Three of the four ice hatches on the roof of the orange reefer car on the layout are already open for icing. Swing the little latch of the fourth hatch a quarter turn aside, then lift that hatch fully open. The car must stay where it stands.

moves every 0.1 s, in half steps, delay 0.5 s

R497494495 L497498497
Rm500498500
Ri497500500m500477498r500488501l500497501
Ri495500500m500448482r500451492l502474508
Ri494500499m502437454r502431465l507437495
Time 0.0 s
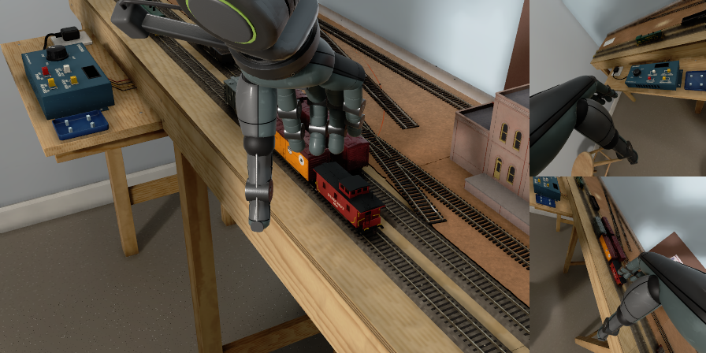C531 R502581384500600500533500595114t518487647i525624648m505625649r485625645l467623622e510475293 L341581525500600500467500406114t518513647i525376648m505376649r485375645l467377622e291578446

Rm503457450r503444438l509430461
Ri498502499m502483467r503476447l506457446
Rm501496488l501490460
Rm500499493l500501486
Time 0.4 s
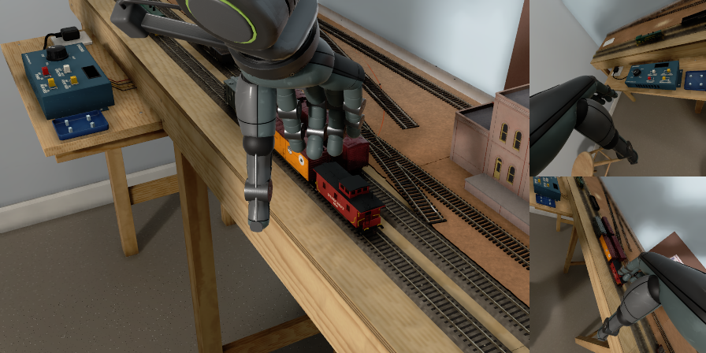C531 R502581384500600500533500594111t518487647i523624648m505607648r485615646l467619624e510474293 L341581524500600500467500406114t518513647i525376648m505376649r485375645l467377622e291578446

Ri499500500m500500494r500500498l500502494
R504492501503504497500t500503501i500496500
R504494508503508497500t500507501i500493500
R500496518503512497500t500510501i500491500
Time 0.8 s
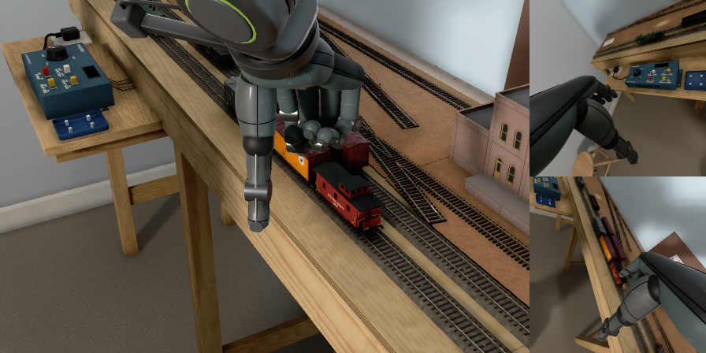C531 R502581384500600500533500594081t518487647i518620649m507552594r488548581l475545577e510474293 L341581524500600500467500406114t518513647i525376648m505376649r485375645l467377622e291578446

R496498526504514498500t500510500i500491500
R496500533504516498500t500510500i500490500 L498498499
R498500543504520495500t500510500i500490498
R498500548504522495500t500510500i500490492
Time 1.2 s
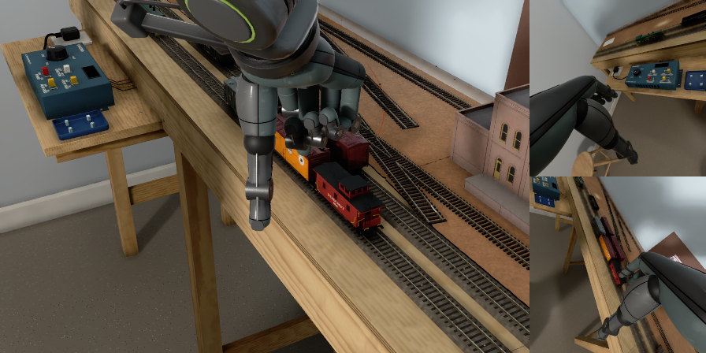C531 R503581385501600500534499594078t518489647i518617649m507552588r488548579l474547572e510475293 L341581525500600500467500406114t518513647i525376648m505376649r485375645l467377622e291578446

R499502551505524494500t500510495i500490486
R500502550505524494500t500510488i501491484
R501504548505524494500t500509484i501492489
R503504549505526494500t501507485i502491495
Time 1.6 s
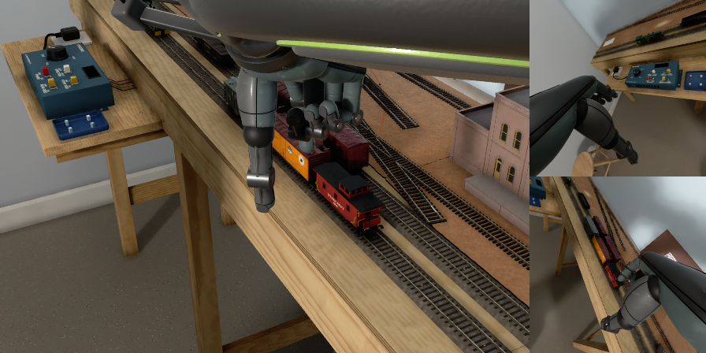C531 R504581390503600502543497590055t518504648i518602649m507552588r488548579l474547572e510507283 L341581524500600500467500406114t518513647i525376648m505376649r485375645l467377622e291578446

R503506549505526494500t501508491i501491499
R503506549505526494500t501509497i501495500
R501506548505524494500t501508500i500499500
R501508548506524492500t500504499i501494497m500500499r500500498l501500498
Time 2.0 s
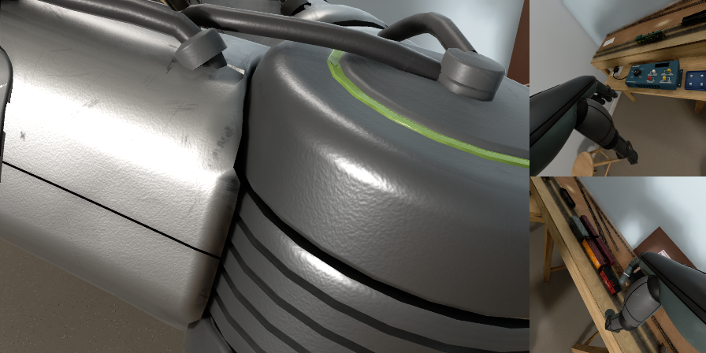C531 R505582399506600505555493583034t519519637i519588631m507552588r488548579l474547572e507535290 L341581525500600500467500406114t518513647i525376648m505376649r485375645l467377622e291578446

R501510548506524492500t499495500i500498500m500500501r500500499l501500499
R501514548506526492500t500497500m500500501r500500501
R502516547504526493500t501502500r500500501
R502518547504526493500i500501500
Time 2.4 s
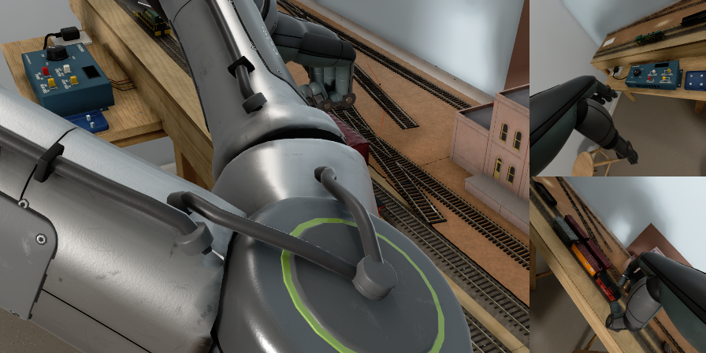C531 R506583408509599507567489574019t520529629i520581630m507552588r488548579l474547572e501557303 L341581525500600500467500406114t518513647i525376648m505376649r485375645l467377622e291578446

R502520544504526493500i500499499
R501524543505526494500t500508497i501491496m500500497r500501498l500500498
R500528540506524492500t500502500i500501500m500501500r500501500l500499500
R501532535506524492500m500500501r500500501l500500501
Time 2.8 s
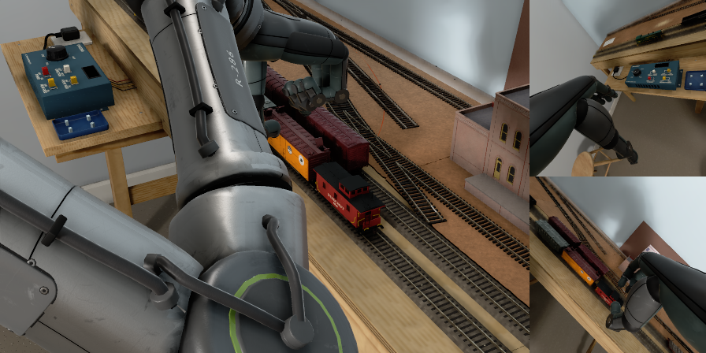C531 R506585415513599508575485565020t520527628i520578630m507552589r488548578l475547571e494569313 L341581525500600500467500406114t518513647i525376648m505376649r485375645l467377622e291578446

R501534533505524491500i499504502
R499538528504526493500
R499540523505524494500
R499540517505520494500
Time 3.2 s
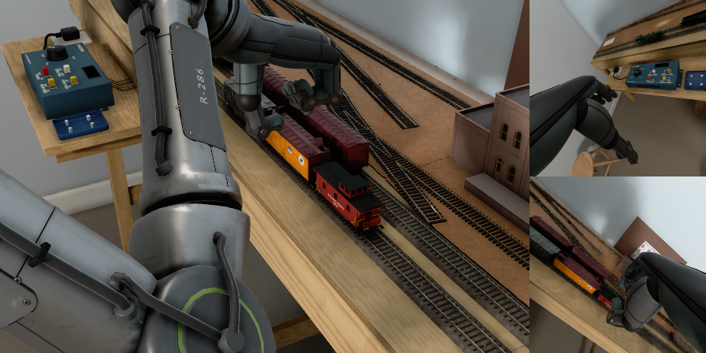C531 R507589423517598509583481552011t520534627i521574627m507552587r488548577l475547570e483582327 L341581525500600500467500406114t518513647i525376648m505376649r485375645l467377622e291578446

R499536510
R500532506
R500524503
R499518502501502498500
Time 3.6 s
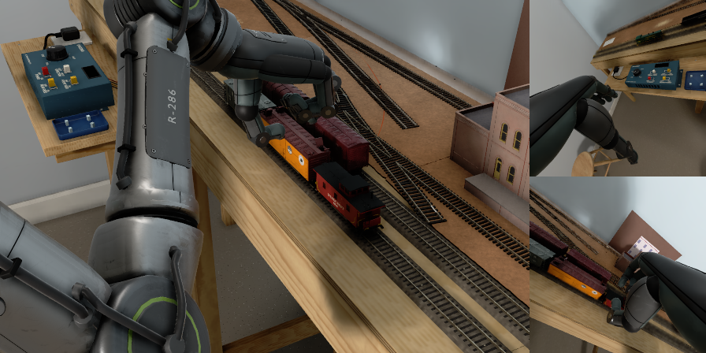C531 R508596429522597508589476538015t520533628i520579630m507552589r488548579l475547571e468592339 L341581525500600500467500406114t518513647i525376648m505376649r485375645l467377622e291578446

R498512499
hold
R498502499500500500500
hold
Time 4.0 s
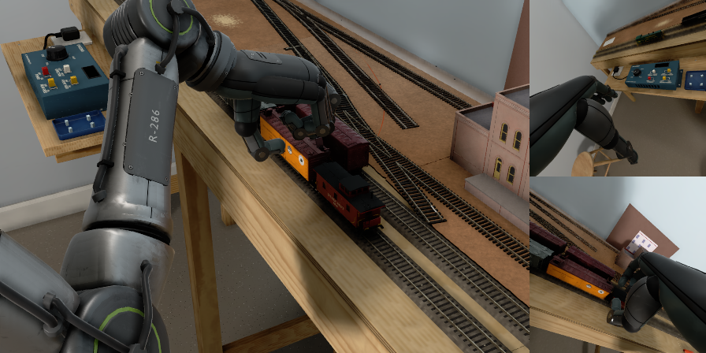C531 R508601431524597509591474533015t520533628i520579630m507552589r488548579l475547571e462595340 L341581525500600500467500406114t518513647i525376648m505376649r485375645l467377622e291578446

hold
hold
R497498497
hold
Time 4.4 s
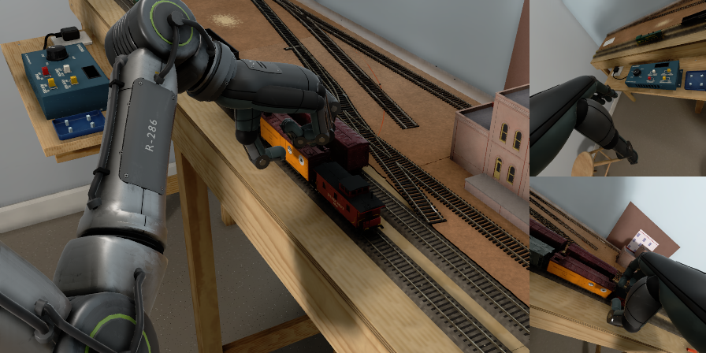C531 R508603431525597509591474532015t520533628i520579630m507552589r488548579l475547571e460596340 L341581525500600500467500406114t518513647i525376648m505376649r485375645l467377622e291578446

R495496496
R495496496
hold
hold
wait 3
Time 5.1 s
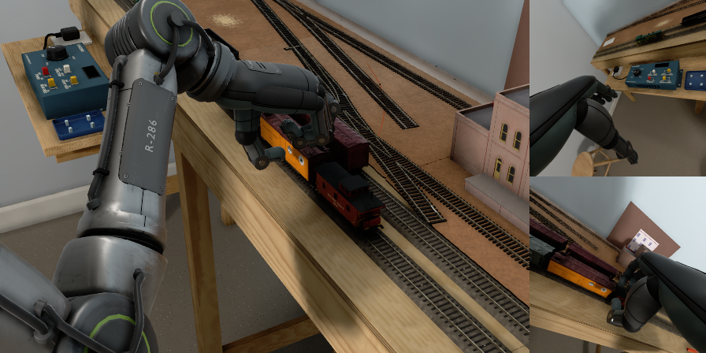C531 R508603431524597509591474532015t520533628i520579630m507552589r488548579l475547571e460596340 L341581525500600500467500406114t518513647i525376648m505376649r485375645l467377622e291578446

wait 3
R496500505499514507500
R495502512501528514500
R494502519502538520500
R496502520500542521500
R496502520499542523500
R497502519499540520500
R498504512498528514500
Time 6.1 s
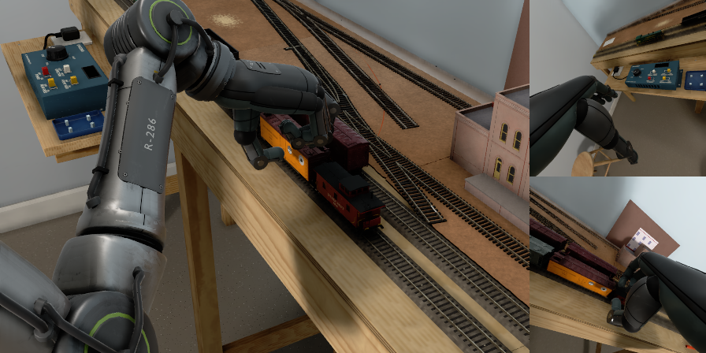C531 R508604431523597508593476529015t520533628i520579630m507552589r488548579l475547571e460596340 L341581525500600500467500406114t518513647i525376648m505376649r485375645l467377622e291578446

R498506506499516507500
R497506500
R497506497
hold
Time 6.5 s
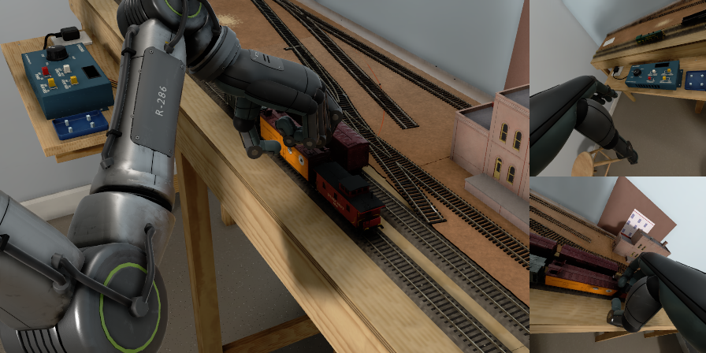C531 R507605434512599504599488506015t520533628i520579630m507552589r488548579l475547571e461593352 L341581525500600500467500406114t518513647i525376648m505376649r485375645l467377622e291578446

hold
hold
hold
Ri500501500
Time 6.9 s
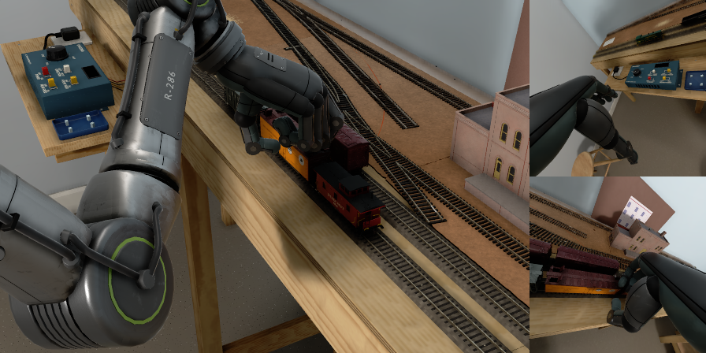C531 R506606436507600503600493496015t520533628i520579630m507552589r488548579l475547571e462591357 L341581525500600500467500406114t518513647i525376648m505376649r485375645l467377622e291578446

hold
R498500499
hold
Ri500500501
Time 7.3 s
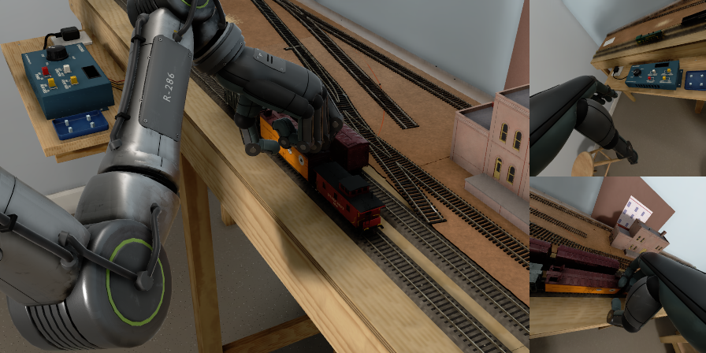C531 R506606435508600503600492496015t520533628i520579629m507552589r488548579l475547571e461591357 L341581525500600500467500406114t518513647i525376648m505376649r485375645l467377622e291578446

hold
hold
Ri499501501
hold
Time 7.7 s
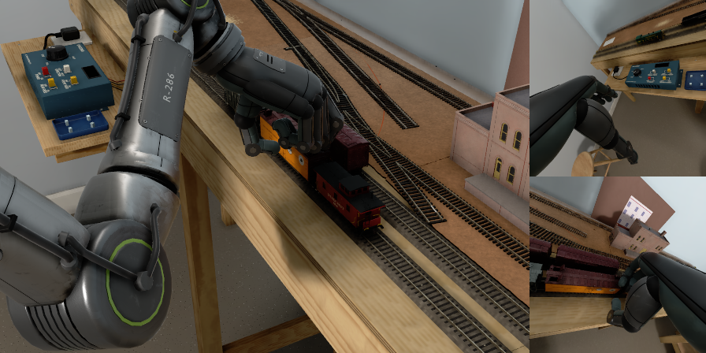C531 R506606435508600503600492496015t520533628i521579629m507552589r488548579l475547571e461591357 L341581525500600500467500406114t518513647i525376648m505376649r485375645l467377622e291578446

R498500496499494502500
R498498493500480500500
R498496490502468501500
R499498489502458501500
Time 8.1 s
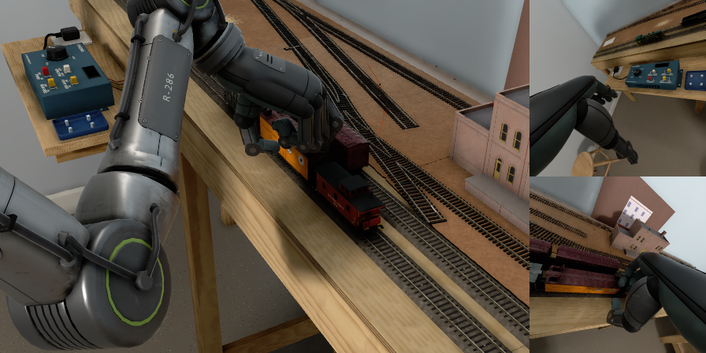C531 R506606436508600503600492496015t520533628i521579629m507552589r488548579l475547571e461591357 L341581525500600500467500406114t518513647i525376648m505376649r485375645l467377622e291578446

R500498487502454501500
R500498487500452500500i500500501
R500498487501454498500
R499500486504454495500
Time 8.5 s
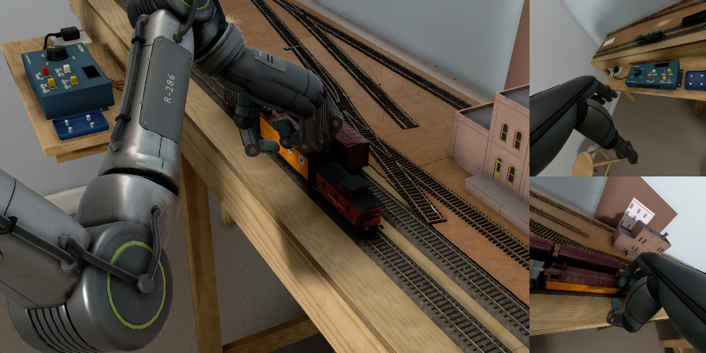C531 R506606435508600503600492502015t520533628i520579629m507552589r488548579l475547571e462591356 L341581525500600500467500406114t518513647i525376648m505376649r485375645l467377622e291578446

R500500487505454494500
R500500487506454492500
R500502487506452492500
R503502487508452491500
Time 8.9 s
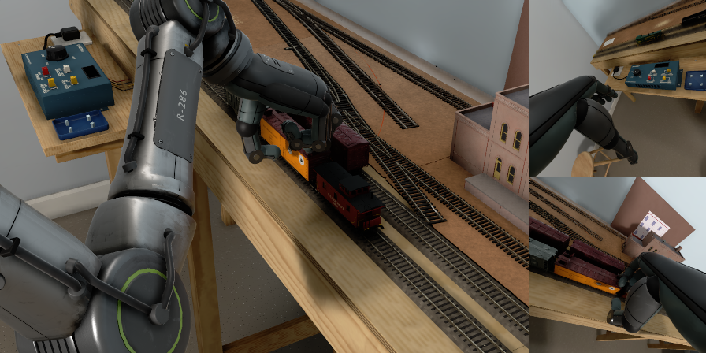C531 R506606433506600505595492531015t520533628i520579630m507552589r488548579l475547571e467591344 L341581525500600500467500406114t518513647i525376648m505376649r485375645l467377622e291578446

R503502487508454491500i499500500
R505500488509454492500
R505500488511454493500
R506500490510454495500i500500499
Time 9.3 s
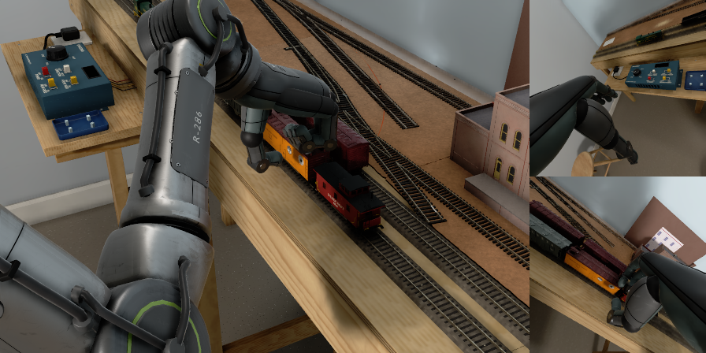C531 R507606432509599509583488554015t520533628i520579630m507552589r488548579l475547571e472590333 L341581525500600500467500406114t518513647i525376648m505376649r485375645l467377622e291578446

R506500490508454496500
R508498491507452498500
R508496491506452500500
R508496491503454500500
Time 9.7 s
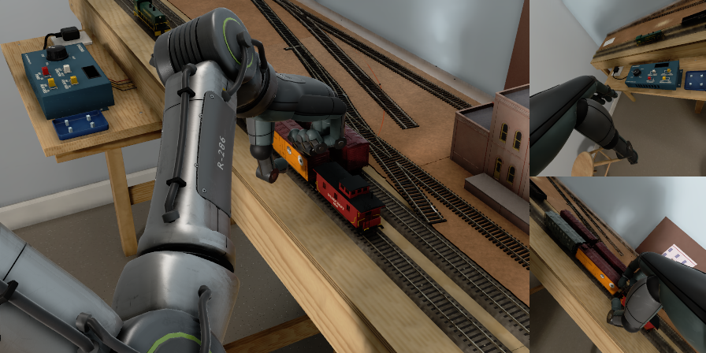C531 R508607431511598516565481574015t520533628i520579630m507552589r488548579l475547571e478586320 L341581525500600500467500406114t518513647i525376648m505376649r485375645l467377622e291578446

R508496494503454500500
R510494495502454501500
R510494495502454501500
R511492496502454501500
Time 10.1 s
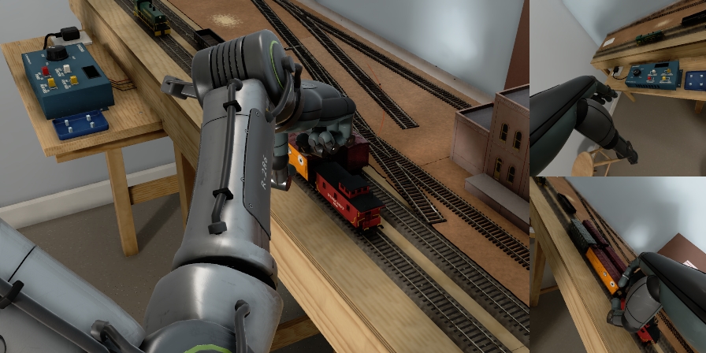C531 R509607430508597521545478586015t520533628i520579629m507552589r488548579l475547571e483580313 L341581525500600500467500406114t518513647i525376648m505376649r485375645l467377622e291578446

R510494498502454501500
R510494498502454501500
R507492498503460500500
R503488500503472500500
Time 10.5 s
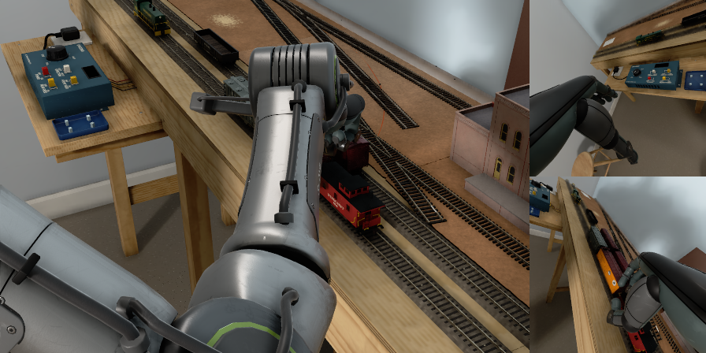C531 R510607429502597523521478595015t520533628i520579629m507552589r488548579l475547571e490573308 L341581525500600500467500406114t518513647i525376648m505376649r485375645l467377622e291578446

R498484499
R495480496
R496480499500504500500
R494486508498518499500
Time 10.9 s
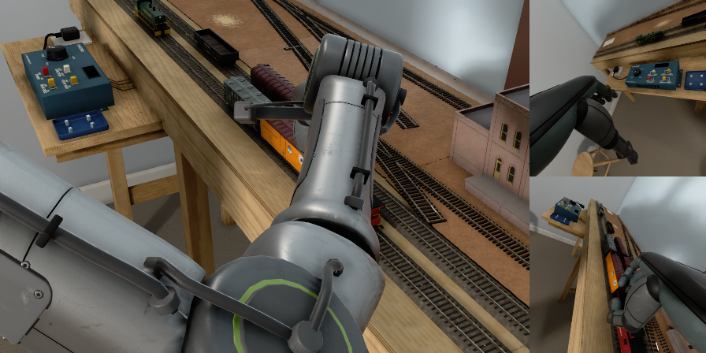C531 R512607428496597522495477597015t520533628i520579629m507552589r488548579l475547571e495567309 L341581525500600500467500406114t518513647i525376648m505376649r485375645l467377622e291578446

R494492516497532500500
R495496522498540499500
R495496525498542499500
R493496523498542496500
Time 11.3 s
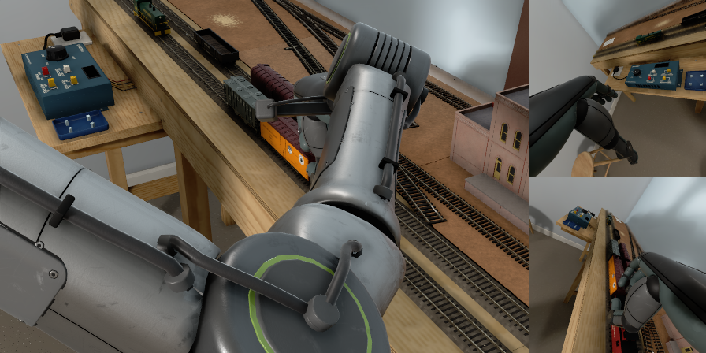C531 R512605428494597523487476596015t520533628i520579629m507552589r488548579l475547571e497564311 L341581525500600500467500406114t518513647i525376648m505376649r485375645l467377622e291578446

R493496523498542496500
R493496523498542496500
R495496525497542497500
R495498525497544497500
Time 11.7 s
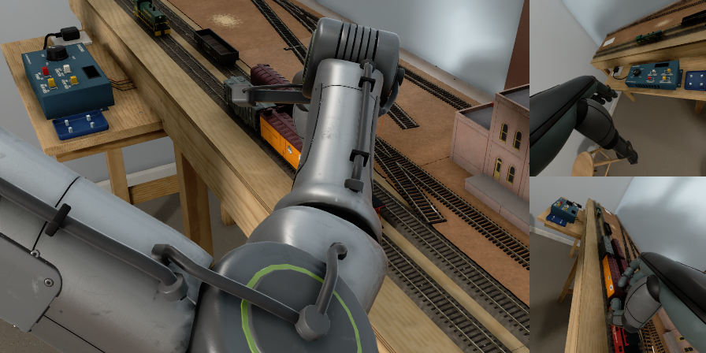C531 R512604431497597522503478597015t520533628i520579629m507552589r488548579l475547571e496566311 L341581525500600500467500406114t518513647i525376648m505376649r485375645l467377622e291578446

R495500522497538497500
R497504516500526497500
R498506509
R499508502
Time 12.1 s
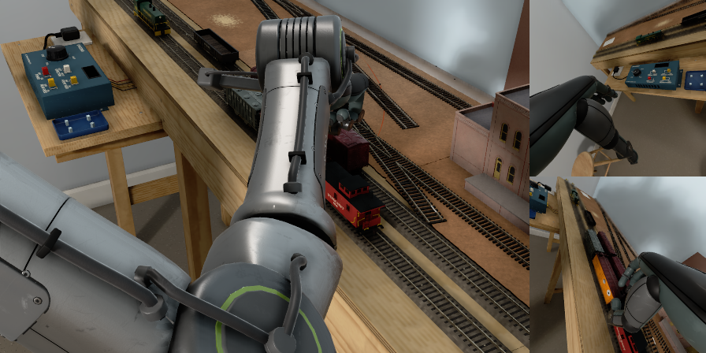C531 R511604435504598521526479594015t520533628i520579629m507552589r488548579l475547571e491572315 L341581525500600500467500406114t518513647i525376648m505376649r485375645l467377622e291578446

hold
R498502499
hold
hold
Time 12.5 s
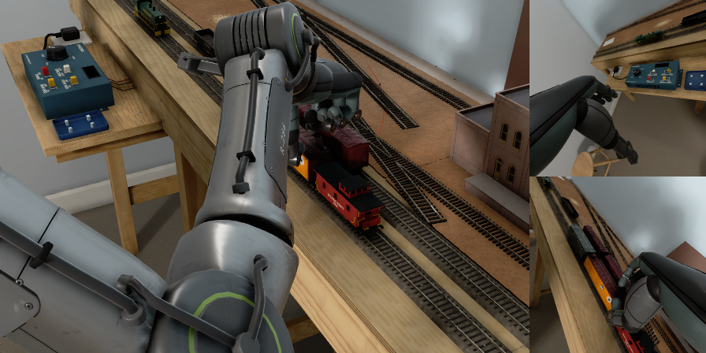C531 R511604439509598519544479587015t520533628i520579629m507552589r488548579l475547571e486579322 L341581525500600500467500406114t518513647i525376648m505376649r485375645l467377622e291578446

hold
hold
hold
hold
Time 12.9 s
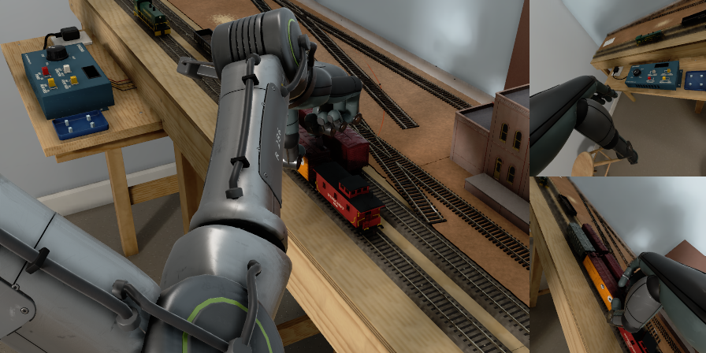C531 R512606439509598519545479587015t520533628i520579629m507552589r488548579l475547571e484580323 L341581525500600500467500406114t518513647i525376648m505376649r485375645l467377622e291578446

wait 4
R496496502
R496496505
R498496506
R500498506
hold
R502498501
hold
R500496500
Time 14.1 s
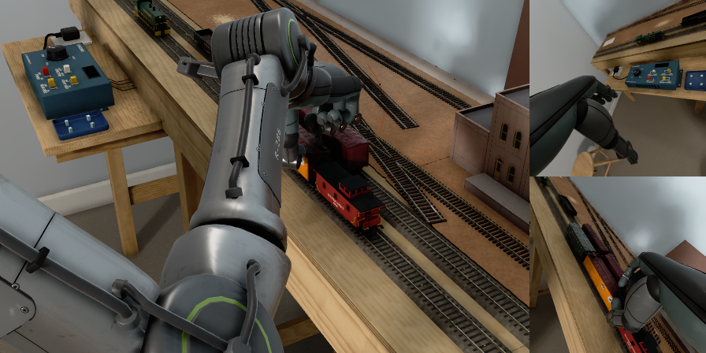C531 R511606439509598519545479587015t520533628i520579629m507552589r488548579l475547571e484581324 L341581525500600500467500406114t518513647i525376648m505376649r485375645l467377622e291578446

hold
hold
R498494499
hold
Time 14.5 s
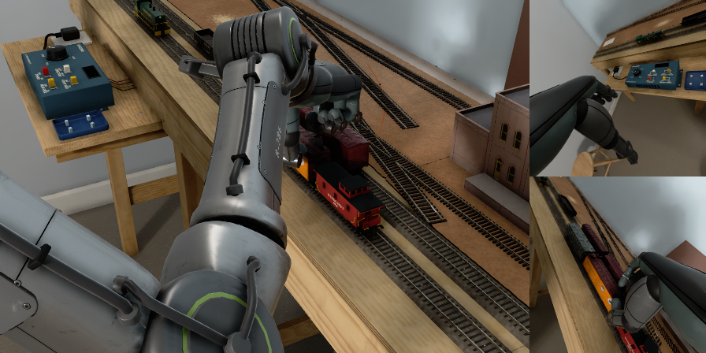C531 R512606440509598519545479587015t520533628i520579629m507552589r488548579l475547571e484581325 L341581525500600500467500406114t518513647i525376648m505376649r485375645l467377622e291578446

R498492499
hold
hold
R496496499
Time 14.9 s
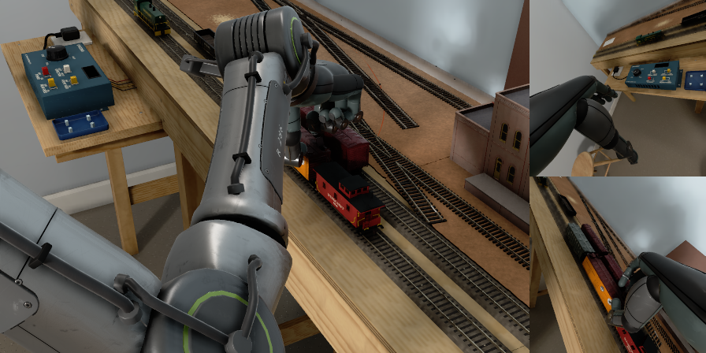C531 R512606440509598519545479587015t520533628i520579629m507552589r488548579l475547571e484580325 L341581525500600500467500406114t518513647i525376648m505376649r485375645l467377622e291578446

hold
hold
hold
R497496500
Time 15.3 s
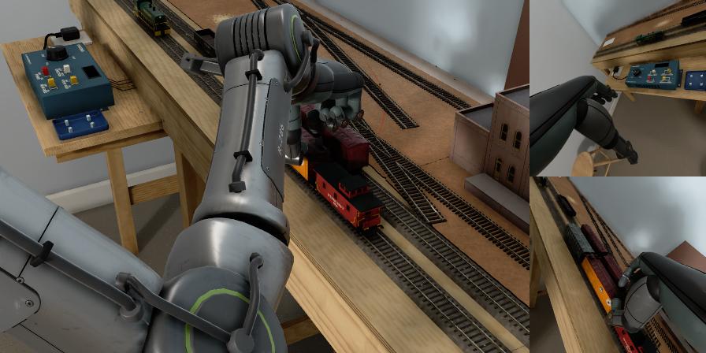C531 R512605440509598519545479587015t520533628i520579629m507552589r488548579l475547571e485580325 L341581525500600500467500406114t518513647i525376648m505376649r485375645l467377622e291578446

R497494500
R496492502
R496492502
R493492499
R491494495501500498500
R493494489504500498500
R496494483505500497500
R504494480507500495500
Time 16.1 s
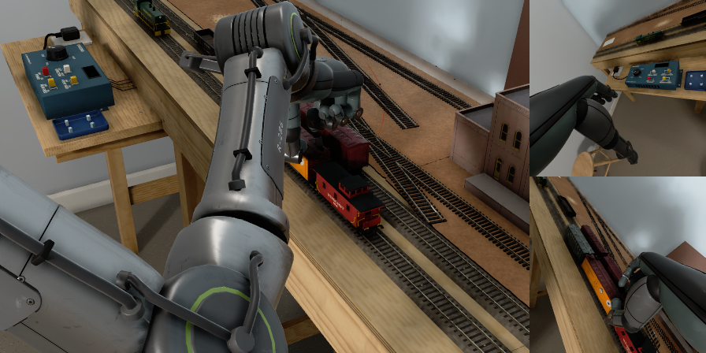C531 R512605441509598519545479587015t520533628i520579629m507552589r488548579l475547571e485580325 L341581525500600500467500406114t518513647i525376648m505376649r485375645l467377622e291578446

R508496481505500497500
R514498486504500498500
R516500493
R514500499
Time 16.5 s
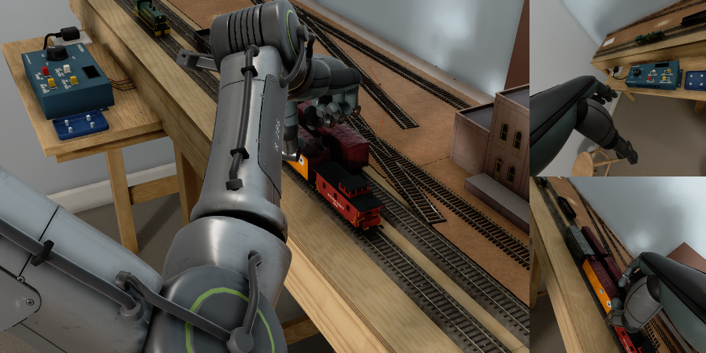C531 R511604440510597520545478587015t520533628i520579629m507552589r488548579l475547571e484580323 L341581525500600500467500406114t518513647i525376648m505376649r485375645l467377622e291578446

R510500503
hold
R499496504
hold
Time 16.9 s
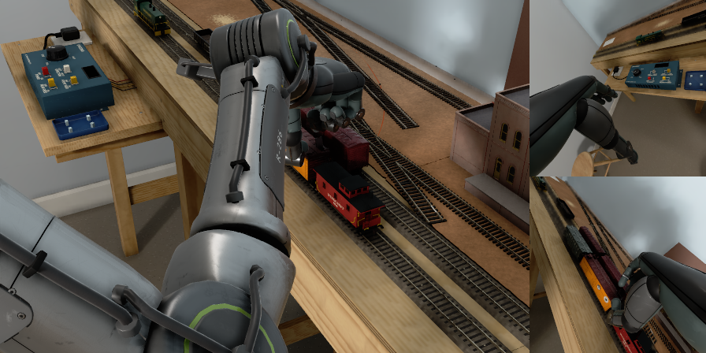C531 R513603438511597522544475586015t520533628i520579629m507552589r488548579l475547571e485579320 L341581525500600500467500406114t518513647i525376648m505376649r485375645l467377622e291578446

R495494503
R495494503
R495492503
R495494503
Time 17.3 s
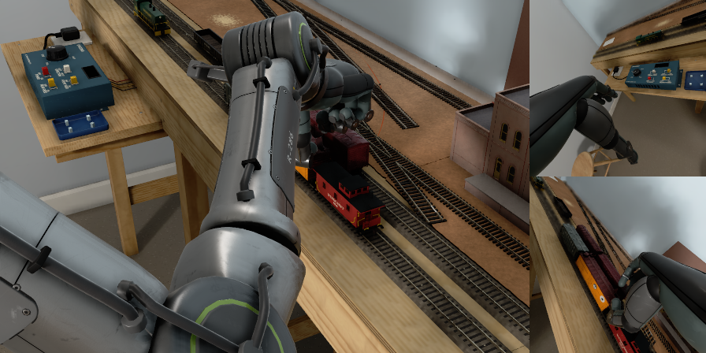C531 R515604438511597523544475586015t520533628i520579629m507552589r488548579l475547571e486578320 L341581525500600500467500406114t518513647i525376648m505376649r485375645l467377622e291578446

R496494502
R496494502
R496494502
R495496503
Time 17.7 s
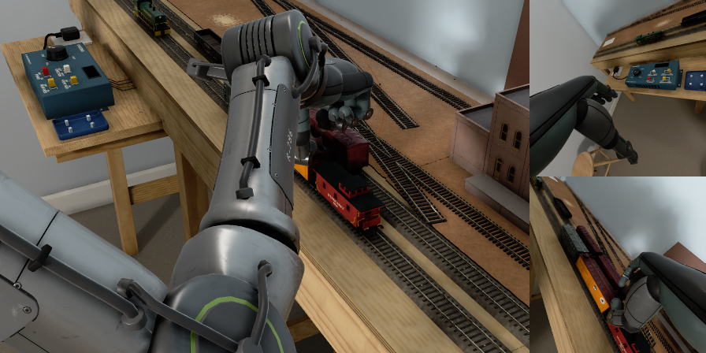C531 R515604439511597523544474586015t520533628i520579629m507552589r488548579l475547571e486579321 L341581525500600500467500406114t518513647i525376648m505376649r485375645l467377622e291578446

R495496503
hold
R496496502
R496498502
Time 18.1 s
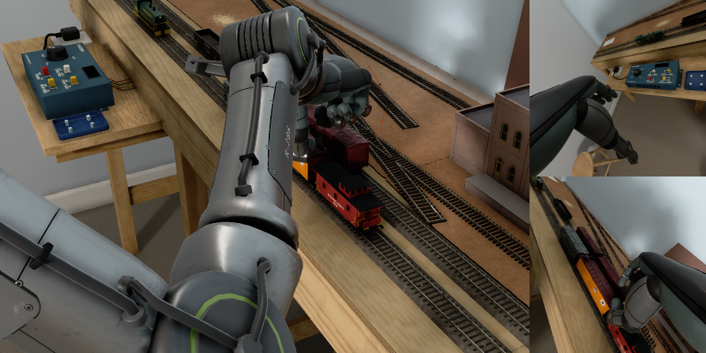C531 R515603440511597523544474586015t520533628i520579629m507552589r488548579l475547571e486579322 L341581525500600500467500406114t518513647i525376648m505376649r485375645l467377622e291578446

R496498505
hold
R495496503
hold
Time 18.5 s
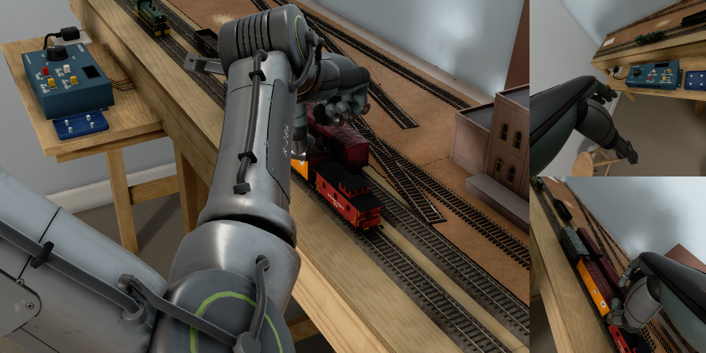C531 R514603440511597523544474586015t520533628i520579629m507552589r488548579l475547571e486579323 L341581525500600500467500406114t518513647i525376648m505376649r485375645l467377622e291578446

R495496503
hold
R496498502
R496498502
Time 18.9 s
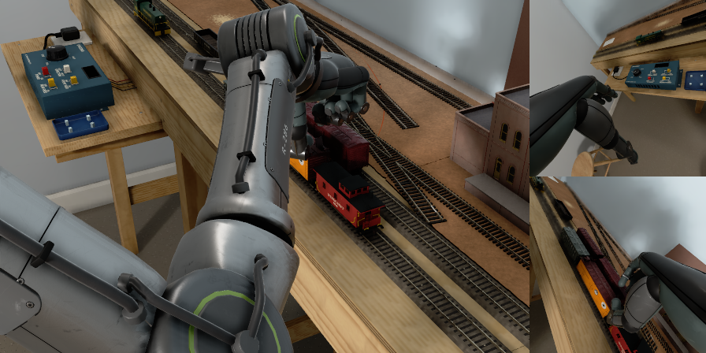C531 R514603441511597523544474586015t520533628i520579629m507552589r488548579l475547571e485579323 L341581525500600500467500406114t518513647i525376648m505376649r485375645l467377622e291578446

hold
R497496495
R496492489
R493486478
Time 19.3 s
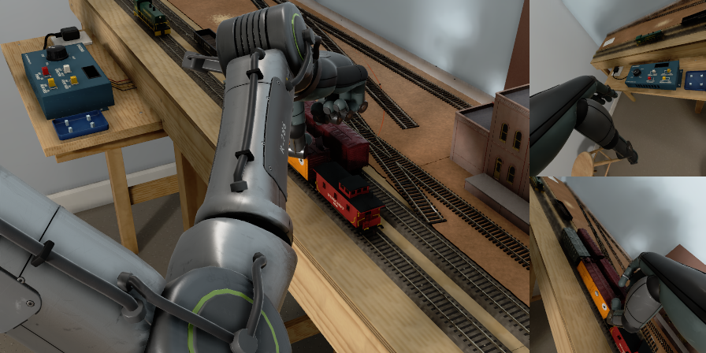C531 R514603442511597523544474586015t520533628i520579629m507552589r488548579l475547571e485580324 L341581525500600500467500406114t518513647i525376648m505376649r485375645l467377622e291578446

R483480470
R476474461
R472472458
R477478468
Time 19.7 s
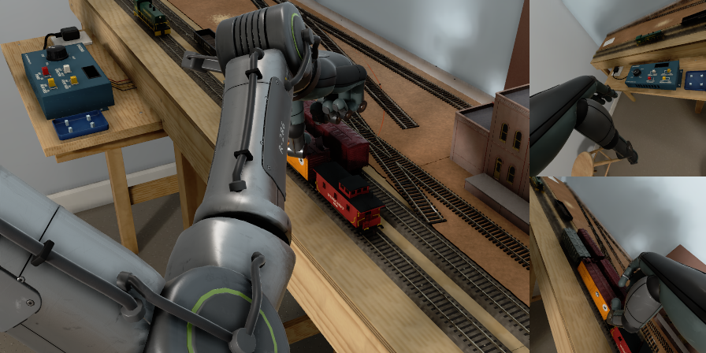C531 R514603442511597523544474586015t520533628i520579629m507552589r488548579l475547571e485580324 L341581525500600500467500406114t518513647i525376648m505376649r485375645l467377622e291578446

hold
hold
hold
hold
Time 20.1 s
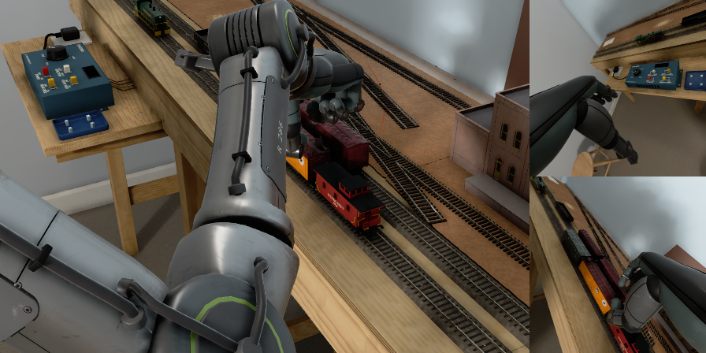C531 R512600438512597523544474586015t520533628i520579629m507552589r488548579l475547571e486578320 L341581525500600500467500406114t518513647i525376648m505376649r485375645l467377622e291578446

hold
hold
hold
R498496499
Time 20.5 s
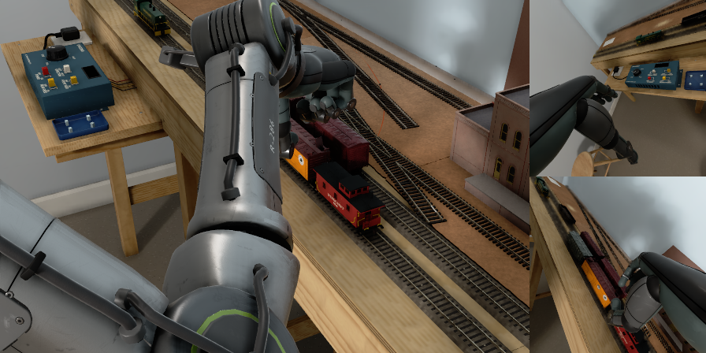C531 R509598434512597523544474586015t520533628i520579629m507552589r488548579l475547571e487577316 L341581525500600500467500406114t518513647i525376648m505376649r485375645l467377622e291578446

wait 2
R495500496500514500500
R494504495500528500500
R492506494501538498500
R492506494500542497500
R492506494498544499500
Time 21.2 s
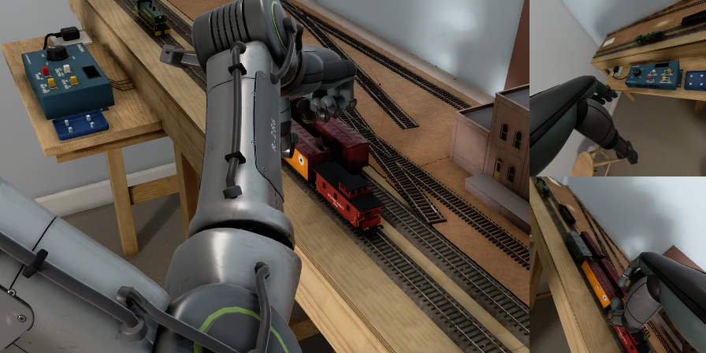C531 R509598434511597523544474586015t520533628i520579629m507552589r488548579l475547571e487577316 L341581525500600500467500406114t518513647i525376648m505376649r485375645l467377622e291578446

R492508494498544499500
R492510494498544499500
R492510494498544499500
R492508494498546499500
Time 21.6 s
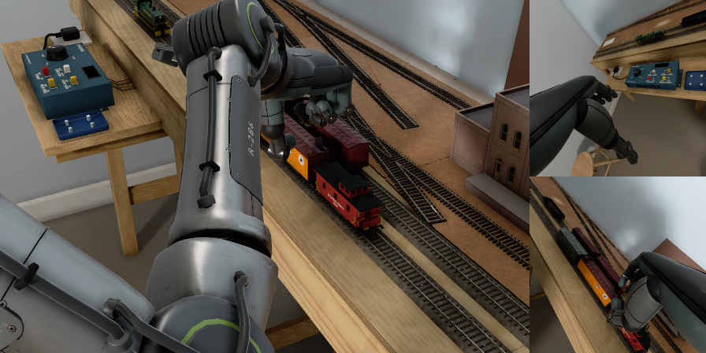C531 R509599433515597521559474577015t520533628i520579629m507552589r488548579l475547571e482582320 L341581525500600500467500406114t518513647i525376648m505376649r485375645l467377622e291578446

R492508494498546499500
R494508495498544499500
R493508496498542499500
R495506496498530499500
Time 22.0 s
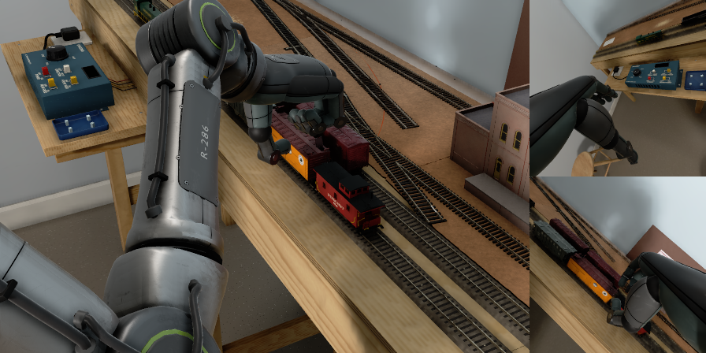C531 R509601432519597517574474562015t520533628i520579629m507552589r488548579l475547571e475588325 L341581525500600500467500406114t518513647i525376648m505376649r485375645l467377622e291578446

hold
hold
hold
R497498497
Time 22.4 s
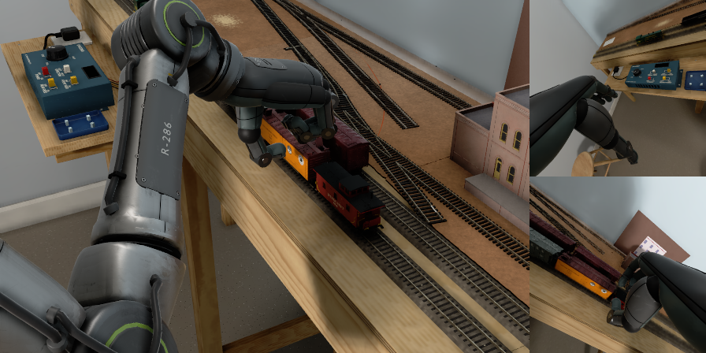C531 R508602431523597512587474542015t520533628i520579629m507552589r488548579l475547571e465594335 L341581525500600500467500406114t518513647i525376648m505376649r485375645l467377622e291578446

hold
hold
hold
hold
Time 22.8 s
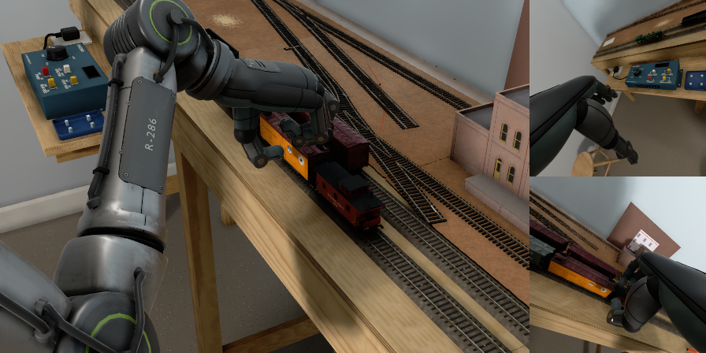C531 R508603431524597509591474533015t520533628i520579629m507552589r488548579l475547571e461596340 L341581525500600500467500406114t518513647i525376648m505376649r485375645l467377622e291578446

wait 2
R499500502499490507500
R497500503499480517500
R499500504496472523500
R497500503496470526500
R499500502497478519500
R498500499
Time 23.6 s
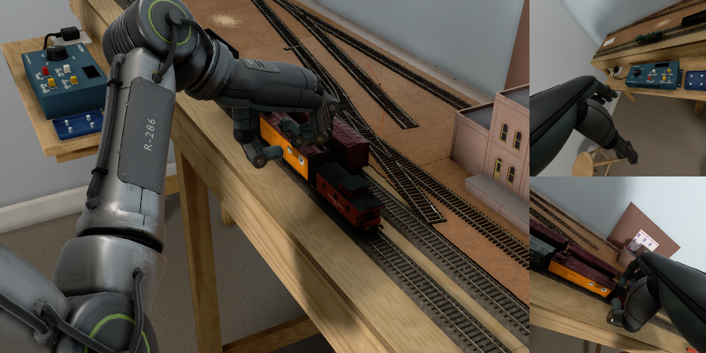C531 R508603431524597509591474533015t520533628i520579629m507552589r488548579l475547571e460596340 L341581525500600500467500406114t518513647i525376648m505376649r485375645l467377622e291578446

hold
hold
hold
hold
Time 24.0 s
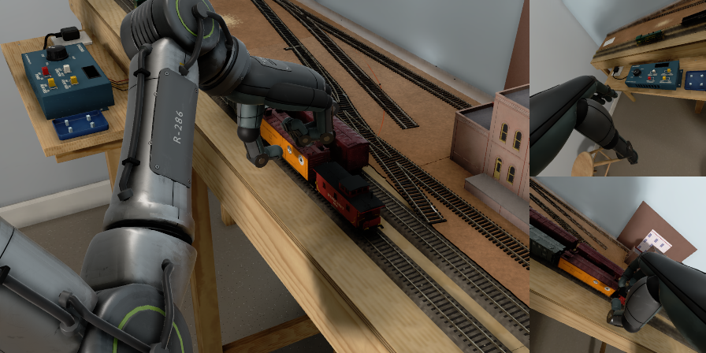C531 R507604432513599509588484545015t520533628i520579629m507552589r488548579l475547571e469591336 L341581525500600500467500406114t518513647i525376648m505376649r485375645l467377622e291578446

R497502497
R496506499
R496510499
R496510499
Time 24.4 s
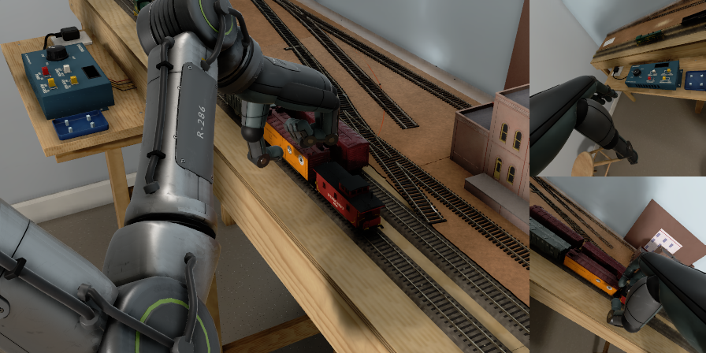C531 R507604432508599509586489549015t520533628i520579629m507552589r488548579l475547571e473589335 L341581525500600500467500406114t518513647i525376648m505376649r485375645l467377622e291578446

R498508499
R498506499
hold
hold
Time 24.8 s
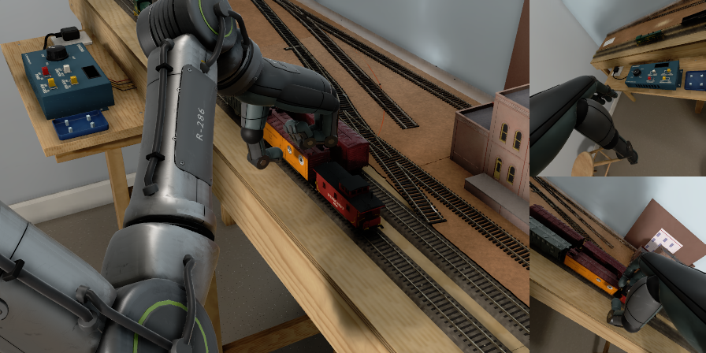C531 R507605432508599509586489549015t520533628i520579629m507552589r488548579l475547571e472589335 L341581525500600500467500406114t518513647i525376648m505376649r485375645l467377622e291578446

Ri500500501
hold
hold
hold
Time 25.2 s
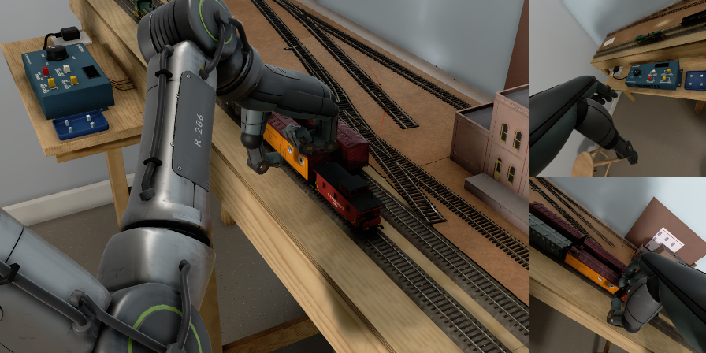C531 R507607432508599509586489549015t520533628i520579629m507552589r488548579l475547571e471590334 L341581525500600500467500406114t518513647i525376648m505376649r485375645l467377622e291578446

R500500494504486498500
R502500491507472498500
R505500488508460496500
R506500487511456496500
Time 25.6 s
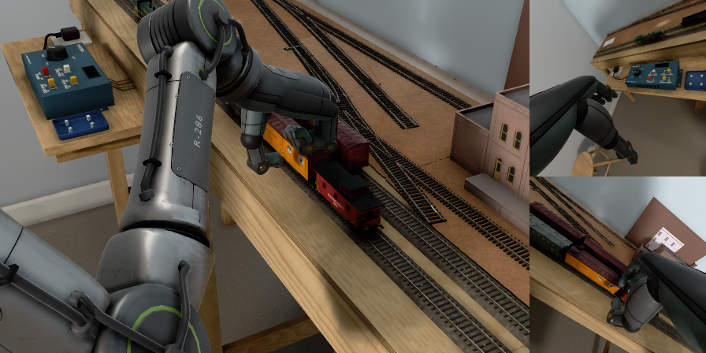C531 R506607432508599509586488549015t520533628i521579629m507552589r488548579l475547571e471590334 L341581525500600500467500406114t518513647i525376648m505376649r485375645l467377622e291578446

R505500488513456498500
R505502488513456498500
R505500491513456498500
R505500491511456499500
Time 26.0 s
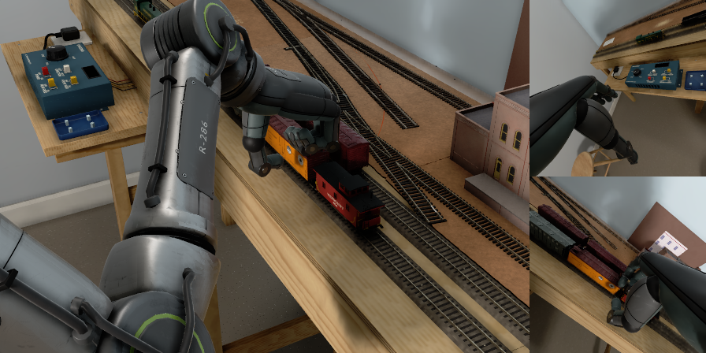C531 R507607432508599513579486559015t520533628i521579629m507552589r488548579l475547571e474589328 L341581525500600500467500406114t518513647i525376648m505376649r485375645l467377622e291578446

R508500491508456499500i499501501
R508500491507456501500
R509498492504456501500
R509498492503458503500
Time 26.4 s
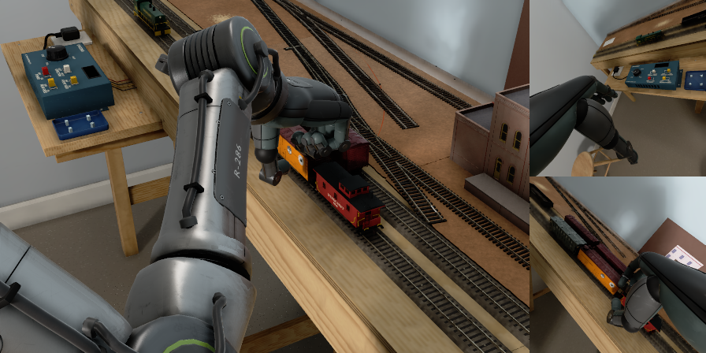C531 R508607430506598520562480576015t520533628i521579629m507552589r488548579l475547571e481583316 L341581525500600500467500406114t518513647i525376648m505376649r485375645l467377622e291578446

R510498495502458501500
R510498495502458501500
R508496496502456501500
R508496496502460501500
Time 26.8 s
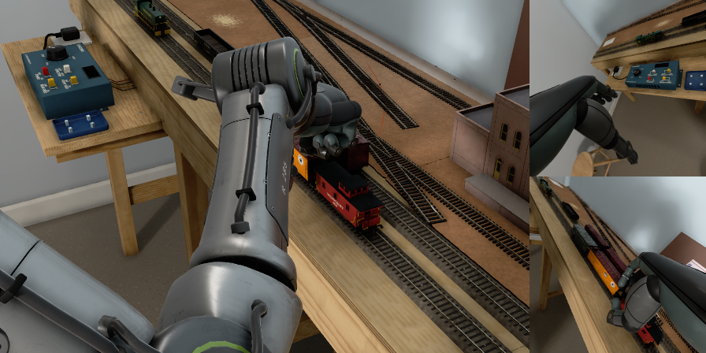C531 R509607430501597525543477587015t520533628i520579630m507552589r488548579l475547571e486577310 L341581525500600500467500406114t518513647i525376648m505376649r485375645l467377622e291578446

R504492498502470501500
R501488498
R497480497
R496478499500500500500i500499499
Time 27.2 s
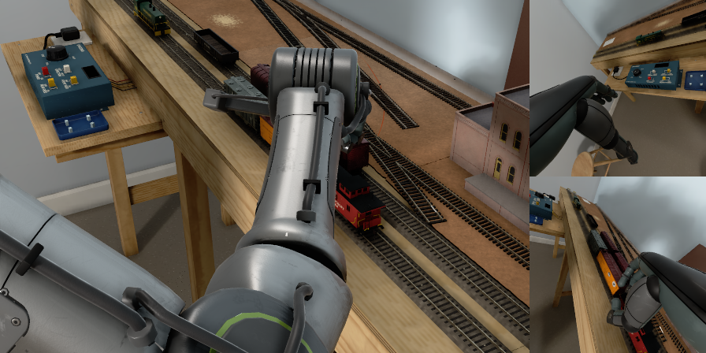C531 R510607429495597525521477595015t520533628i520579630m507552589r488548579l475547571e491571308 L341581525500600500467500406114t518513647i525376648m505376649r485375645l467377622e291578446

R494480508498512496500
R496488517497524495500
R495492527495534493500
R495496530496538492500
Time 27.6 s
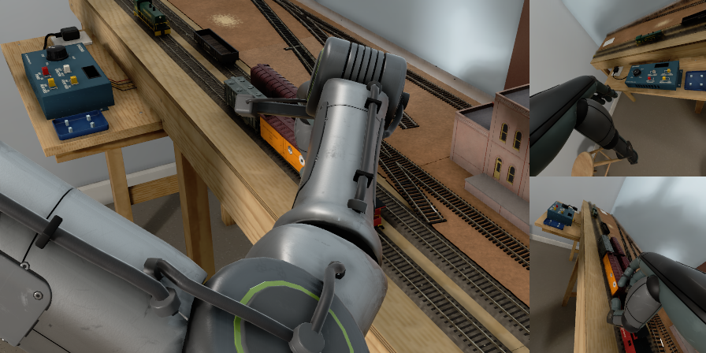C531 R511606429490597524505477597015t520533628i520580630m507552589r488548579l475547571e495566309 L341581525500600500467500406114t518513647i525376648m505376649r485375645l467377622e291578446

R497496531495538490500
R495496530495538490500
R495494530495538490500
R495496530495536490500
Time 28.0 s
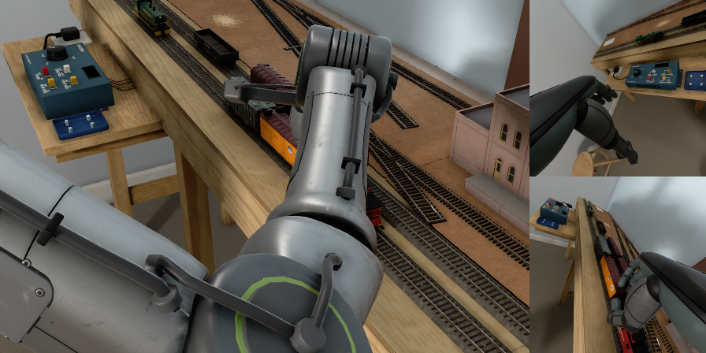C531 R511604430494597523512478597015t520532628i520579630m507552589r488548579l475547571e495567309 L341581524500600500467500406114t518513647i525376648m505376649r485375645l467377622e291578446

R498500521496526492500
R497506513
R499508504500506497500
hold
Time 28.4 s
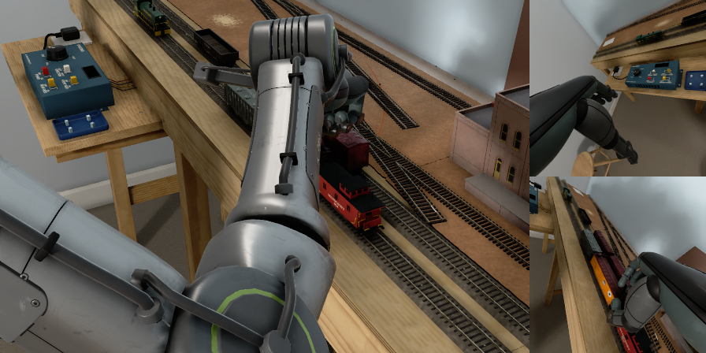C531 R511604436503598521532479592015t520532628i520579630m507552589r488548579l475547571e491573316 L341581525500600500467500406114t518513647i525376648m505376649r485375645l467377622e291578446

R498502499
R498500499
hold
hold
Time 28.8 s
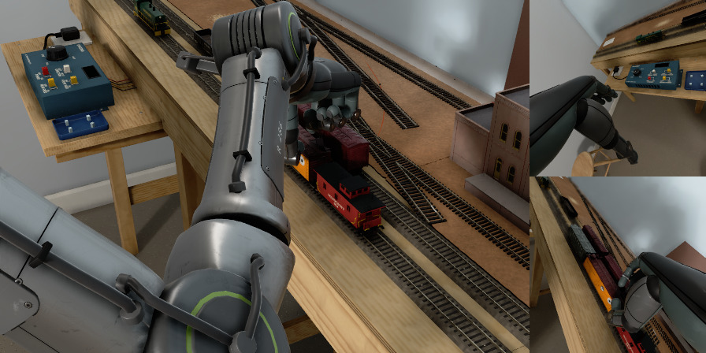C531 R511605439509598518544479587015t520532628i520579630m507552589r488548579l475547571e485580323 L341581525500600500467500406114t518513647i525376648m505376649r485375645l467377622e291578446

hold
hold
hold
hold
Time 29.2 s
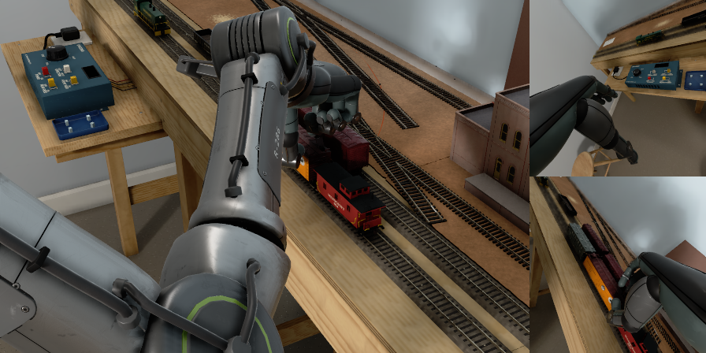C531 R511606439509598519545479587015t520532628i520579630m507552589r488548579l475547571e484581324 L341581525500600500467500406114t518513647i525376648m505376649r485375645l467377622e291578446

hold
hold
R497498500
R499498502
R500498503
R502498501
R502498501
R503498500
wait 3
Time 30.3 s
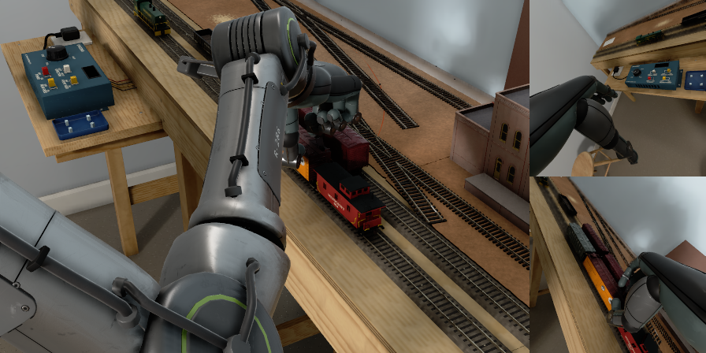C531 R512606440509598519545479587015t520532628i520579630m507552589r488548579l475547571e484581324 L341581525500600500467500406114t518513647i525376648m505376649r485375645l467377622e291578446

hold
R498496499
R500496500
hold
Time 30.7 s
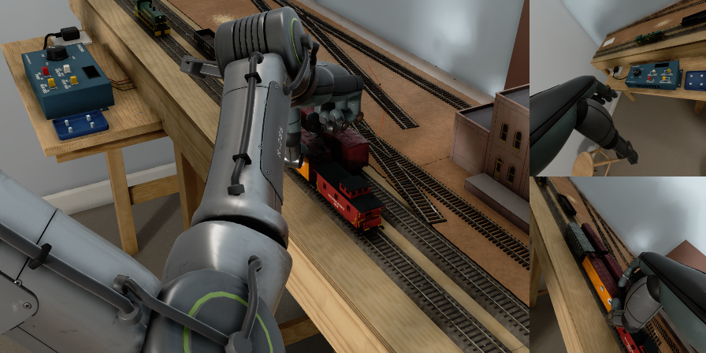C531 R512606440509598519545479587015t520532628i520579630m507552589r488548579l475547571e484580324 L341581525500600500467500406114t518513647i525376648m505376649r485375645l467377622e291578446

R498494499
R497494500
R496492499
hold
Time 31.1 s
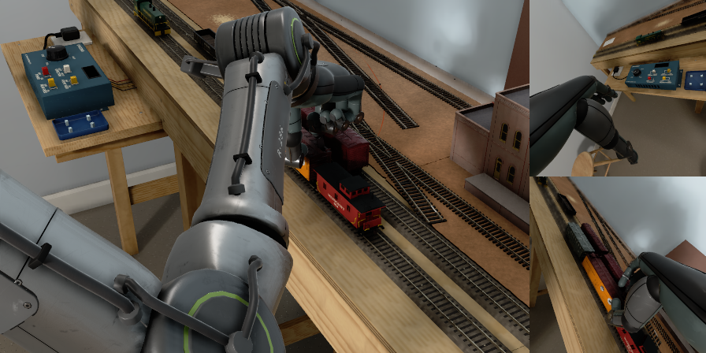C531 R512606440509598519545479587015t520532628i520579630m507552589r488548579l475547571e484580324 L341581525500600500467500406114t518513647i525376648m505376649r485375645l467377622e291578446

hold
hold
R498498499
hold
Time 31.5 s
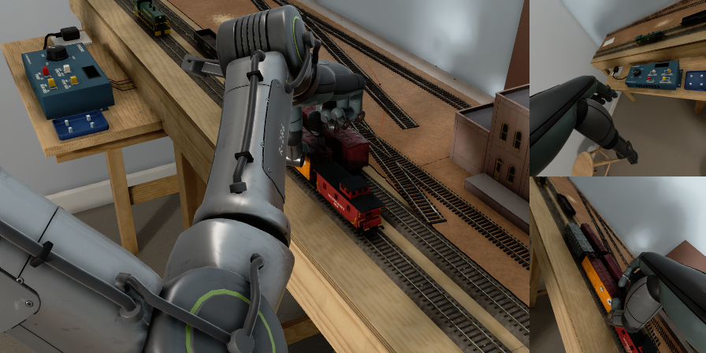C531 R513605440509598519545479587015t520532628i520579630m507552589r488548579l475547571e485580325 L341581525500600500467500406114t518513647i525376648m505376649r485375645l467377622e291578446

hold
hold
hold
R497494500
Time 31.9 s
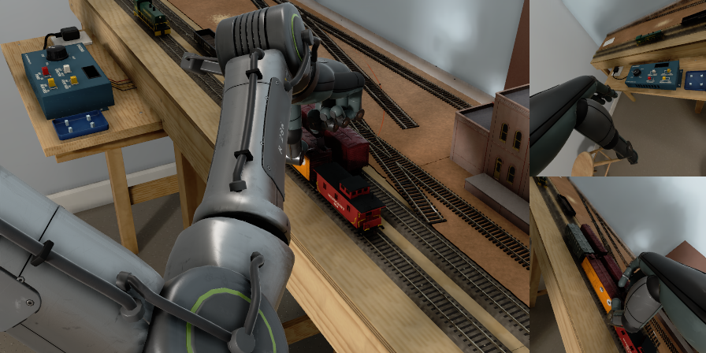C531 R512605440509598519545479587015t520532628i520579630m507552589r488548579l475547571e485580325 L341581525500600500467500406114t518513647i525376648m505376649r485375645l467377622e291578446

hold
R496492502
R495492503
R493492499
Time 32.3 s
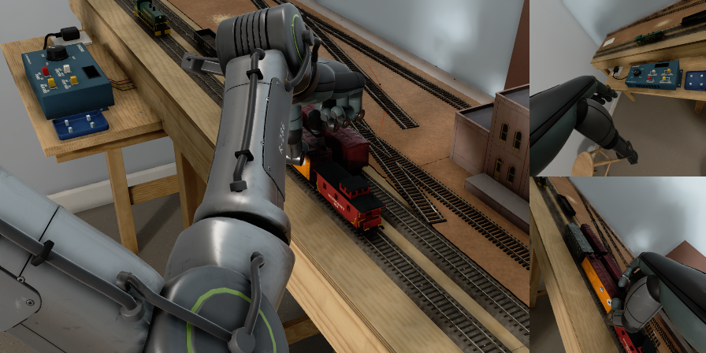C531 R513605440509598519545479587015t520532628i520579630m507552589r488548579l475547571e485580325 L341581525500600500467500406114t518513647i525376648m505376649r485375645l467377622e291578446

R491494495501500498500
R492494488504500498500
R496494483505500497500
R501494480507500495500
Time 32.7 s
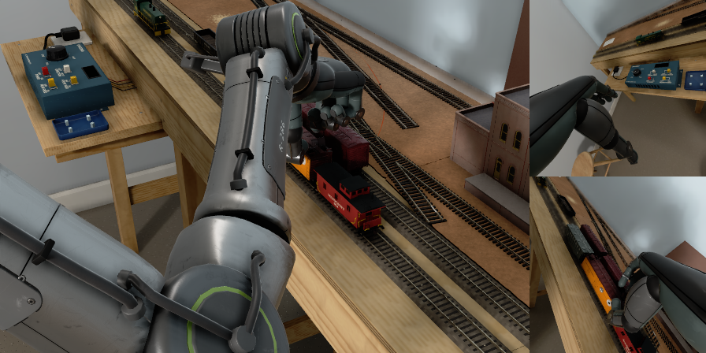C531 R513605440509598519545479587015t520532628i520579630m507552589r488548579l475547571e485580325 L341581525500600500467500406114t518513647i525376648m505376649r485375645l467377622e291578446

R508496481507500495500
R513498488
R516500493503500500500
R514500499
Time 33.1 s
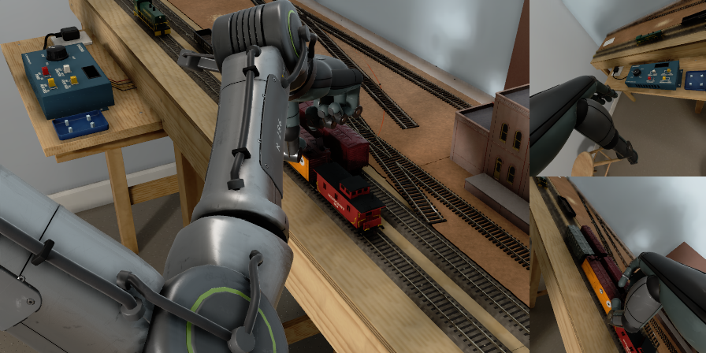C531 R512604440510598519545478587015t520532628i520579630m507552589r488548579l475547571e485580324 L341581525500600500467500406114t518513647i525376648m505376649r485375645l467377622e291578446

R512500502
R505498504
R499496504
hold
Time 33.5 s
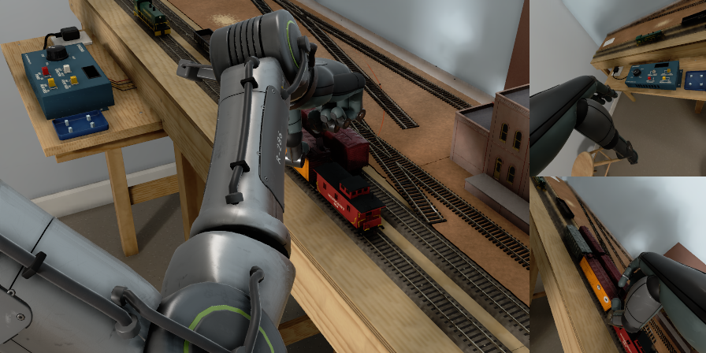C531 R513604438512597523544474586015t520532628i520579630m507552589r488548579l475547571e485579320 L341581525500600500467500406114t518513647i525376648m505376649r485375645l467377622e291578446

R495494503
R495492503
R495492503
R495494503
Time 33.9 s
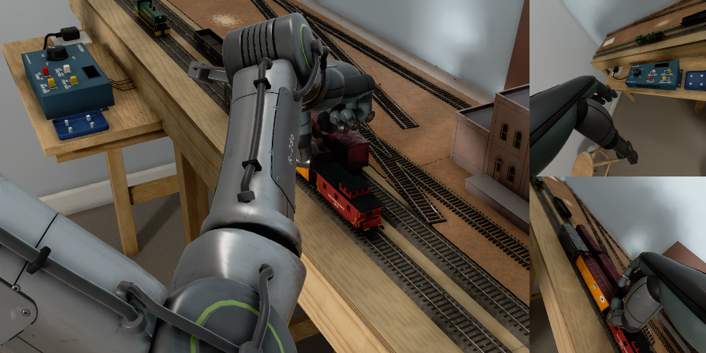C531 R516604438511597523544474586015t520532628i520579630m507552589r488548579l475547571e486578320 L341581525500600500467500406114t518513647i525376648m505376649r485375645l467377622e291578446

R495494503
hold
R496494502
R496496502
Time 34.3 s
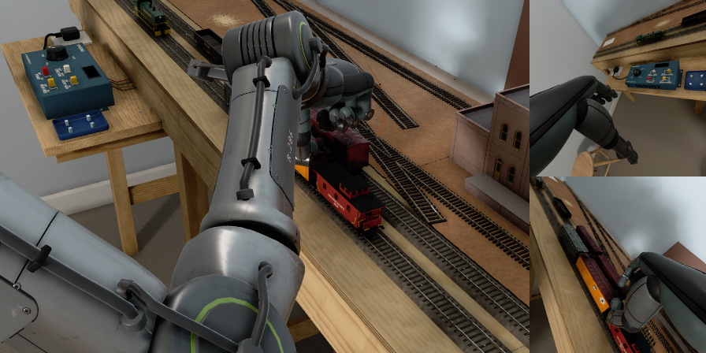C531 R515604439512597523544474586015t520532628i520579630m507552589r488548579l475547571e486578321 L341581525500600500467500406114t518513647i525376648m505376649r485375645l467377622e291578446

R496496502
R496496502
R496496502
R495498503
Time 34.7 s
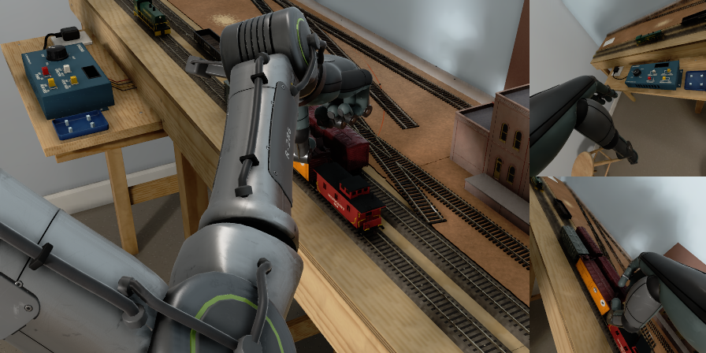C531 R515603439512597523544474586015t520532628i520579630m507552589r488548579l475547571e486579321 L341581525500600500467500406114t518513647i525376648m505376649r485375645l467377622e291578446

R495498503
R495498503
hold
R496498502
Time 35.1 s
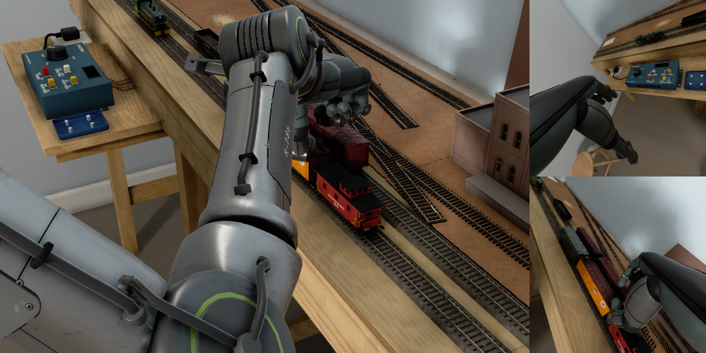C531 R515603440512597523544474586015t520532628i520579630m507552589r488548579l475547571e486579322 L341581525500600500467500406114t518513647i525376648m505376649r485375645l467377622e291578446

R496498502
R495496503
hold
R496496502
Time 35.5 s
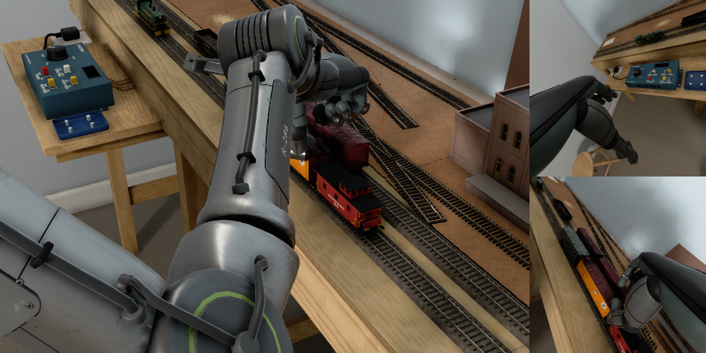C531 R514603441512597523544474586015t520532628i520579630m507552589r488548579l475547571e485579323 L341581525500600500467500406114t518513647i525376648m505376649r485375645l467377622e291578446

hold
R498496496
R496492489
R491486479
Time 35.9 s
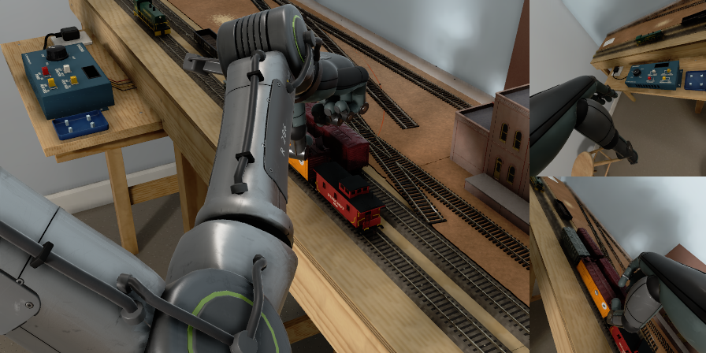C531 R514603441512597523544474586015t520532628i520579630m507552589r488548579l475547571e485580323 L341581525500600500467500406114t518513647i525376648m505376649r485375645l467377622e291578446

R485480469
R482476459
R482474453
R486480464
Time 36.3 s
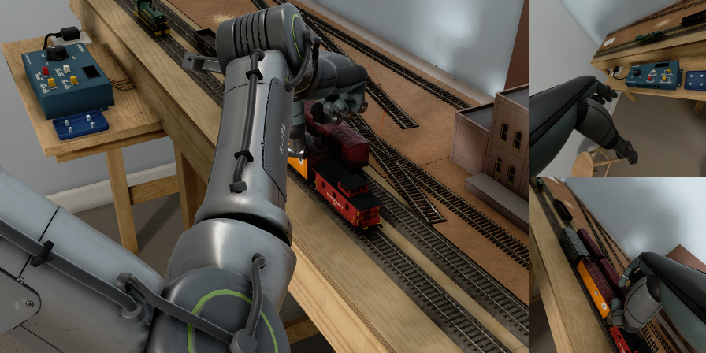C531 R514603441512597523544474586015t520532628i520579630m507552589r488548579l475547571e485579323 L341581525500600500467500406114t518513647i525376648m505376649r485375645l467377622e291578446

R491488479
hold
hold
hold
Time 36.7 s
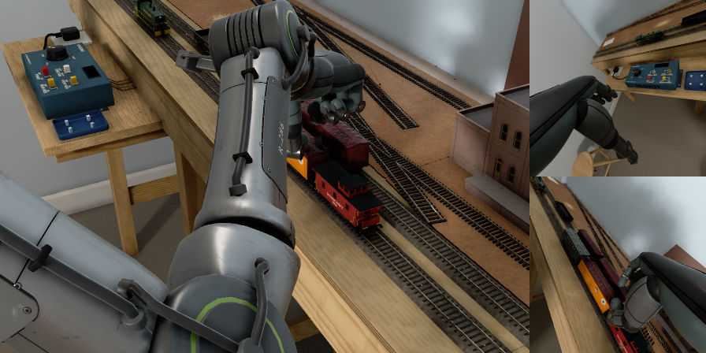C531 R512601437512597523544474586015t520532628i520579630m507552589r488548579l475547571e486578319 L341581525500600500467500406114t518513647i525376648m505376649r485375645l467377622e291578446

hold
R490486494505500497500t500496500i500504500
R481474489510500495500t499493501i499507500
R469456481516500490500t499491501i499509501
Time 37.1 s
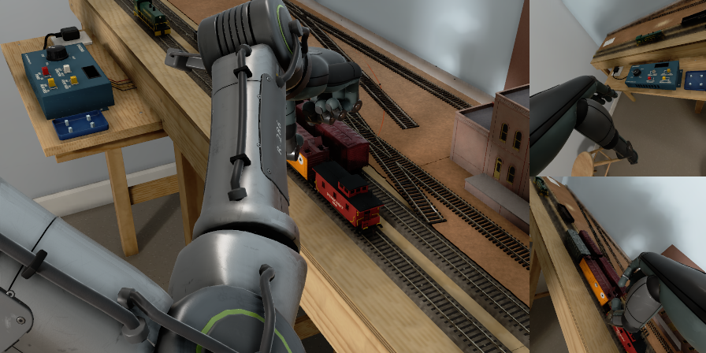C531 R511598433512597523544474586015t520532628i520579630m507552589r488548579l475547571e488576315 L341581524500600500467500406114t518513647i525376648m505376649r485375645l467377622e291578446

R460444476522500487500t498490507i498510507
R453436476527500486500t498490512i499510512
R451436474527500486500t498490515i499510516
R456442478523500488500t500490512i500508511
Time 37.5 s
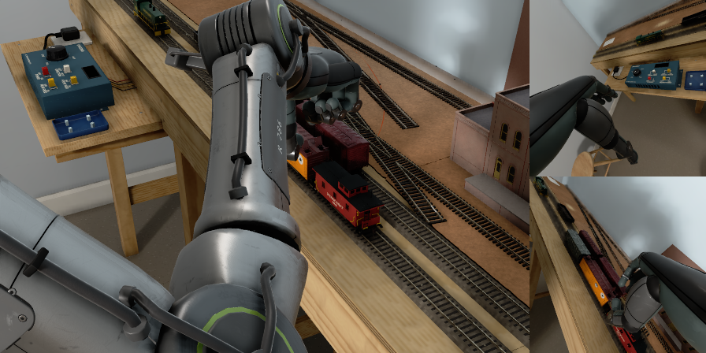C531 R511598433512596524544474586017t520531628i520580630m507552589r488548579l475547571e488576314 L341581525500600500467500406114t518513647i525376648m505376649r485375645l467377622e291578446

R463450482519500490500t502493507i500506506
R473464485515500492500
R481474489t500499500i500501500
R488486492507500498500t499499500
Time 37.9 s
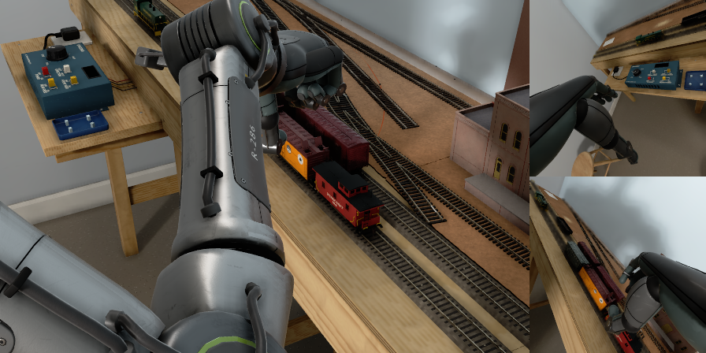C531 R505590430518592534542461582036t518519636i518594638m507552589r488548579l475547571e487575308 L341581525500600500467500406114t518513647i525376648m505376649r485375645l467377622e291578446

hold
hold
hold
hold
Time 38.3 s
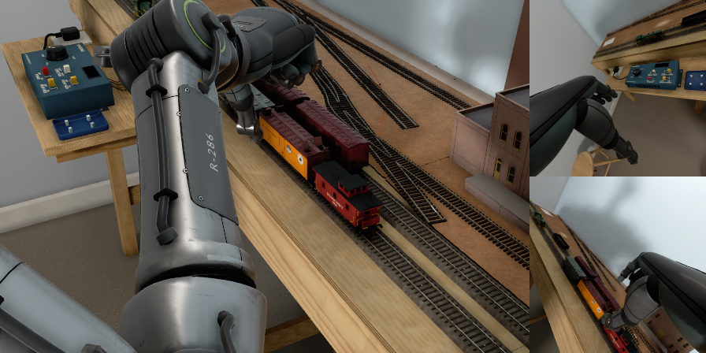C531 R500581428523586545539449577051t519508648i518604650m507552589r488548579l475547571e485576302 L341581525500600500467500406114t518513647i525376648m505376649r485375645l467377622e291578446

hold
hold
hold
hold
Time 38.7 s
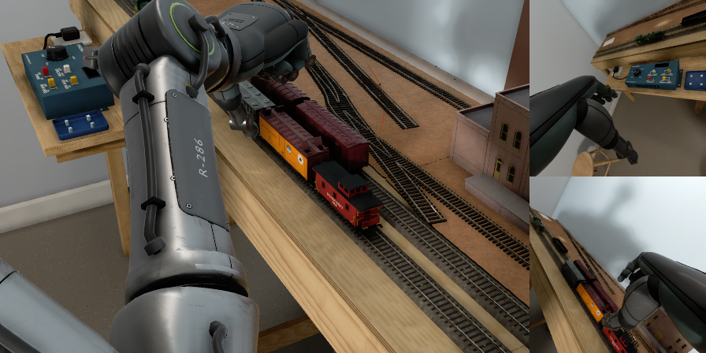C531 R498580427524585548539447575052t518507648i518603649m507552589r488548579l475547571e485576300 L341581525500600500467500406114t518513647i525376648m505376649r485375645l467377622e291578446

hold
hold
hold
hold
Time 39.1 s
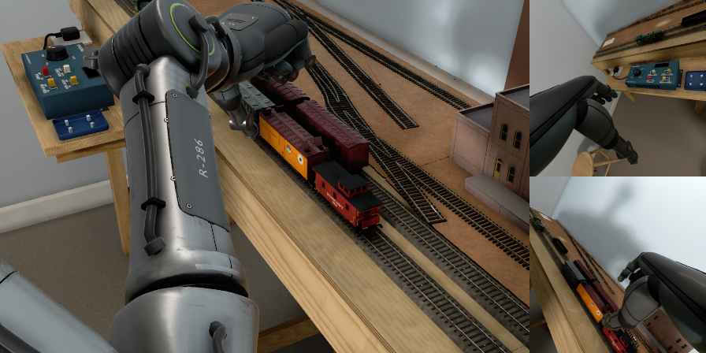C531 R498580427524585548539447575052t518507648i518603649m507552589r488548579l475547571e484576300 L341581525500600500467500406114t518513647i525376648m505376649r485375645l467377622e291578446

hold
hold
hold
hold
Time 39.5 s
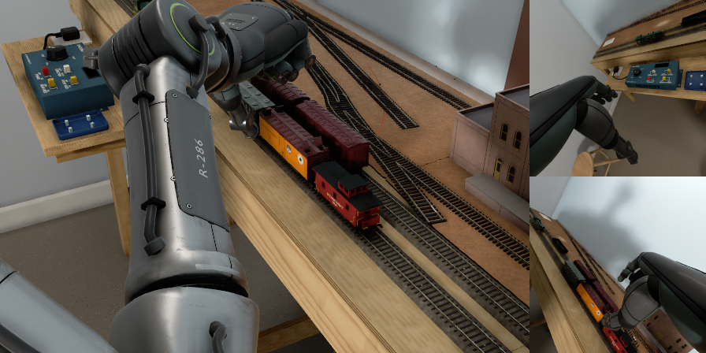C531 R498580427524585548539447575052t518507648i518603649m507552589r488548579l475547571e484576300 L341581525500600500467500406114t518513647i525376648m505376649r485375645l467377622e291578446

done
